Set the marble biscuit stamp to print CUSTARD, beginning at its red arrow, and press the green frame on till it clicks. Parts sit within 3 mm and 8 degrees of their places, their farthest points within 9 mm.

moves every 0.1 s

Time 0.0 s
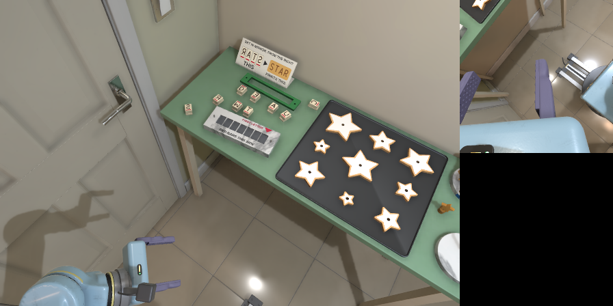C559 R476654275582553522523506403072e461641188

hold
R500499500
R500495500e500495500
R500490500e500489500
R500485500e500484500
R500482500e500481500
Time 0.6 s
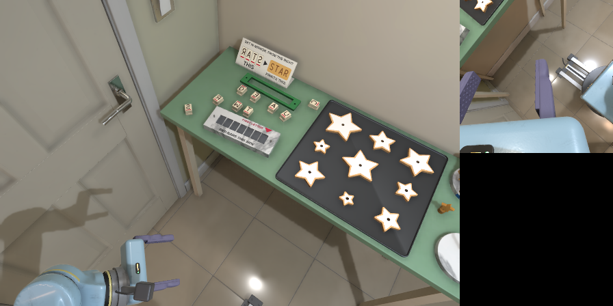C559 R476650275582553522523506403072e461637188

R500477500e500479500
R500474500e499480501
R500476500e499480500
R500478500e499480500
R500479500e499480500
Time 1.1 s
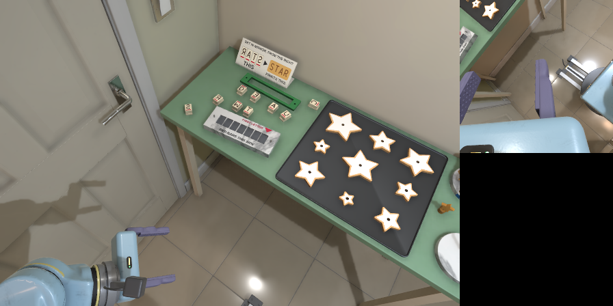C559 R476637275582553522523506403072e460626188

R500481500e500480500
R500480500e500480500
R500481500e500480500
R500479500e500479500
R500480500e500479500
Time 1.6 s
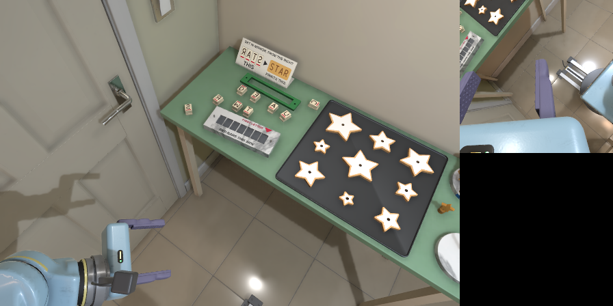C559 R476626275582553522523506403072e460615188

R500480500e500479500
R500479500e500479500
R500480500e500479500
R500479500e500479500
R500479500e500479500
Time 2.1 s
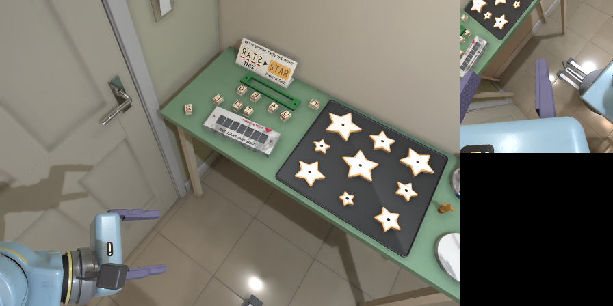C559 R476615275582553522523506403072e460603188

R500480500e501479500
R500479500e500479500
R500479500e500480500
R500479500e500480500
R500481500e500480500
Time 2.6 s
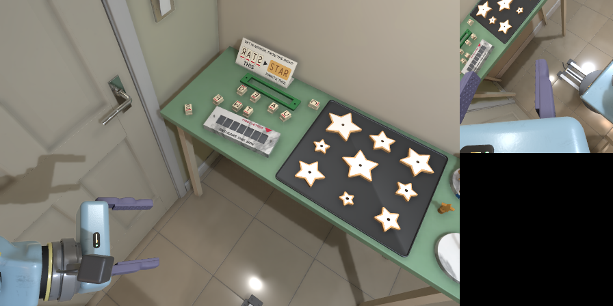C559 R476603275582553522523506403072e460592188

R500481500e500479500
R500481500e501479500
R500485500e502479499
R500490500e501484499
R500494500e500492500
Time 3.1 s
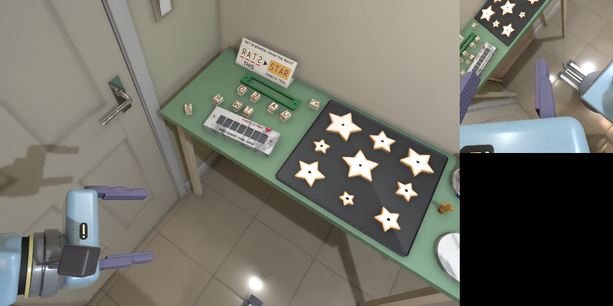C559 R476595275582553522523506403072e461581188

hold
R500499500
hold
hold
hold
Re509497503
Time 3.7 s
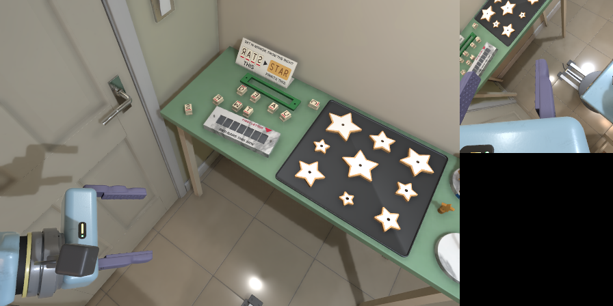C559 R476594275582553522522506403072e461581188

hold
hold
hold
hold
hold
hold
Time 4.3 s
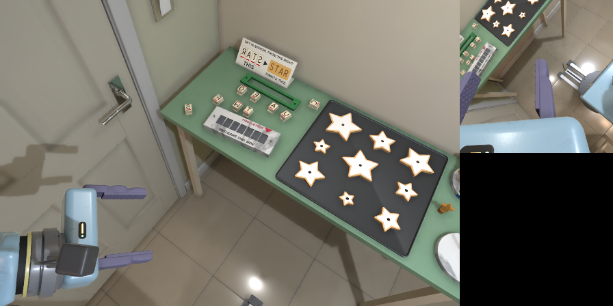C559 R476594275582553522523506403072e463580189

hold
B504500502
B513500508
B525500516
B537500523
B546499529
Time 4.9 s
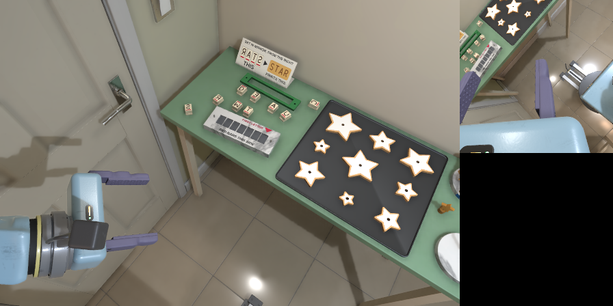C559 R478594282581553526527507404072e468580196

B553497534
B559496537
B564495540
B565492541
B561490540
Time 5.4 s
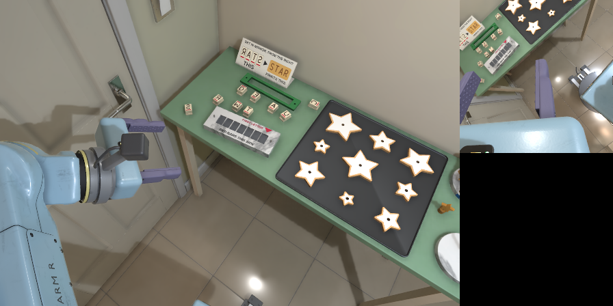C559 R483594307576553537540506409072e486580219

B558489538
B552489533
B545489529
B533491523
B513496516
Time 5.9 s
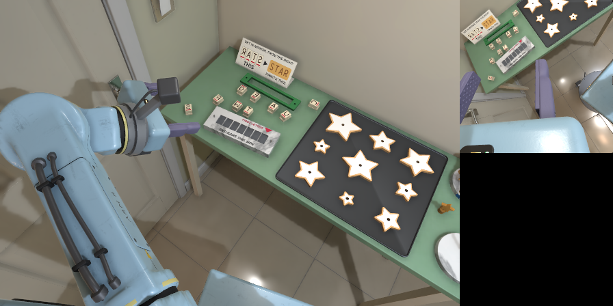C559 R488594325571553546551506414072e501580238

B500500508
hold
hold
hold
hold
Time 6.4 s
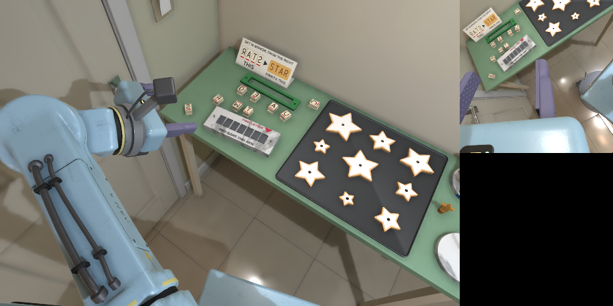C559 R486594324571553547552506415072e501580238

hold
hold
hold
R502500502500500500470
R506500506500499500500
R515500515499498501500
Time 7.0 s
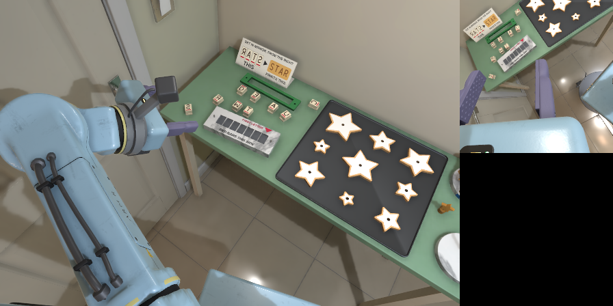C559 R487594325570553547552506415058e502580238

R524500524498497502500
R533501533498496503500
R539502539498495503500e537493528
R542507542497495503500
R542513543497494503500
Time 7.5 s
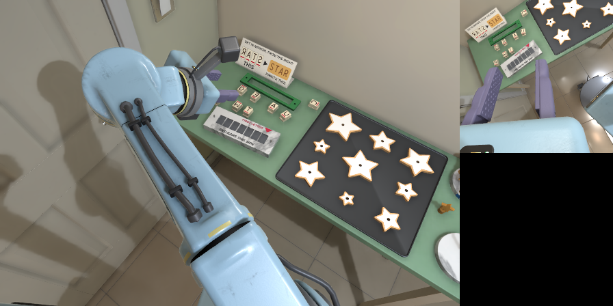C559 R505596343564559550558505419042e518577251

R542524544498494503500e538500529
R542535544497494503500e539502531
R541549545497494503500e543506536
R542559544497495503500e546512540
R543572545497494503500e549518546
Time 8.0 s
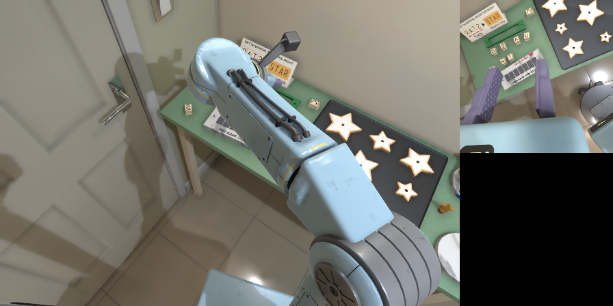C559 R527617368555565552566504425042e540579271

R543581547497494503500e551525551
R543588547497494503500e551534555
R542591547497494502500e548542556
R542589546497494502500e543548554
R542584546497494502500e539554550
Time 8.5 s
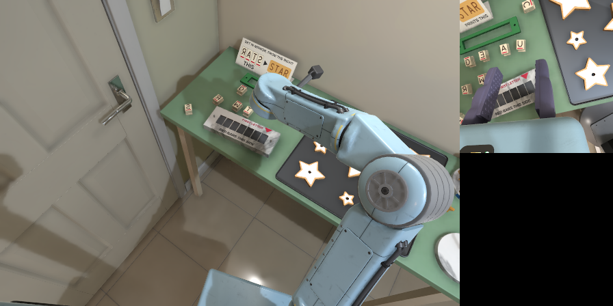C559 R549664393546571553573503432042e566599300

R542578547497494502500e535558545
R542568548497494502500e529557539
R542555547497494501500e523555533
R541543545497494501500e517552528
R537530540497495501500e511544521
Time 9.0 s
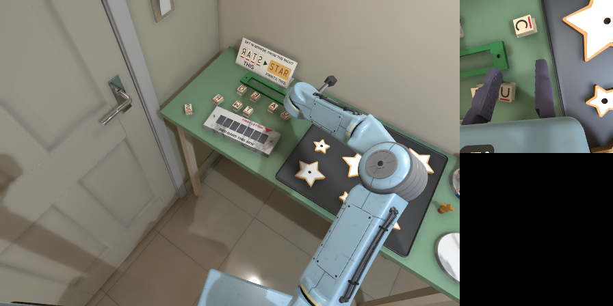C559 R571698419538576552580501440042e580629321

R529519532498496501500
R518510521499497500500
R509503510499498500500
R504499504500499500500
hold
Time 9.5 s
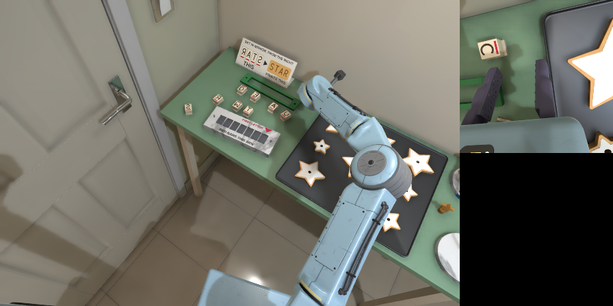C559 R579704429535578552583500444042e581640327

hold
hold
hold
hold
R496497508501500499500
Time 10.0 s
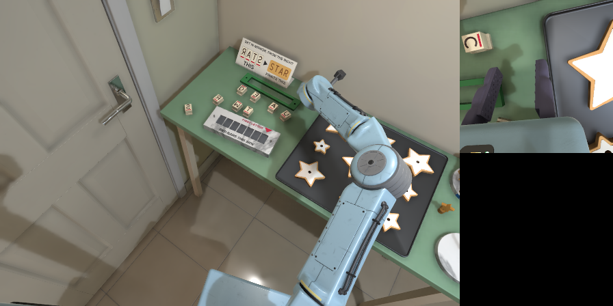C559 R579704430535578552583500444042e581640327

R492494519502500499500
R485496533503499498500
R483500541503499498500
R484503536503499498500
R490505524502499498500
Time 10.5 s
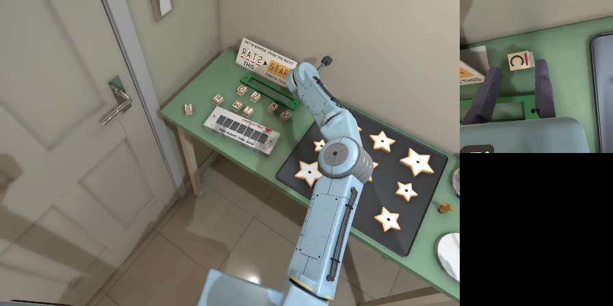C559 R571703447537574556584500445042e567649337

R496503512
hold
R500499500501500500500
hold
hold
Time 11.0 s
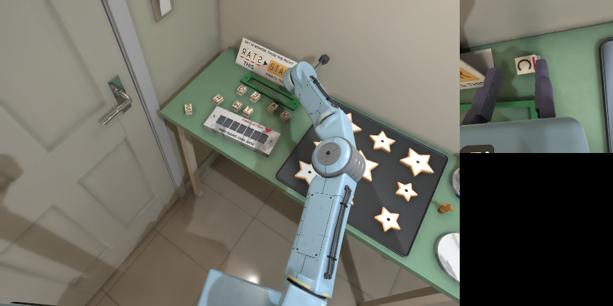C559 R570704449537573557584500446042e564652339

R501506503
R502513505e499515504
R502518505
R503517504
R501513502
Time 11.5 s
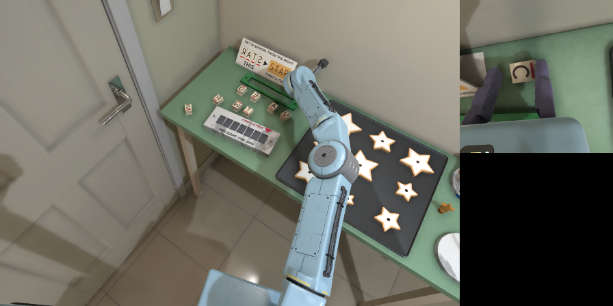C559 R571711451537573557584500445042e564658341

R500509501500500500460
R499504500500500500460
R498502501500500500460
R499501501500500500465
hold
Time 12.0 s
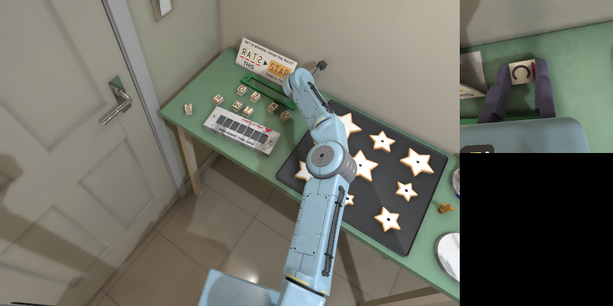C559 R571712451537573557584500445028e563660342

hold
hold
hold
R500496500
R499489498500501500500
R494476493500504500500
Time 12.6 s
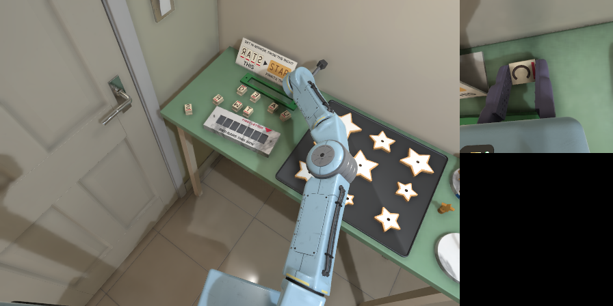C559 R571710451537573557583500445028e563658342

R489466486500509500500
R480468475499517501500e490464493
R473478464499525501500e484465494
R466488456499531501500e476469496
R462496452499534502500e471475498
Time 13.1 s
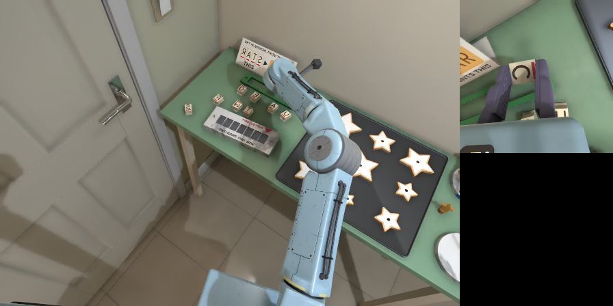C559 R560697435554574540559501419028e556640338

R462500452499534502500e470482501
R462501451499534501500e469486502
R461501451499535500500e469491502
R460501452499535499500e470494503
R461501454499534499500e473496503
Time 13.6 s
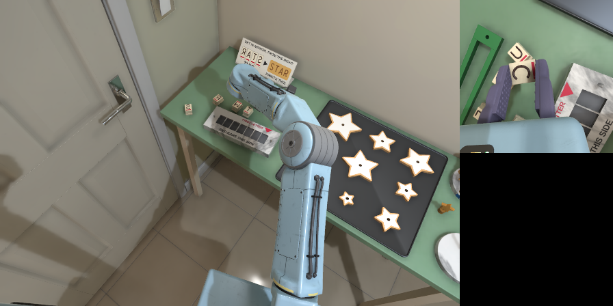C559 R541697408567575500499501400028e541633338

R463501456499533499500e476498502
R468504463499528499500e483501502
R475506472499522499500
R485508482499514500500
R492508491499507500500
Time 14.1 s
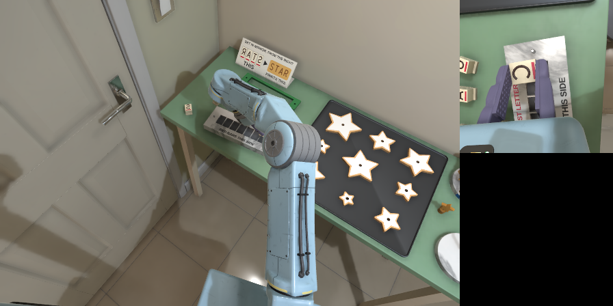C559 R527699390562573470455501410028e533633339

hold
hold
R500500500
hold
R500501500
R501506501
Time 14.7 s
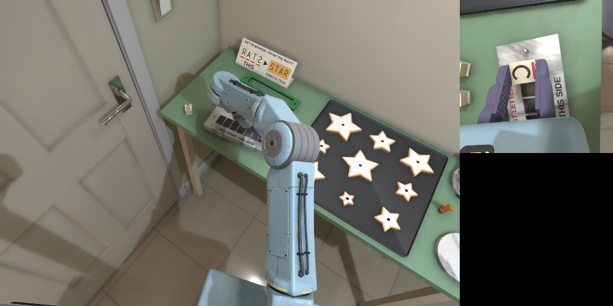C559 R526700389561573469453501412028e533633339

R501511501500500501500
R501514501
R501513500
R500511500
R500508500
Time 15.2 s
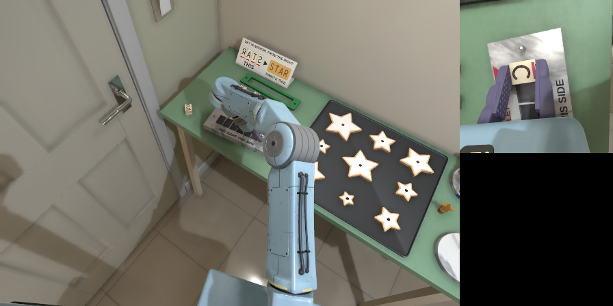C559 R526707390560573469453500412028e534637341

R500505500
hold
hold
R500501500500500500511
hold
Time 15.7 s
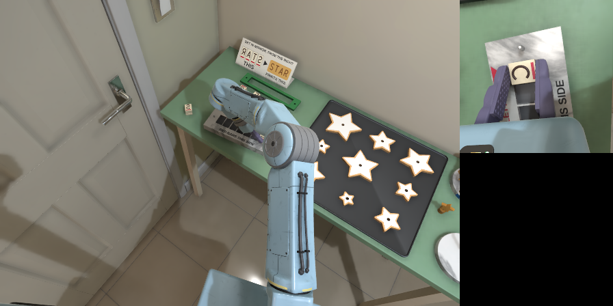C559 R526708390561573469453501412035e534638341

hold
hold
R500497500
R499491500
R499485500501502500500
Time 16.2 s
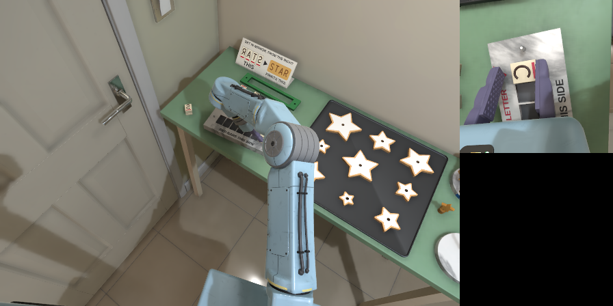C559 R526705390560573469453501412039e534637341

R500482500501505500500e499494498
R502485503501514501503e498503502
R503493507501526503500e496516507
R504499511503536504500e499527511
R506501514506544505500
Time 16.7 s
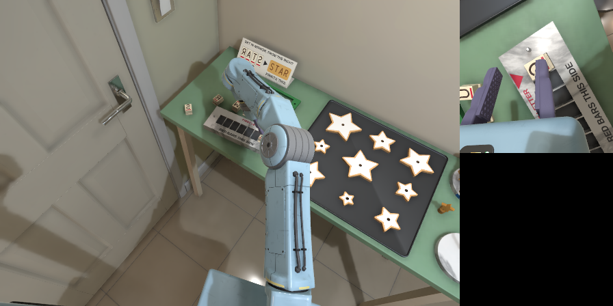C559 R527700393538577449420501441042e533641343

R507500514509545505500
R508500514510543504500
R508500513510540502500
R509500513509537500500
R509500512508535499500
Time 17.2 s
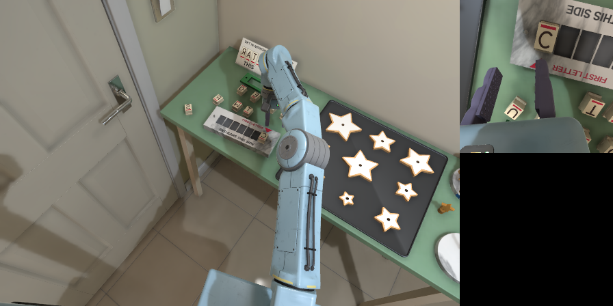C559 R531700401495588452401501513042e544650345

R509500513508536499500
R510499514506540498500e522491492
R511499516504544498500e515487492
R512499516502544499500e517490492
R515500516500545501500
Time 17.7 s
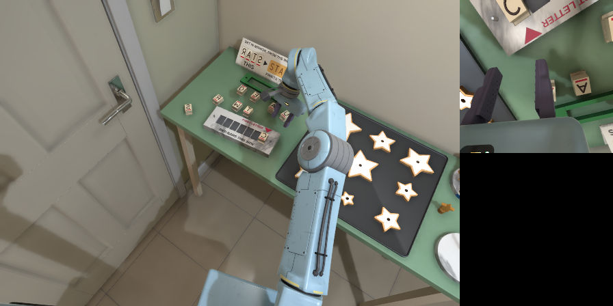C559 R537700409468592475438500579042e555646341

R516500515498545504500
R515500514498545507500
R515500513499544508500
R515499513500544509500
R515499512501542509500
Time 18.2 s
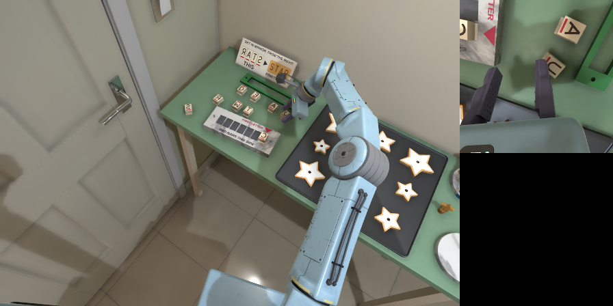C559 R545700417449585509517500598042e571641333

R514500511502541507500e525480476
R513500510503540505500
R512502509503538504500
R510505507502533502500
R507508504500522500500
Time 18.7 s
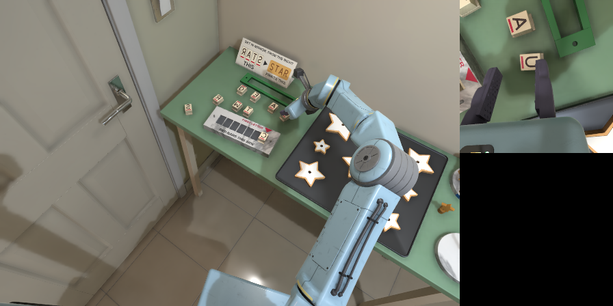C559 R551702422461581544576500566042e577630324

R503508502500512500500
R501506501
hold
hold
hold
R498507501
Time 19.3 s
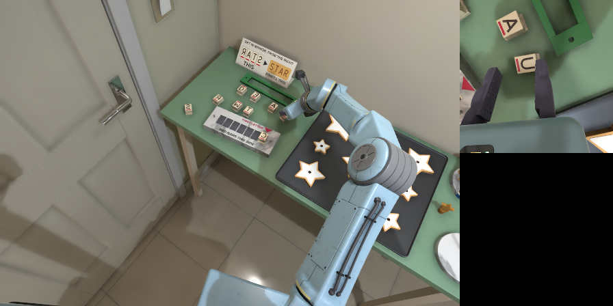C559 R552704422464581547579500561042e576629324

R497513502
R498517503
R499516502500501500500
R499514501
R499509501500500500460
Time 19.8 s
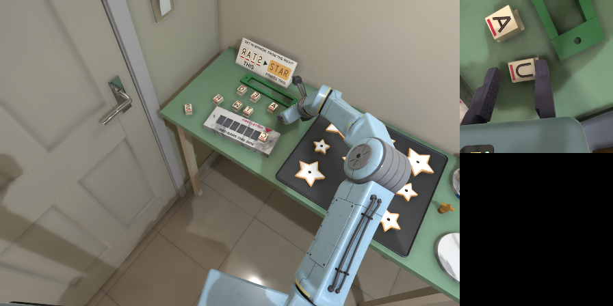C559 R551712423465581547580500560042e575633326

R499504500500500500460
R499501499500500500460
R499500499
hold
hold
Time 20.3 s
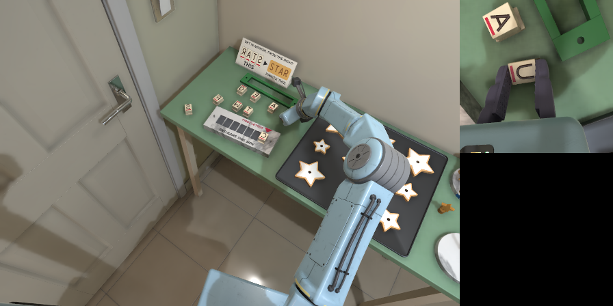C559 R550713423465581547580500560028e575633327

hold
hold
R499495499
R496488497500499500500
R486475490500494500500
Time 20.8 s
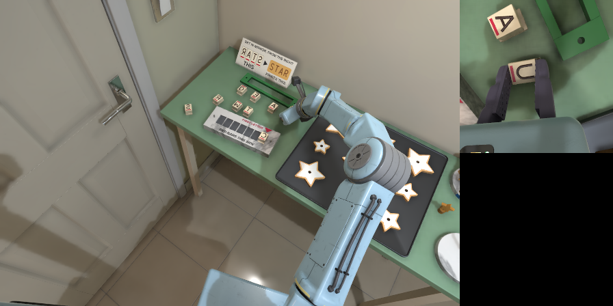C559 R550710423464581547579500561028e575632326

R474465481500489500500e498476485
R463469472500484499500e499475483
R456480467500481500500e499480485
R453492466500480501500e500487490
R456502467500481501500e501494494
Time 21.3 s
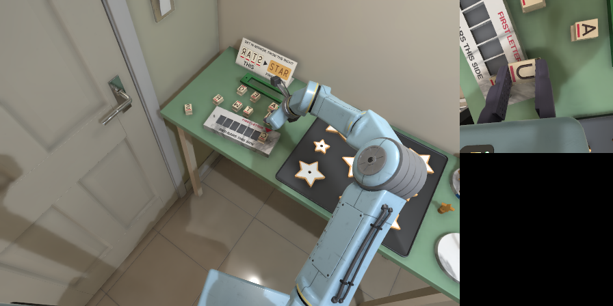C559 R530698407453581535559500581028e574620318

R468507477500486500500e501500499
R482508487500492500500
R493505495
hold
hold
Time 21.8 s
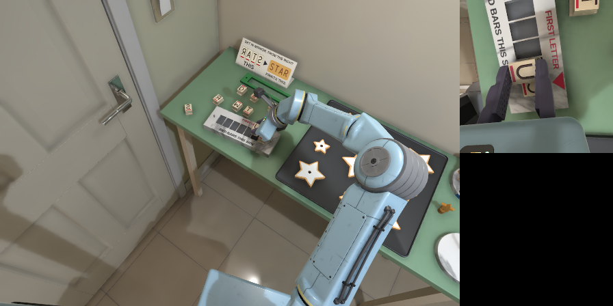C559 R521700400448581528547500588028e575621318

hold
R501506499
R501512499
R500515500
R500514500
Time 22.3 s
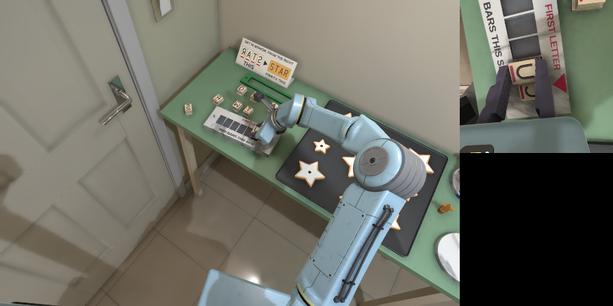C559 R521705400448581528547500588028e575623319

R500512500
R500509500
hold
hold
R500501500500500500511
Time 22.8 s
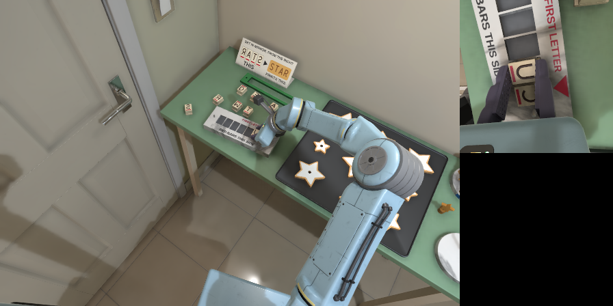C559 R521708400448581528547500588028e576625320

hold
hold
hold
R500500499
R500494500
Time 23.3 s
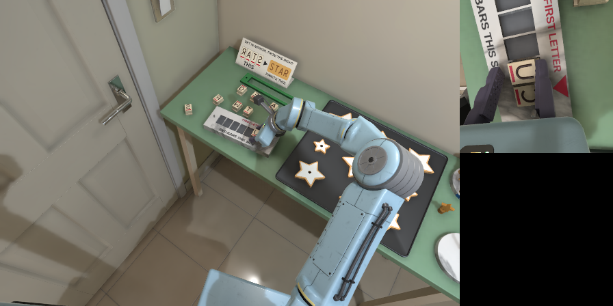C559 R521708400448581528547500588039e576625320

R500488501
R496482503501502500500
R490482506501505500496
R477489511500511501500
R465496518500516501500
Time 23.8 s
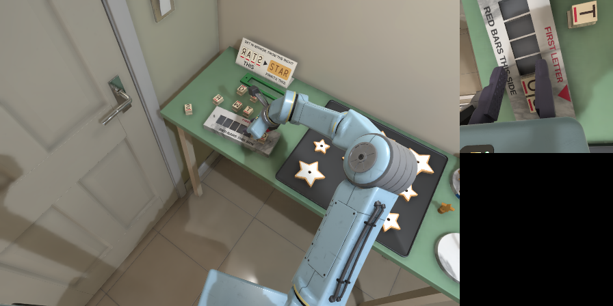C559 R514701404451580534557500582036e569619320

R457500521500519500500
R455499522500521500500e441488514
R456500521500521500500e440491512
R460500519501519501500e439494509
R462499519501518501500e436496506
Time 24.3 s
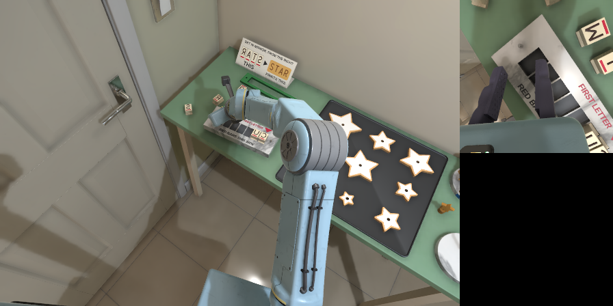C559 R492701414466580550583500556036e539614326

R463500518501517500500e435500503
R463500518501517500500
R462501517502517500500
R464501516502517501500
R467503515501515500500
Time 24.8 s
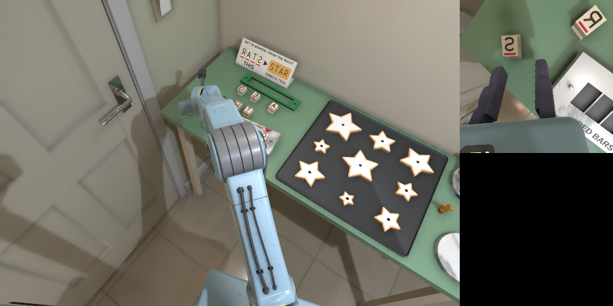C559 R472701423482578559596500528036e504617326

R472505513501513500500
R478506509501509500500
R489507505501505500500
hold
R499502500
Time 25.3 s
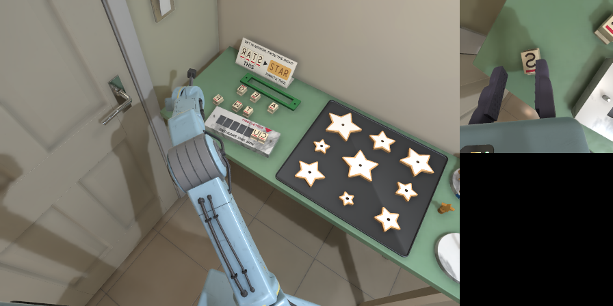C559 R464704426489578562599500516036e485626324

hold
hold
R501507503e495507502
R501513506e493513505
R501517506e494515506
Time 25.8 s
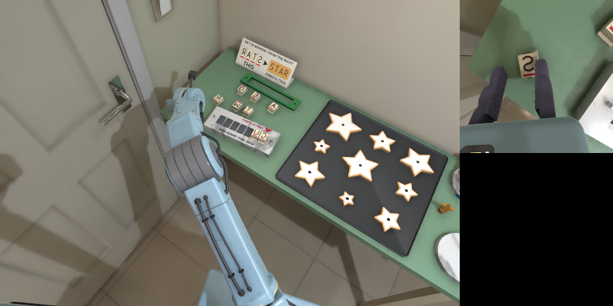C559 R465708428490578562599500516036e484629325

R501515505500501500500
R500513502
R500510501500500500464
R500505500e496504500
R499502500
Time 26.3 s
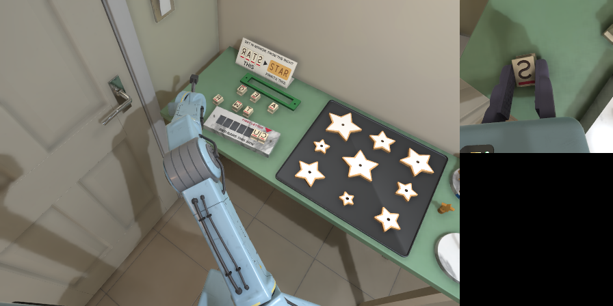C559 R465713429490578562599500516023e482634327

hold
R500500500
hold
hold
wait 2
R501494500
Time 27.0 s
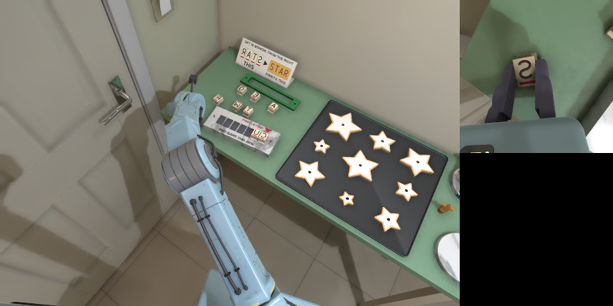C559 R465713429490578562599500516022e481634326

R503489501500498500500
R514487503500490500500e526486506
R525490505500481500500
R531492506500477500500
R529498506501477501500
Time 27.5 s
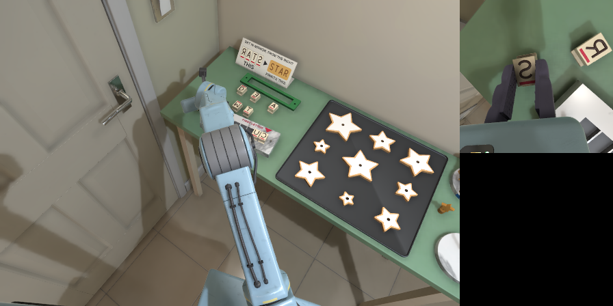C559 R475707431474578557591500542022e499627331

R523505505501482501500
R513510503501490501500
R502510501
R500509500
R501507500
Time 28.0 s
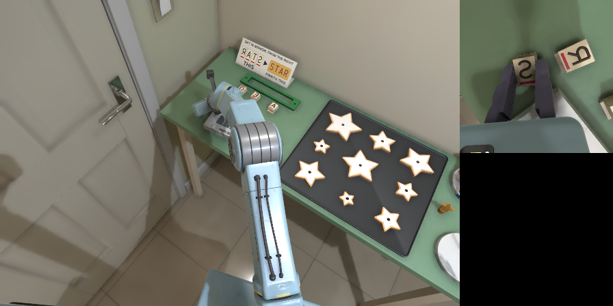C559 R479712432466577554585500553022e514630337

R500504500
hold
hold
hold
R500500500500500500512
hold
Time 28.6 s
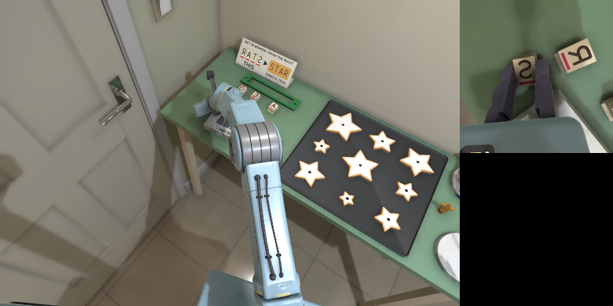C559 R479713432466577554585500553025e514631337

hold
hold
R501498500
R501494500
R501487500500499499500
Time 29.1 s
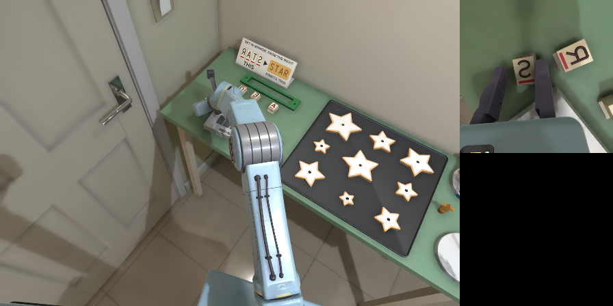C559 R479711432466577554585500553034e514630336

R500479499500495499500
R500478498499487500507
R501486497498477499500
R500495497498470498500
R498499496498467497500
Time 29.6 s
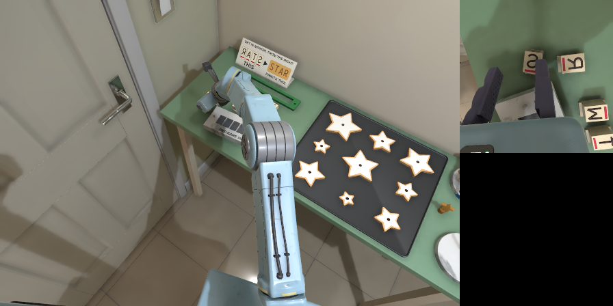C559 R479703431451579536560500580041e521630338

R499500495497467496500e513532515
R500501494497468494500
R500501492498470493500
R497501490499471493500
R498501484499468492500
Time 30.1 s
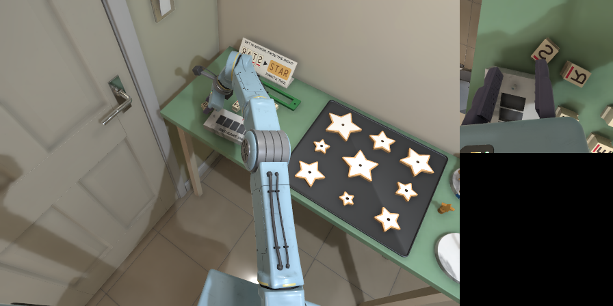C559 R479703426449586503505499600041e522647345

R499501473500463490500
R500500466502457488500
R499501467504454488500
R500502474504454490500
R500500480505454492500
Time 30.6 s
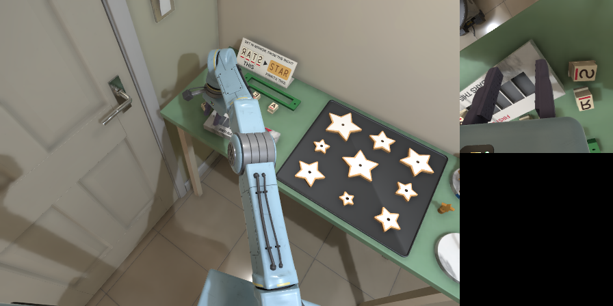C559 R480704411476594477431500573042e514649344

R500500485505454494500
R500500487504453496500
R500501489502454498500
R501501488500454500500
R502501488497454500500
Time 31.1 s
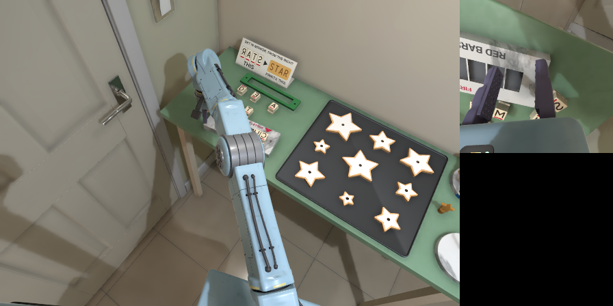C559 R480704404502596472400500494041e507647342

R505500488494455499500
R506500490493456497500
R506500492492456495500
R506500496492456493500
R505501504492456492500
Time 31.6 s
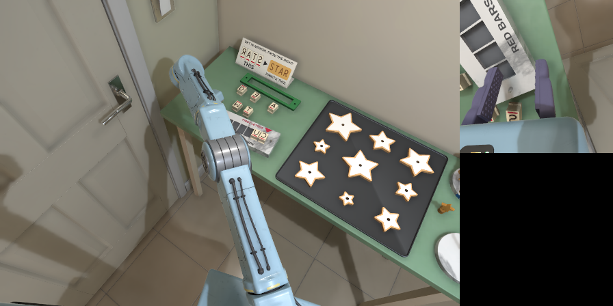C559 R484703401535590473437501422041e499648340

R504500511493454490500
R500501521495454489500
R497500529498454490500
R494500539500454491500
R491499542501456493500
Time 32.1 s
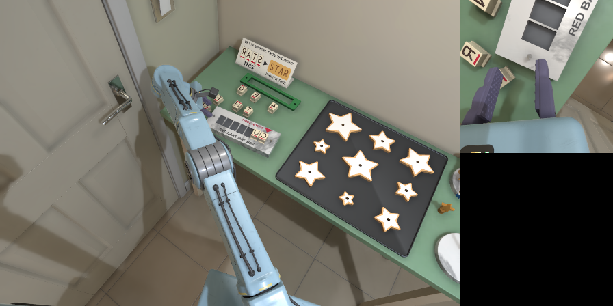C559 R482703416559580510517500402042e489653338

R491500536501463496500
R493500526501471498500
R497500515501482500500e511486500
R499501506501491501500
hold
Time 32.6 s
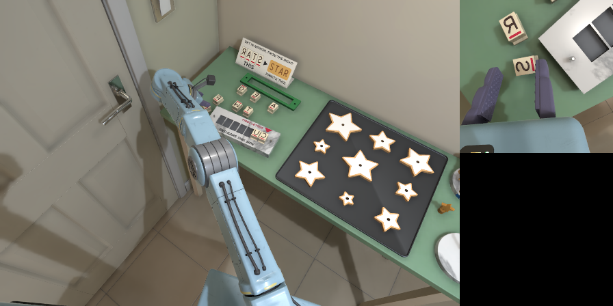C559 R479704425553578533553500415041e491649338

R499500500
hold
hold
R502506502500500500500
R503512503
R503517504
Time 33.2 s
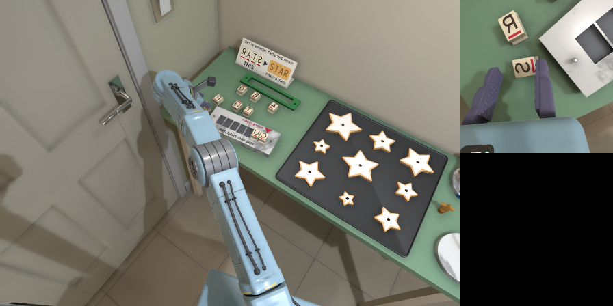C559 R480706426553578533553500415041e491650339

R502516503
R501514502
R500509500500500500460
R499505500500500500460
R499502501500500500460
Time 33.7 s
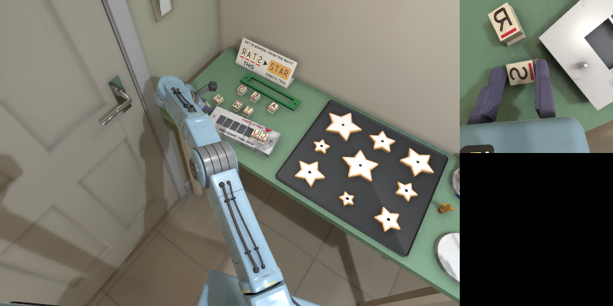C559 R480712427553578533553500415032e491654340

hold
hold
hold
hold
hold
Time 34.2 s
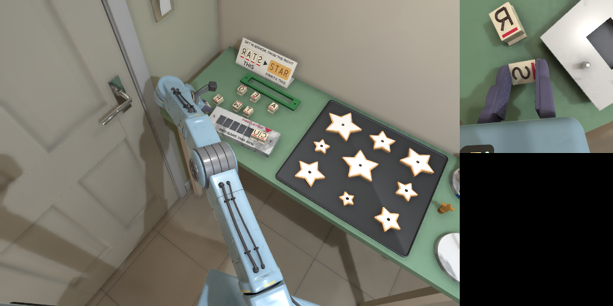C559 R480712427553578533553500415028e491655340

R500496500
R501490499500501500500
R506477494500505500500
R513469488500511500500
R522469478500519501500
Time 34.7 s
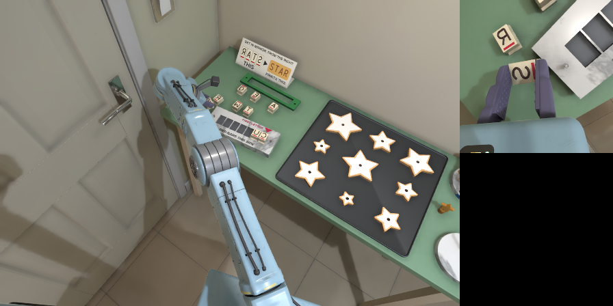C559 R484702423556578527543500410028e492649338

R530477470499527501500
R536486465499532501500
R536496464499534501500
R538500464499535500500
R537501465499534499500
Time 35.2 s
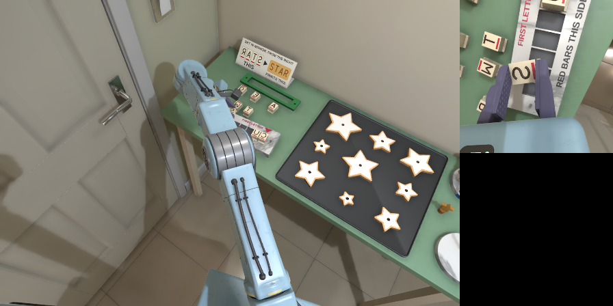C559 R504697405560579490484500401028e500637336

R533503469499530499500e523489500
R526506475499525499500
R518507484500516499500
R509507492500508500500
hold
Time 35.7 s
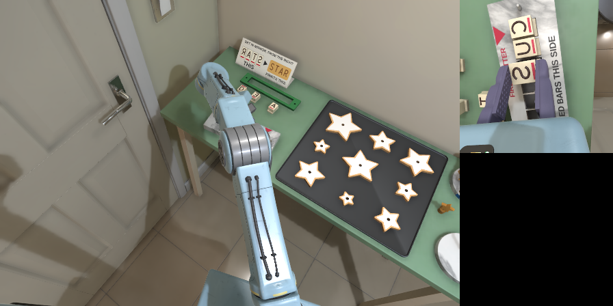C559 R514700396555579471453500412028e509633337

R501502500
hold
hold
R501506500
R501512501
R501514501
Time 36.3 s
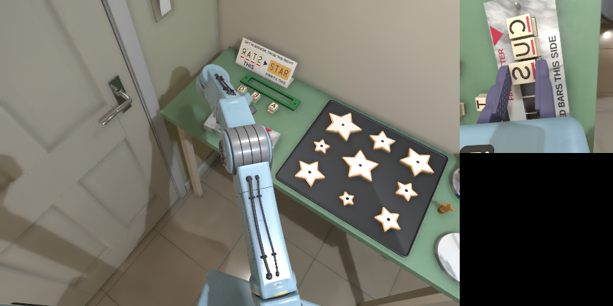C559 R515703396555578471453500412028e509634338

R500513500
R500511500
R500509500
R500505500
hold
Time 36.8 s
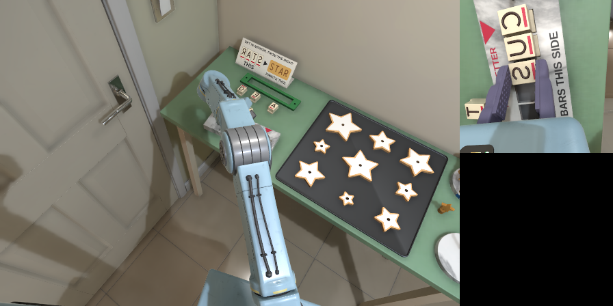C559 R515708396555578471453500412028e509636339

hold
R500501500500500500511
hold
hold
hold
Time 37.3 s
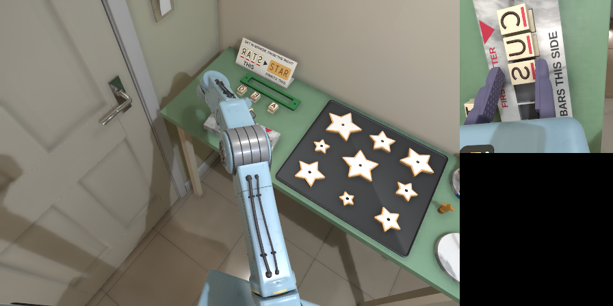C559 R515708396555578471453500412039e509636339

R500497500
R500492499
R499486499500501500500
R499482501500504500500
R499485503501511500503
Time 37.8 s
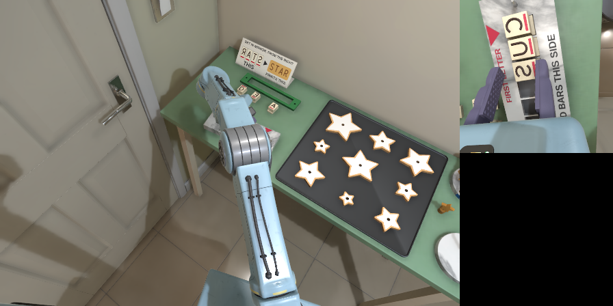C559 R514702396554578470451500413039e509635338

R498492506501521501500
R498499509502530503500
R498501510505539505500
R498500509507541505500
R498500508507538504500
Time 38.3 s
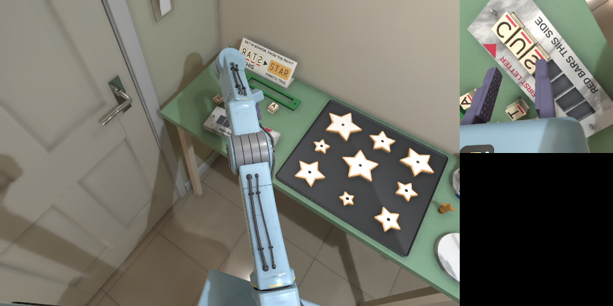C559 R513700400526584452411501454043e513651345

R499501506507535503500
R500500508508535502500
R500499512508536501500
R500500515507537499500
R502500517506540499500
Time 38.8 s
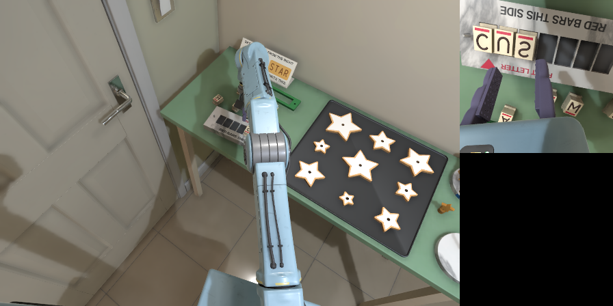C559 R513701406492591459402501520043e523650346

R502499517504541499500
R503499517500544500500
R504500518498546502500
R505500521497545505500
R505499523496545508500
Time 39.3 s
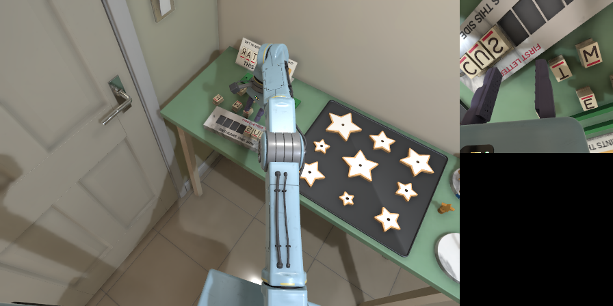C559 R514700416464591478447500585042e532650346

R505500520497543510500
R506500515498540510500e521468486
R505498512500539508500
R505500512501538507500
R504501510501535506500
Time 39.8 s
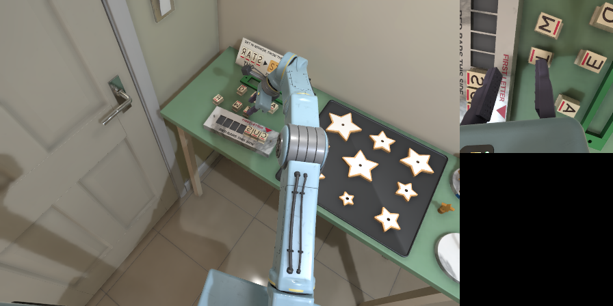C559 R516700425445583512521500598042e540637340

R505504509501532504500
R503507506501525501500
R501508503501515500500
R501507501500507500500
hold
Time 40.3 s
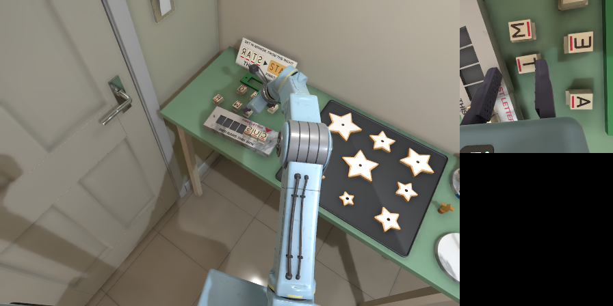C559 R518704428451580533557500582042e539629336

R499501500
hold
hold
R498506501
R497513502
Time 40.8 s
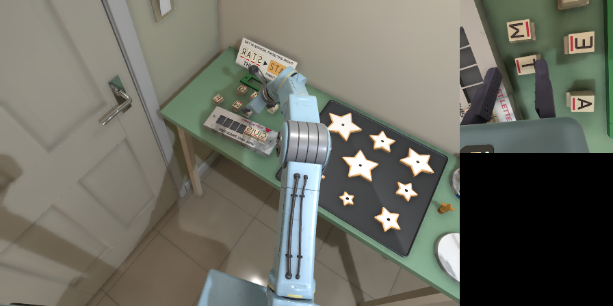C559 R517705428451581533557500582042e539629337

R497517502
R499516502
R500513501
R500510500501500499460
R499505499501500499460
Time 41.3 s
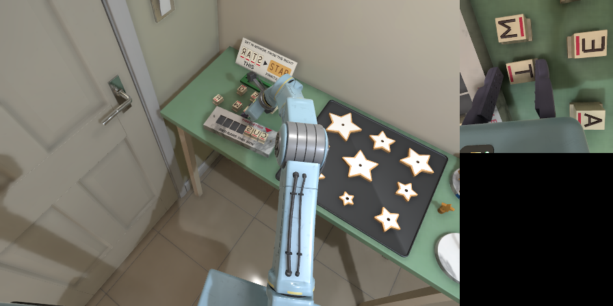C559 R517713429452581534557499582037e539633339

R499501499500500500460
hold
hold
hold
hold
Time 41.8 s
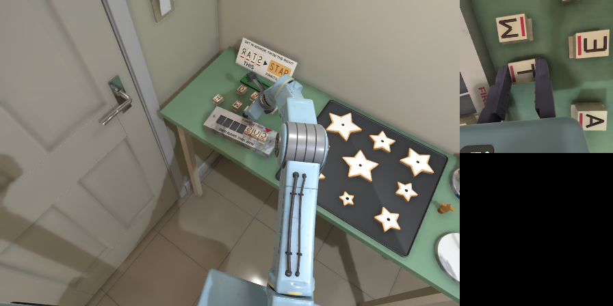C559 R516713428451581534557500582028e539633339

R499494498
R498485494
R494472482500497500500
R490464470500495500500
R487472462500494500500
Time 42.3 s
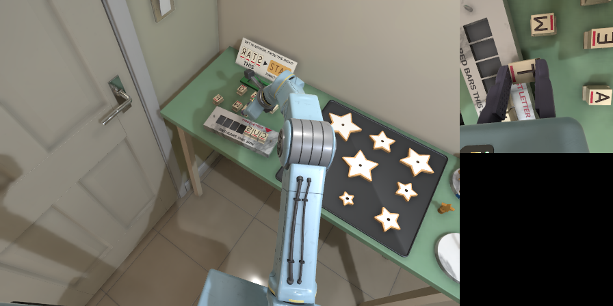C559 R514700419450580532553499585028e538622332

R486487461500494499500
R489500469500495499500
R492504478500496500500
R497505490
hold
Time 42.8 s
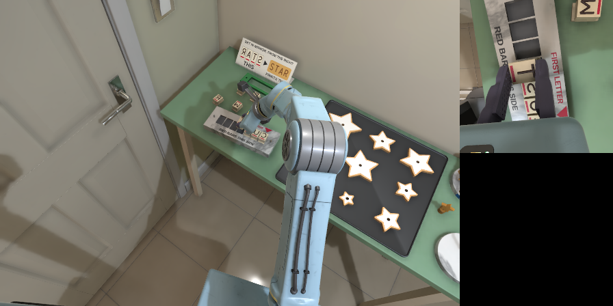C559 R510700407448581529547499588028e539612325

R500500499
hold
R500501500
R500506500501500500500
R501512500
R501514500
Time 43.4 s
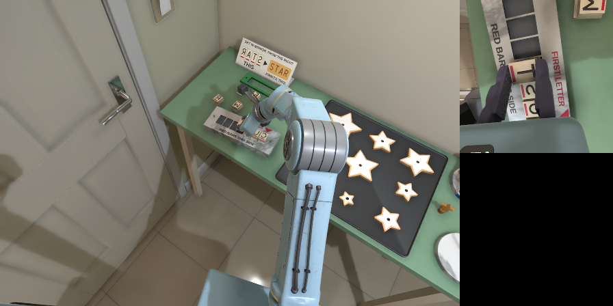C559 R510704406448580529547498588028e540613326

R500513501
R500511500
R501509500
R500505500
R500502500
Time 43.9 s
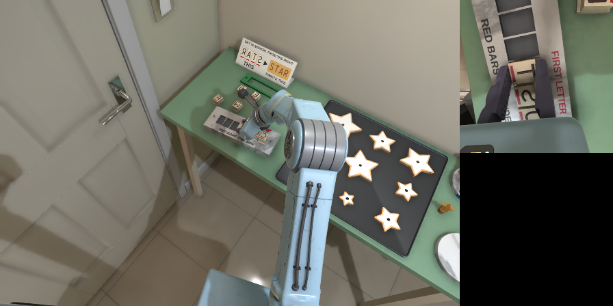C559 R510708407448580529547498588028e541616328

hold
hold
R500501500500500500511
hold
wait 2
R500497500
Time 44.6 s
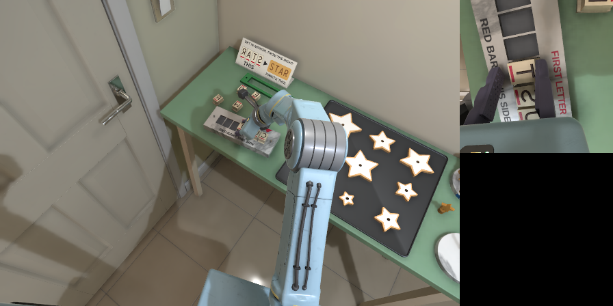C559 R510708407448580529547498588040e541616328

R500492501
R503486503500501500500
R507482505
R516484513500503500503
R529492523500505500500
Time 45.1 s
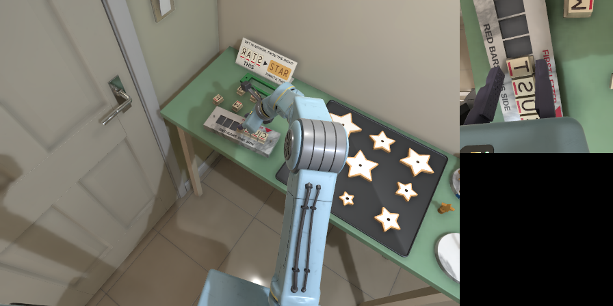C559 R513701410449580530549498587040e540614326

R539499530500507501500
R544500533500508501500
R544501534500509501500
R540504532500508501500
R532507525500506501500
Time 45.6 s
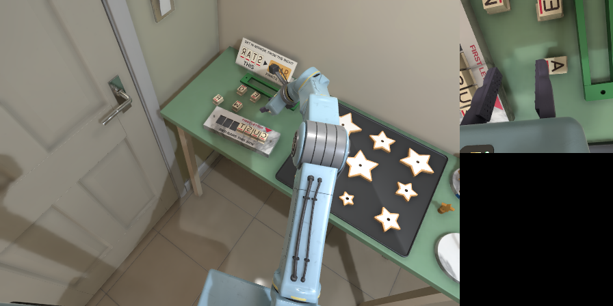C559 R535701427452580537561500579043e547628335

R520508516500504500500
R509506508
hold
hold
hold
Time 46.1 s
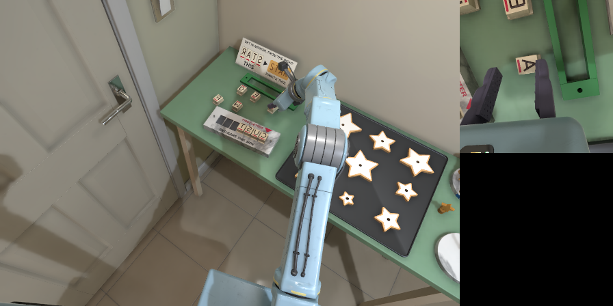C559 R540704432454580538564500577043e549634338

hold
R499506501
R498512502500501500500
R498517503
R499516502
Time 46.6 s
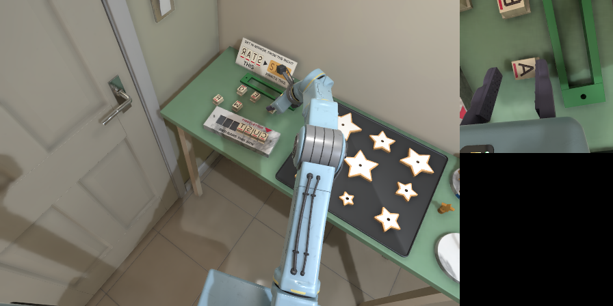C559 R540709433454580539564500577043e549637339

R499514501
R499509500500501500460
R499505499500501500460
R499502499500500500460
hold
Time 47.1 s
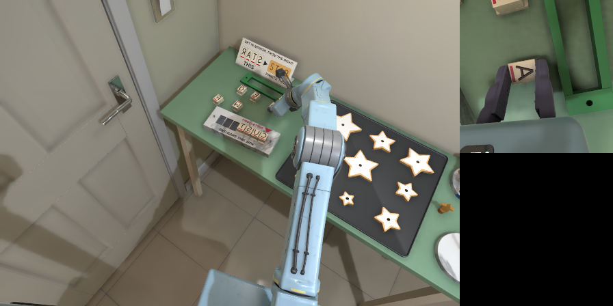C559 R539713433454580539565500576029e549638339

hold
hold
R500500500
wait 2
R500495499
R498489498
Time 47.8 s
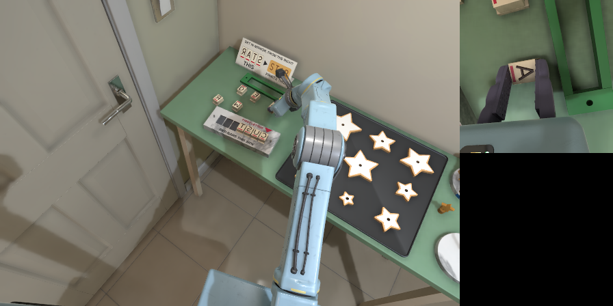C559 R539712433454580539565500576028e549638339

R490477494500498500500
R479468488500496500500
R467468480500495500500
R458477475500493500500e486465482
R452487471500492500500
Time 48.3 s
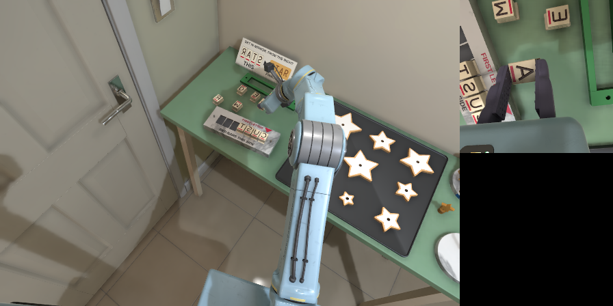C559 R526698424451580536559500581028e543623332

R453496471500492500500
R456503473500492500500
R461506477500493500500
R474507484
R486506491499498500500
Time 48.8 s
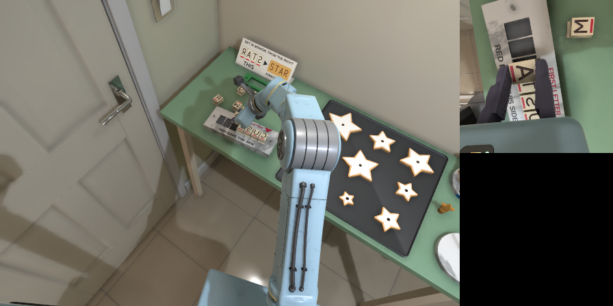C559 R505699410448580530549499587028e537614327

R495504497
hold
hold
hold
R500506500501500500500
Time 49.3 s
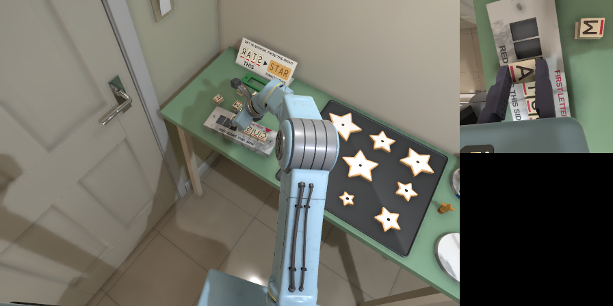C559 R504700410447580529548499588028e536614327

R501512500
R501514501
R500513501
R500511500
R500509500
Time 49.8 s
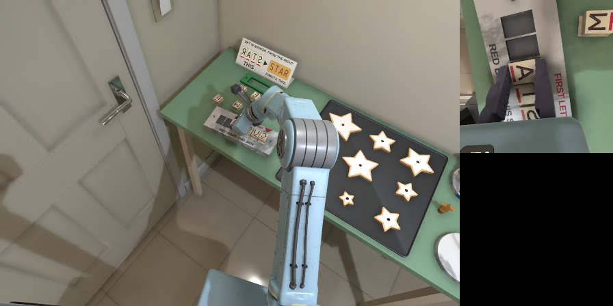C559 R504707410447580530548499588028e537617329

R500505500
hold
hold
R500500500501500500511
hold
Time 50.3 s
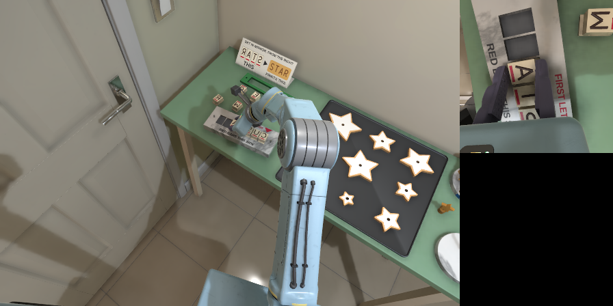C559 R504708410447579530548498588037e538618330

hold
R500500500
R500497500
R501491501
R499486506500501501500
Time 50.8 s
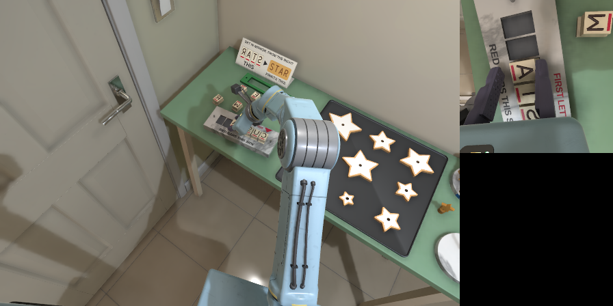C559 R504705410447579530548498588040e538617329

R495483513500503501500
R488486526500506501503
R482492541500509501500
R479500550500511502500
R477504553501512502500
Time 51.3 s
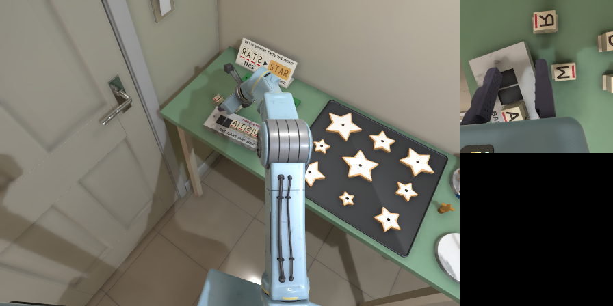C559 R496701429450578538560500580042e528625335

R480506545501511501500
R486508529501507501500
R494506515501504501500
hold
hold
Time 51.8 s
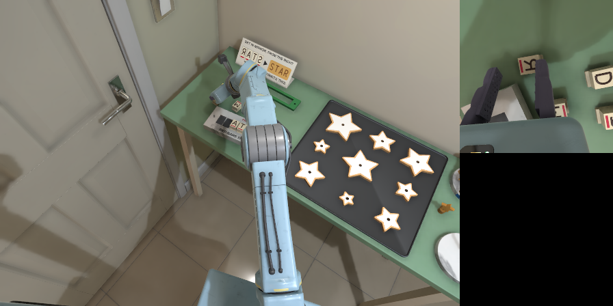C559 R490704440453577543568500574043e520638341

R500500500
hold
hold
R500506502
R499513504
R499517504
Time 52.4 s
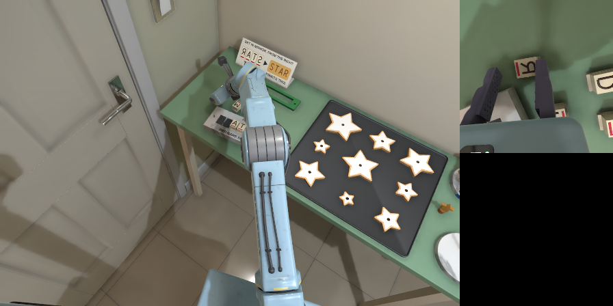C559 R490707442453577543568500574042e520641342

R499516503
R499513502500501500500
R499510501500501500460
R499504499500500500460
R500502498500500500460
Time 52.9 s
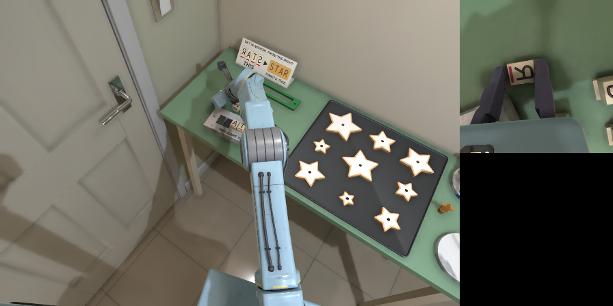C559 R489712442453577543568500573029e520645344

R500500499500500500466
hold
hold
hold
hold
R500496499
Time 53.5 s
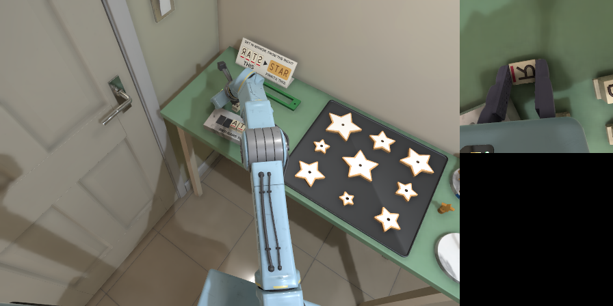C559 R489712442453577543568500573028e520644344

R500490497
R503479487500497500500
R507470475500493500500
R511468464500491500500
R511476457500489500500
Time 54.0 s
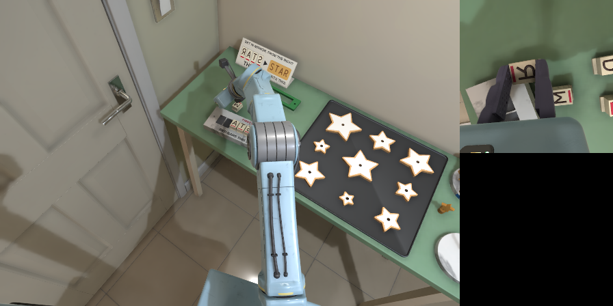C559 R492701432450577540562500579028e524629337

R511489455500488500500
R511500457500489501500
R508506469499492501500
R505507481499495500500
R502505492
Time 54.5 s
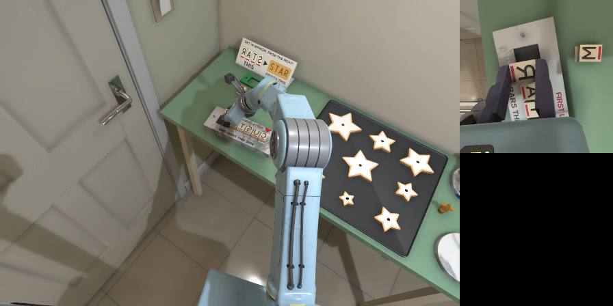C559 R498699414443576531548500588028e534617329

R501503497500499500500
R500500500
hold
hold
hold
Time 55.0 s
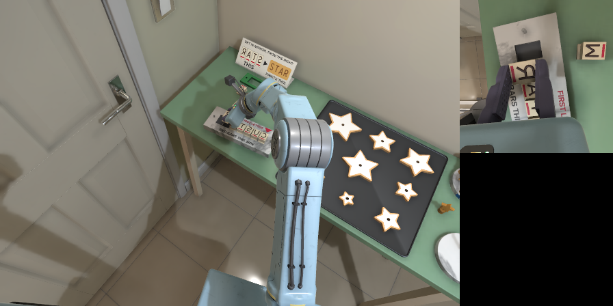C559 R498700413443576531547500588028e535617329

R500506500
R500512500501500499500
R501514500
R500512500
R500511500
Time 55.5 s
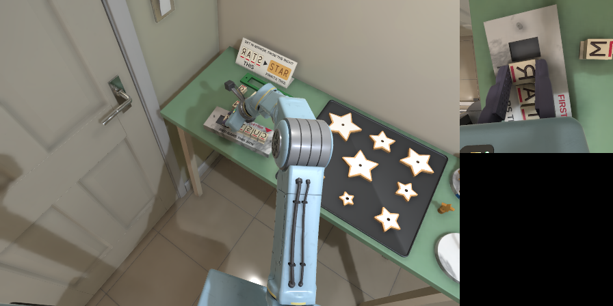C559 R498706413444577531547499588028e535619331

R500509500
R501505500
hold
hold
R500500500500500500511
hold
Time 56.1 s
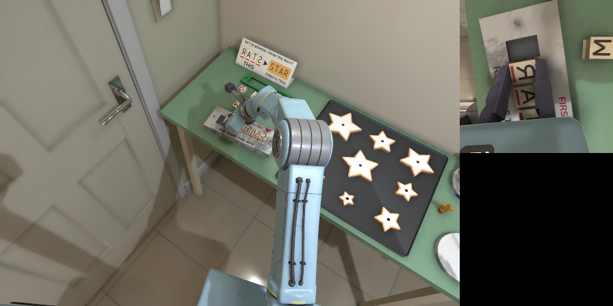C559 R498708413444577531547499588029e536620331

hold
hold
hold
R500495500
R501488501500499500500
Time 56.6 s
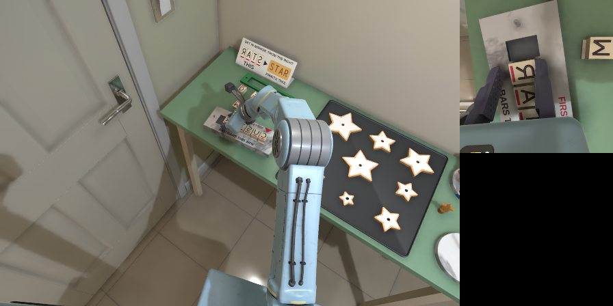C559 R498707413444577531547499588039e536620331

R501483501500497500500
R500483501500492500496
R499489502500481499500
R500496504499471497500
R501501504499468496500
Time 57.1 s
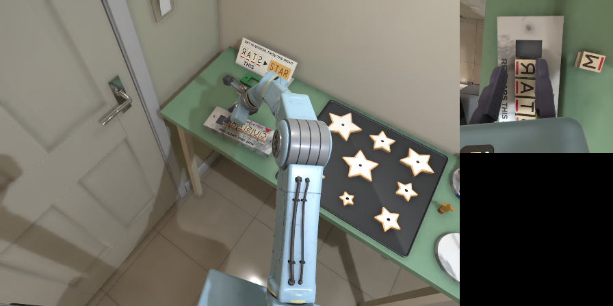C559 R498700414439578515522499597035e536624334

R500501502500467495500
R500500501500467494500
R499501500501469493500
R499501498502469492500
R500500496503469492500
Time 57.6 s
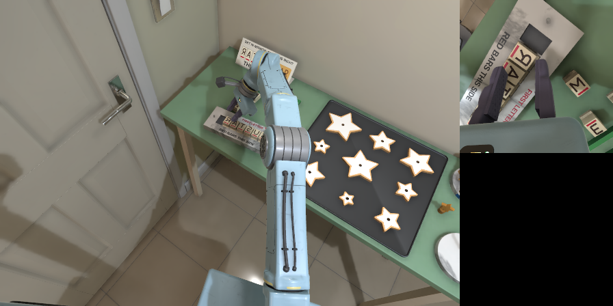C559 R498700415450585482463498593035e531644344

R500501491505464491500
R501501484507459490500
R502500485508456491500
R503499491509453493500
R504501497509453495500
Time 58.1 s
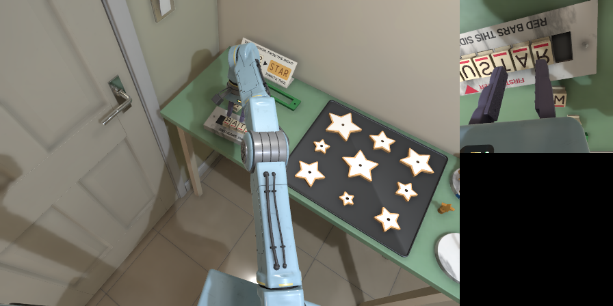C559 R500701409485594469408498540035e520648345

R505500500508452497500
R507500501504452499500
R507500502501452499500
R508500501498452498500
R510500501496453497500
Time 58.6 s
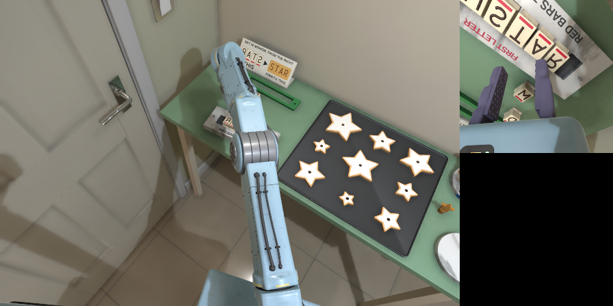C559 R503701410514596474412500453035e514646344

R511500504494452494500
R512500508494452492500
R510500516494452489500
R510500525496453487500
R508501535498452486500
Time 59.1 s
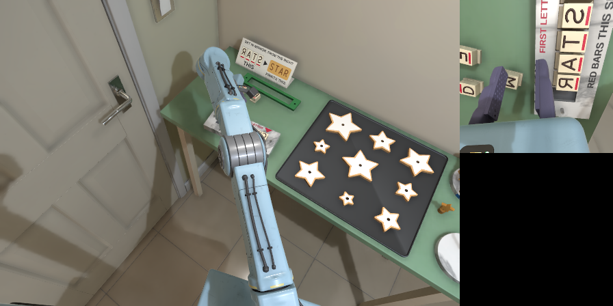C559 R509701417547588492482500402035e507648343

R507500544500452487500
R504499552502453489500
R503500555504453491500
R504502546504458494500e520495501
R504504530503465498500
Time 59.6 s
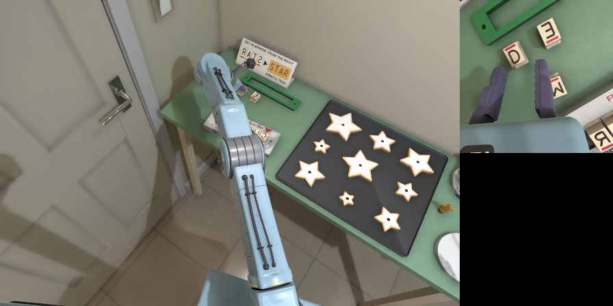C559 R511701442550577539563499422035e509652344

R503506517502476500500
R501507508502487501500
R500506504501495501500
R501502501
hold
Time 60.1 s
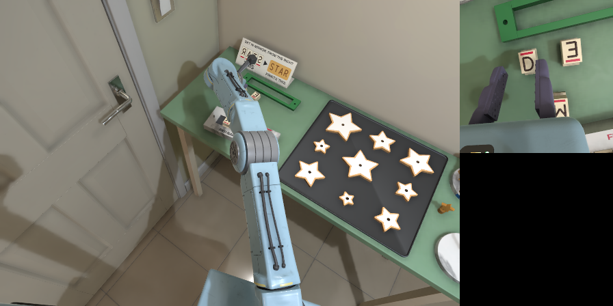C559 R512704447539576551580500439035e515648344

hold
R502507503
R504513505
R504518505
R503516504
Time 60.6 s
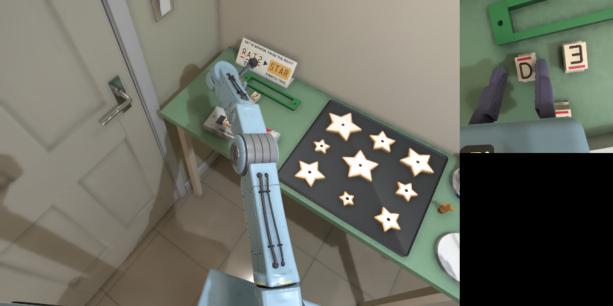C559 R513709448539577551579500439035e515652345

R502514503
R501509501500500500464
R499504500
R498501501
hold
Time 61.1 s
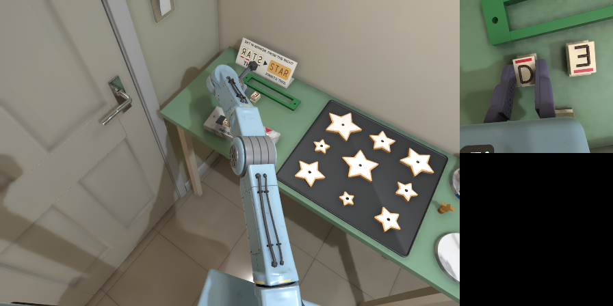C559 R513713449539577551579500439023e515656346

hold
hold
hold
hold
R500495500500501500500
R500488499500502500500
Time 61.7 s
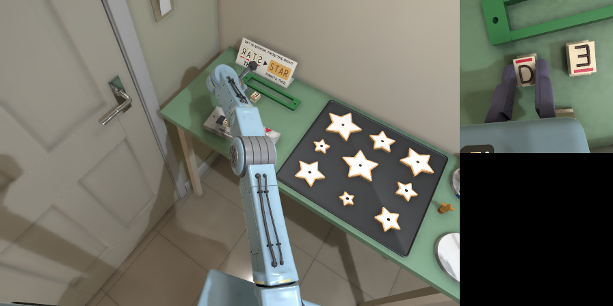C559 R513712449539577551579500439022e515656346

R500476496500507500500
R501469490499514500500
R502476476498525502500
R504488461498535504500
R505495451497542506500
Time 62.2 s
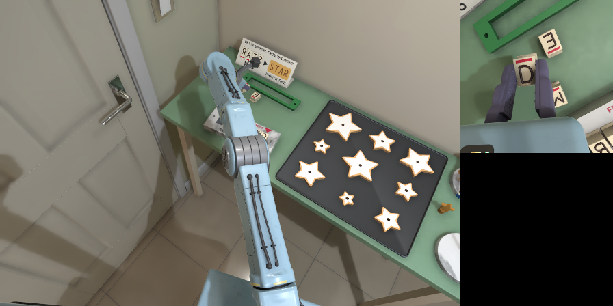C559 R514701439552579533552501415022e510652344

R504498448496545509500
R503501452497547513500
R502501459499547514500
R500501467502547514500
R498501476504547513500
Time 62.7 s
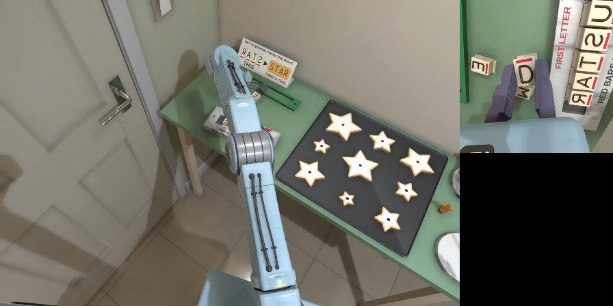C559 R516700417541590488470501405022e513646343

R497500484505546511500
R498501491505546508500
R499501494504547505500
R500501495503547503500e518499501
R501501493500546501500
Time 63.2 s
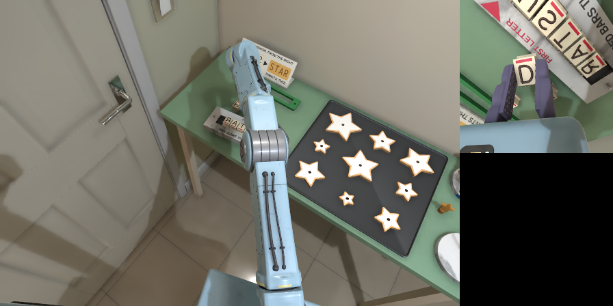C559 R515700411511596474408500462022e522645344

R502500492497546500500
R502500492493546501500
R503500491491546502500
R504500494489546505500
R503500500488545507500
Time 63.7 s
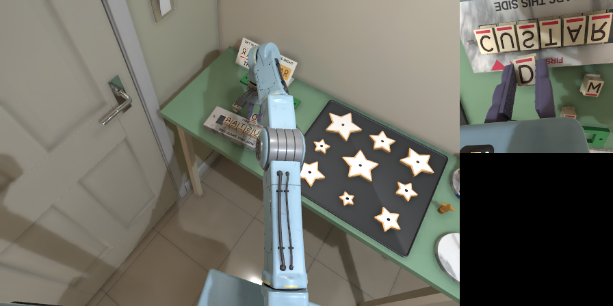C559 R516700407481592465411500546022e531645344

R505501509489546510500
R507500518491546511500
R510499528494546511500
R512500537496545511500
R514502540499542508500
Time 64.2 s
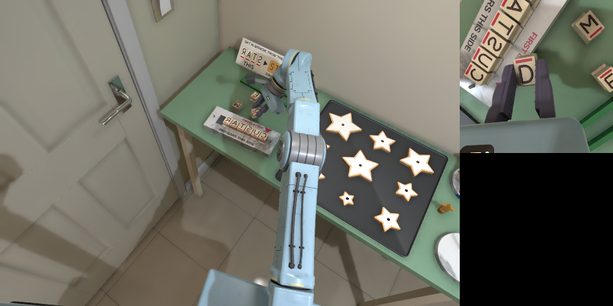C559 R520700418441579485477501597022e544651345

R514506537501539505500
R510516523501529503500
R506525509501518501500
R502524502501508500500
R500516500
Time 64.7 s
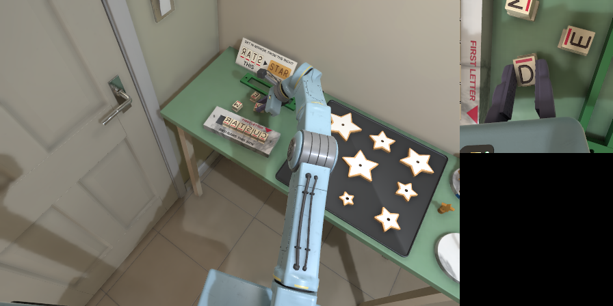C559 R524709429436576514522501597022e549648343

R501512500
R500509500
R500504500
hold
hold
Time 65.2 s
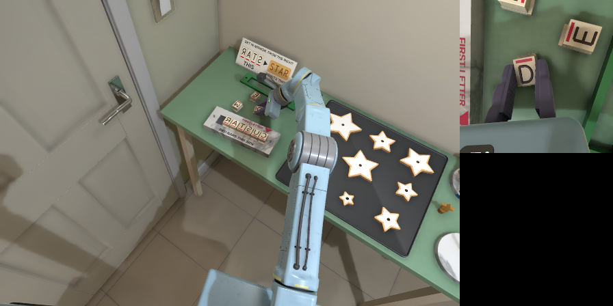C559 R524713429437576514522500597022e549650344

R500501500500500500512
hold
hold
hold
R500497501
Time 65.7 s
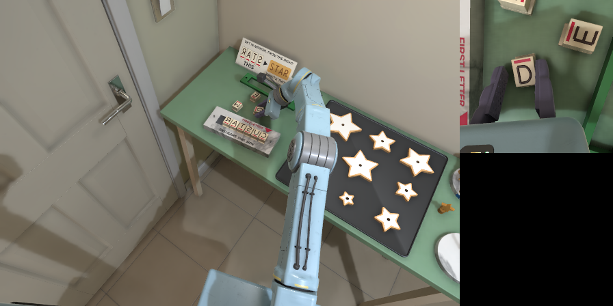C559 R524713429437576514522500597035e549650344

R500492501
R501485501500502500500
R501478500500506500500
R502479499500514499507
R503488499499523498500
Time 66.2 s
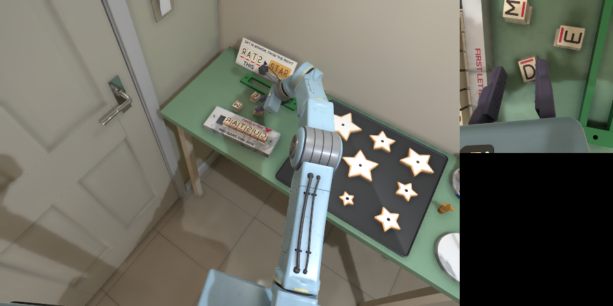C559 R525704429440577524537500593040e548641341

R504496498498531498500
R505500497497538497500
R506500495497542497500
R506500495498544498500
R505500494499543499500
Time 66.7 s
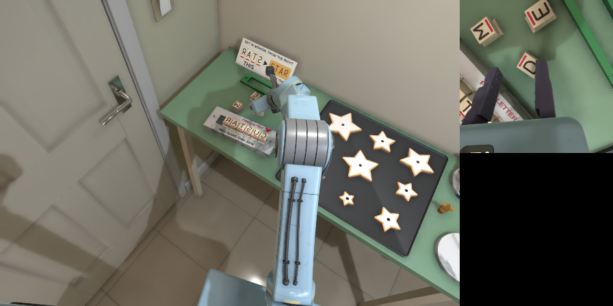C559 R528704427474580553590501543041e536620331

R503500495500540499500
R502501495500537499500
R501501496500532500500
R500501496500528500500
R499501498500520499500
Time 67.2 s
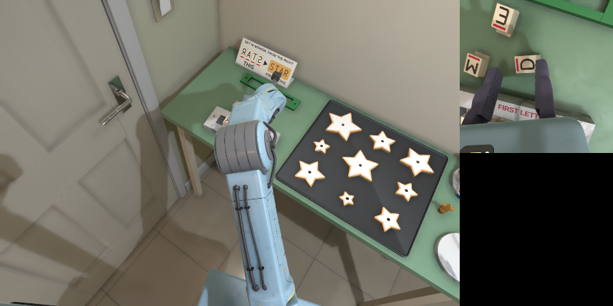C559 R530704424509580559599501484041e508619328

R498501500500511499500
hold
hold
hold
R500506501
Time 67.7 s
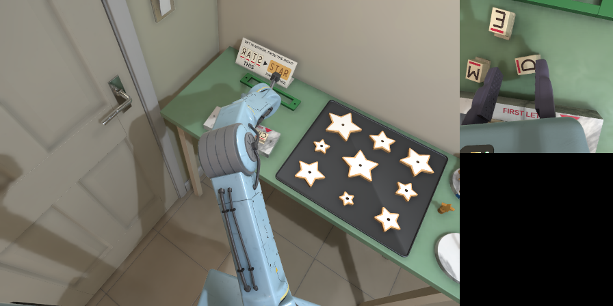C559 R530704424513580558597500478041e501622328

R501512502
R501515503500501500500
R500516503
R500513501
R501509500500500500460
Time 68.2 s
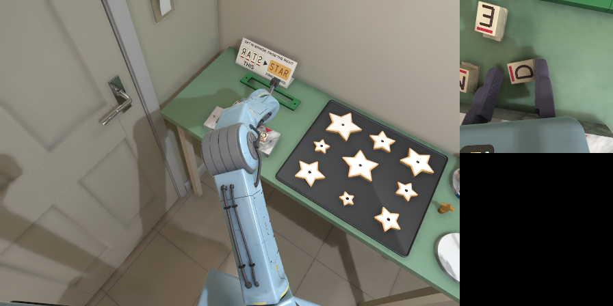C559 R530711425514580558597500477041e502625331

R499504500500500500460
R497502501500500500460
hold
hold
hold
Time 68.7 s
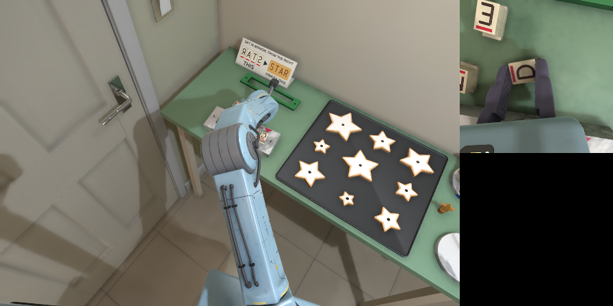C559 R529712425514580558597500477028e501626331

hold
hold
R500494500
R498486499500497500500
R489472497500488500500
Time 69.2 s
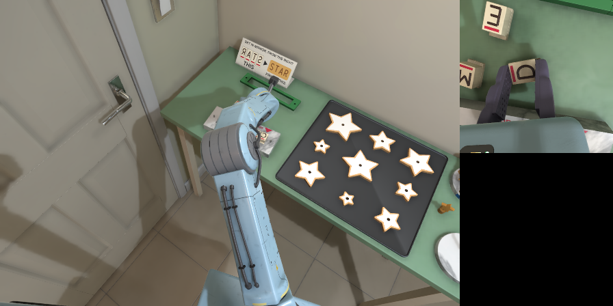C559 R528708425512580559598500481028e502624330

R481464495499479500500
R473471494499471500500
R465484494499464500500
R460492493499458500500e544489497
R454496490500453500500
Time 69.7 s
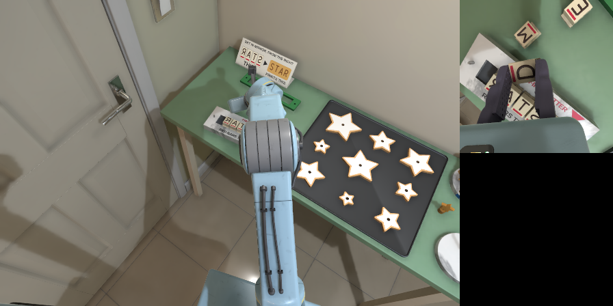C559 R511697421475581553590499543028e519612325

R452499490501452501500
R454503490501455502500
R465506492501465502500
R480508495500479501500
R490507498500490501500
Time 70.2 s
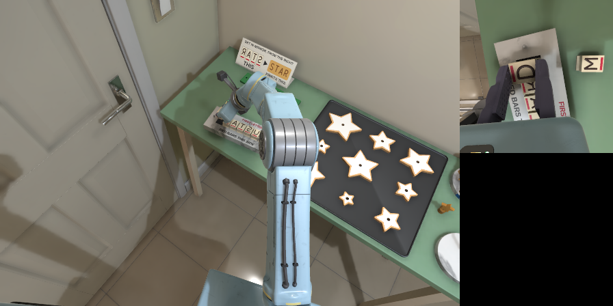C559 R493700416447580529549500587028e529618330

R496504499
hold
hold
hold
R500506500
R500512500
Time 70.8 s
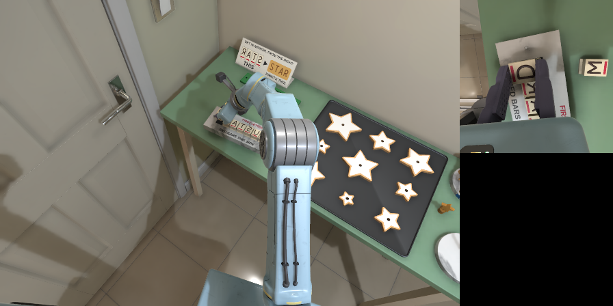C559 R492701416446579529547500588028e529619331

R500514501
R500513500
R500511500
R500509500
R500505500
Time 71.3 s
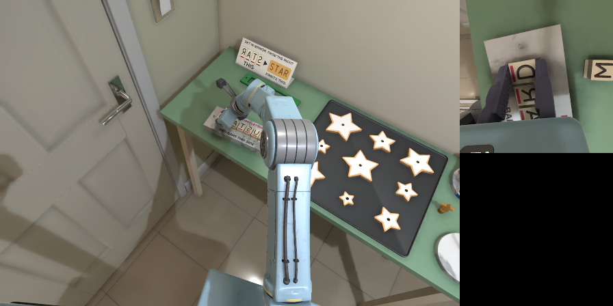C559 R492708416446579529547500588028e530623333

hold
hold
R500500500501500500511
hold
hold
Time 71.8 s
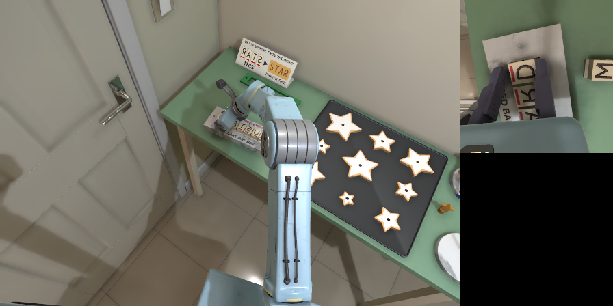C559 R492708416446579529547500588040e530623333

hold
R500497500
R500492501
R502481501499498499500
R504468501498493498500
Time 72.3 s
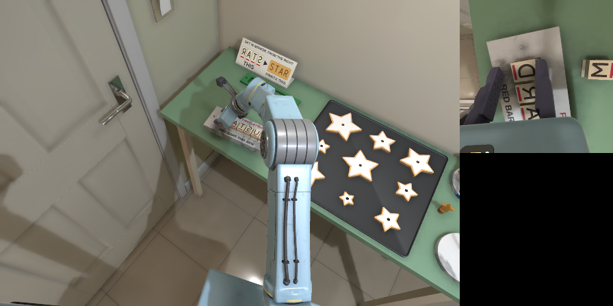C559 R493704416446580528546500589039e530621332

R507465502498486495519
R511474504498478492500
R514484505497473490500
R515493504498472489500
R515499504499471488500
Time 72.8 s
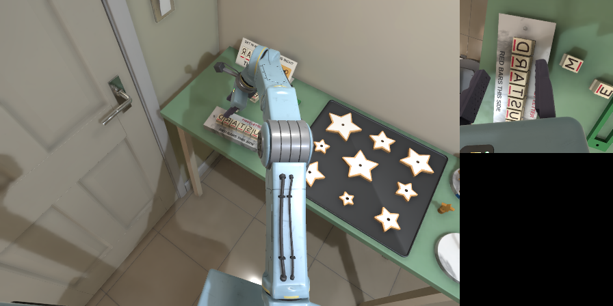C559 R498691418452588504508499600059e529628337

R515502504500470487500
R517502500502465486500
R519501496505460485500
R522501498508457484500
R524501504510455485500
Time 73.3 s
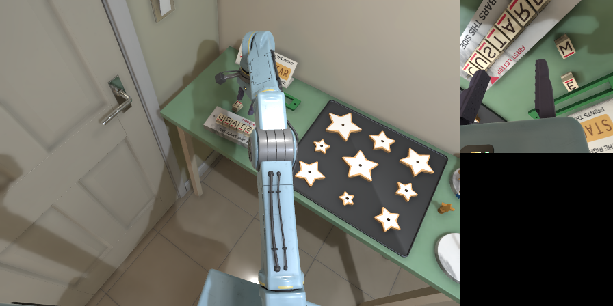C559 R509691419481598488443499582059e524643343

R524501511512454487500
R525501517514454489500
R526501517514454492500
R527500514515454495500
R528500513515454499500
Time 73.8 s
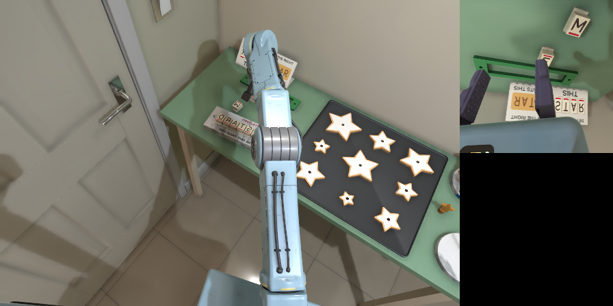C559 R522692426501600507400500510058e528637341

R529499513515455501500
R528501514514458503500
R526500513513460505500
R525501512512463506500
R524504512510467507500
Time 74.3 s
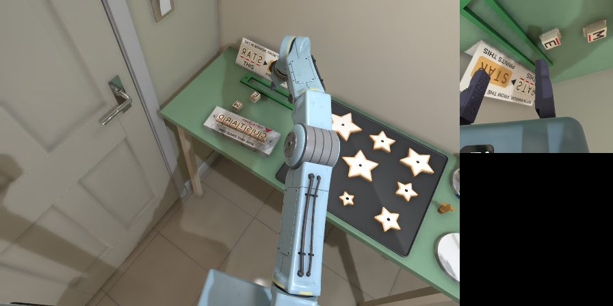C559 R536692433480595524422500437059e547637339

R518506510507475506500
R511508506504485504500
R505506502502493502500
R501503501
hold
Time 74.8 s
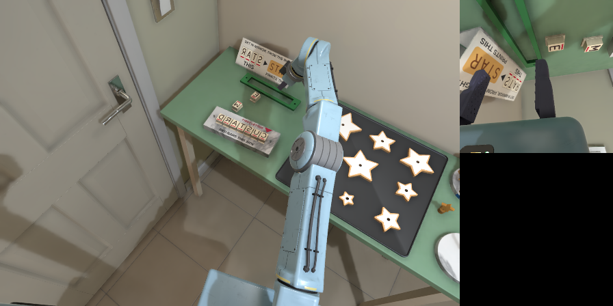C559 R542694437468592524441500419059e551650343

R499501500
hold
hold
R500509501
R500518502
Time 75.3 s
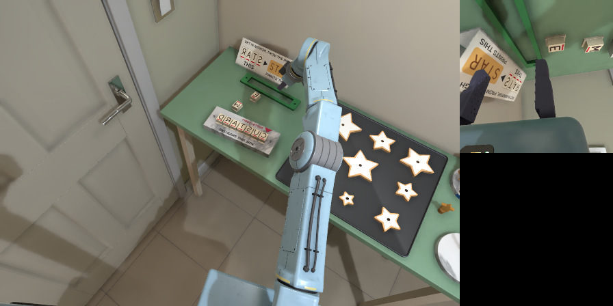C559 R542696437468592524441500419058e551650343

R499528503
R499532504
R500531503
R500527501
R500520500501501501500
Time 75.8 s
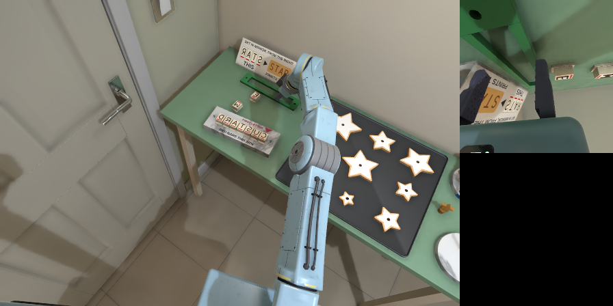C559 R541711438468592523441500419058e552657345

R500513500501501501460
R501506501500500500460
R501502501500500500460
R500501501500500500460
R501501500500500500490
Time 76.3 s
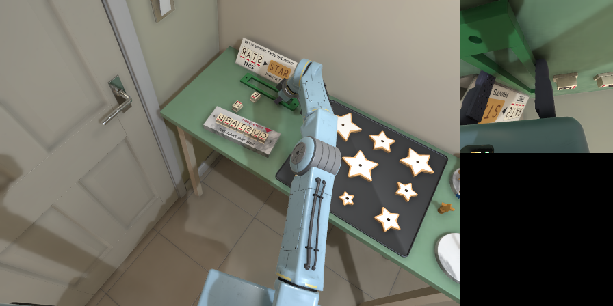C559 R541715438467591524441500419051e553658345

R500501500500500500490
R500501500500500500490
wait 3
R500497500
R500492500
R497480496
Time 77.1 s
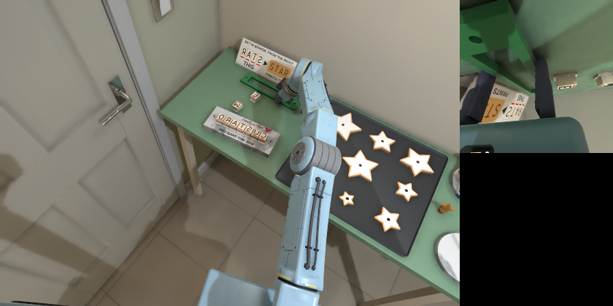C559 R542714438467591524441500419051e553658345

R494471490500499500500
R490468482500498500500
R486472476500497500500e513453479
R482477470500497500500e513452475
R480485464500497500500e510453473
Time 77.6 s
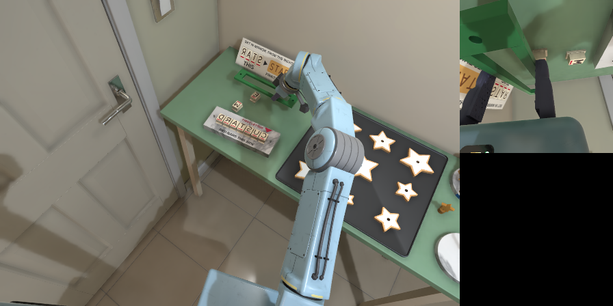C559 R536699427467591523444500417051e558635336

R477493460500496500500e506458473
R475498457500496500500
R475500455500496500500
R475500456500496501500
R477501460500496501500
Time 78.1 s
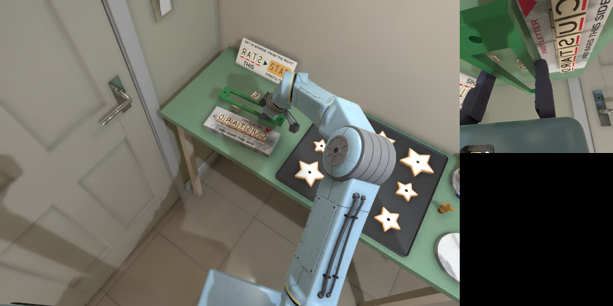C559 R523697404465591521449501414051e560615321

R480504466499496500500
R485507474
R492507486500499500500
R496505494
R499502498
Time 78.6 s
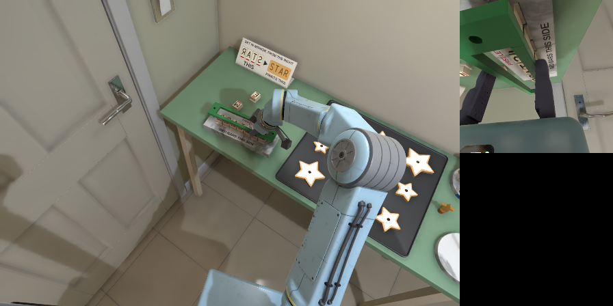C559 R517700392464591519453500412051e559609317

hold
hold
hold
R499506500500499501500
R498512499
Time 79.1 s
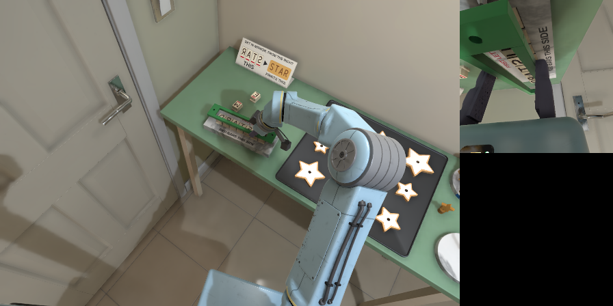C559 R517702392464591519454500411051e559610317

R499512499
R500509499
R500507500
R500508500
R500507500
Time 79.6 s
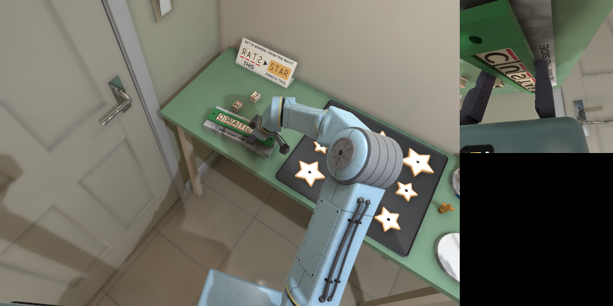C559 R517707391464591519454500411051e560613319

R500506500
R500504500
hold
hold
R500501500500500500510
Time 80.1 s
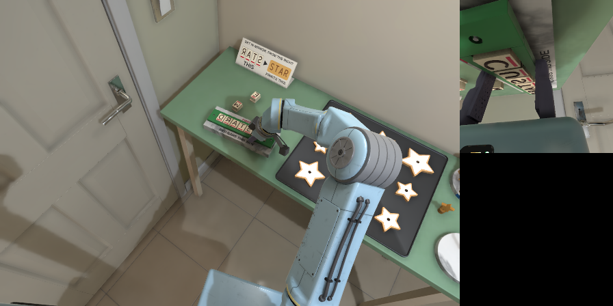C559 R517708391463591519454500411051e560613320

R500501500500500500508
hold
hold
R500499500
R500496500
R498491500
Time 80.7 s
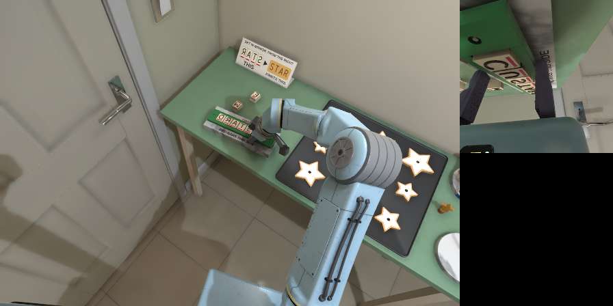C559 R517708391463591519454500411059e560613320

R492486505
R485484511499500499500
R479489516499500498500
R477497517499500498477
R482502513499500498500
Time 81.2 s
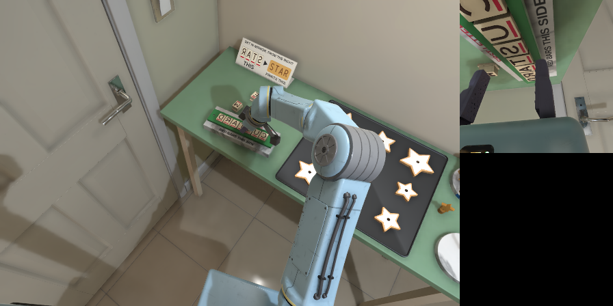C559 R508702397465592518454500411057e552613323

R489503508
R495502504
hold
hold
hold
R500503500
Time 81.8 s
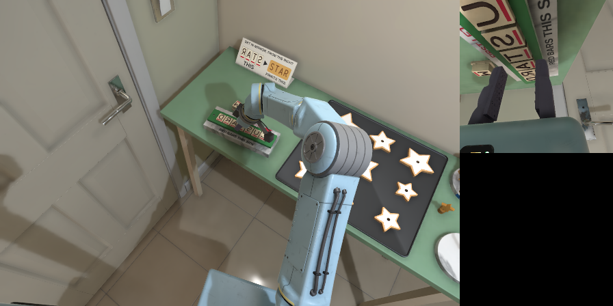C559 R505703399467593518453500411036e549614325

R500506501
R500508501500501500500
R501508500
R500508500
R499509501499500500500
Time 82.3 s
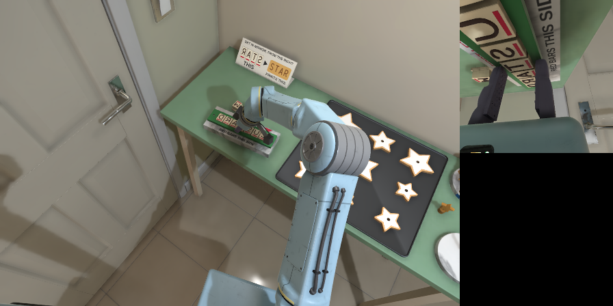C559 R505707399467593518453500412036e549616326

R498513501
R497518501498500500500
R497520502
R496523502498500501500
hold
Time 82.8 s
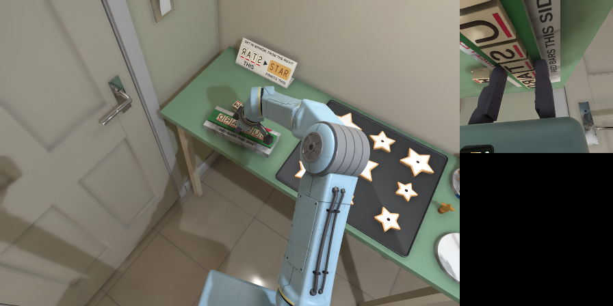C559 R505707399467593518453500412036e549617327

hold
hold
hold
R497517502
R498510501499500500500
R499503501
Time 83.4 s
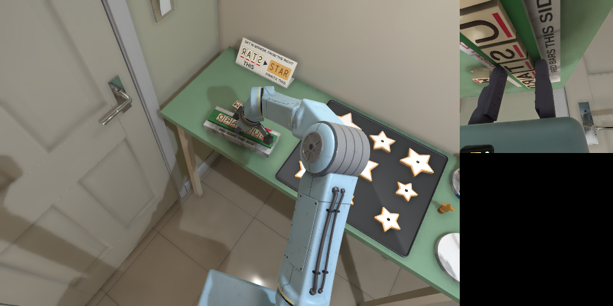C559 R505707399467593518453500412036e549616326

R500497499500500500523
R500494495
R500494490
R500497493
R500499497
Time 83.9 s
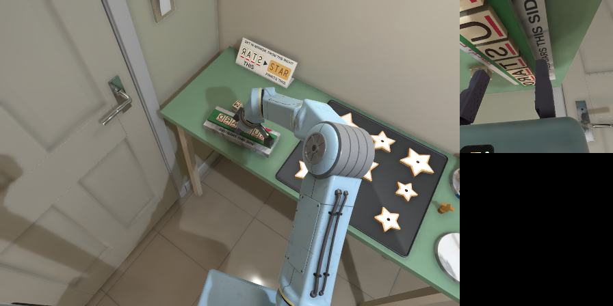C559 R505705397467593518453500412059e549613324

hold
hold
R500505500
R500509500
R500510500
R500507500500499500460
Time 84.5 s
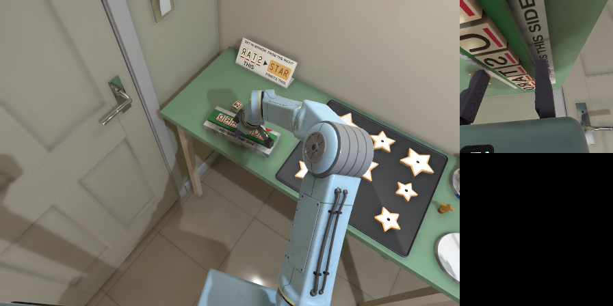C559 R505708397467593518453500412059e550615325

R501504501500499500460
R502502502500500500460
R500501500500500500460
R500501500500500500490
R500500500500500500490
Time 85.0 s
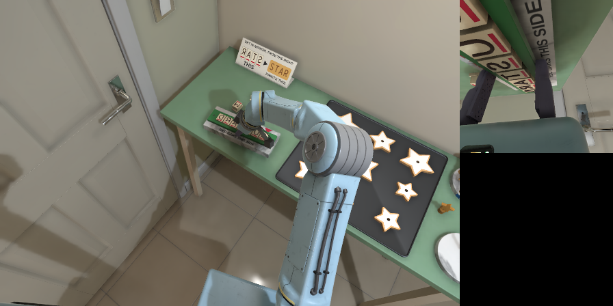C559 R506708397467593518453500412051e550615325

R500499500500500500490
hold
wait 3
R500500500500500500511
hold
R500498499
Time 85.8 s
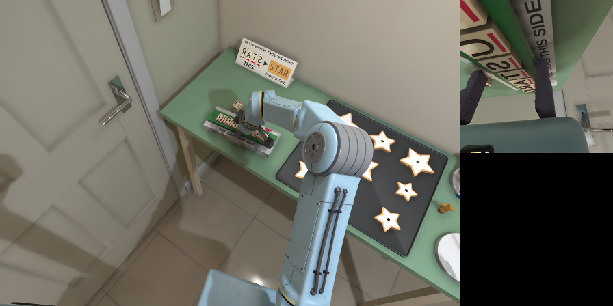C559 R506708397467593518453500412062e550615325

R499493498500500500510
R500481495
R501468492
R501456487
R501451484
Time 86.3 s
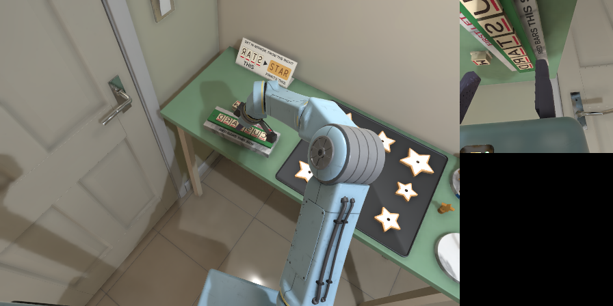C559 R506692393467593518453501412072e550607318

R502457482
R502467481499500500500
R502481482
R502493483
R501501487
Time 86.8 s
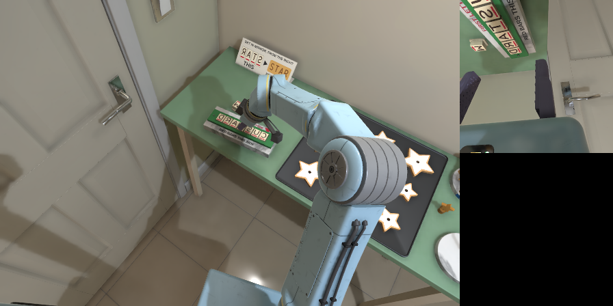C559 R508680383467593517453500412072e550597306

R501503493
R500503497
hold
hold
hold
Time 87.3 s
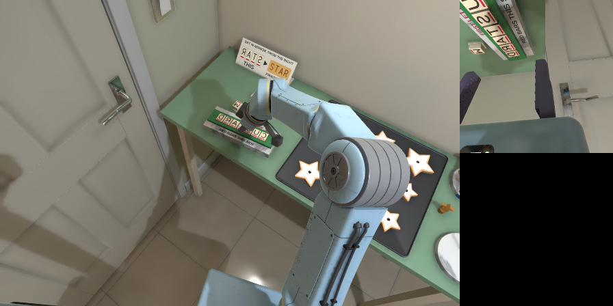C559 R508681382467593517453500412072e550596304

hold
hold
hold
hold
hold
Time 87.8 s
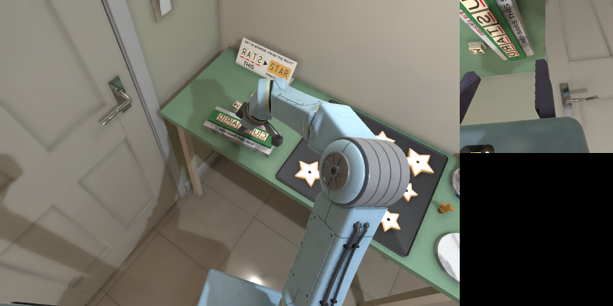C559 R508681382467593517453500412072e550596305

done
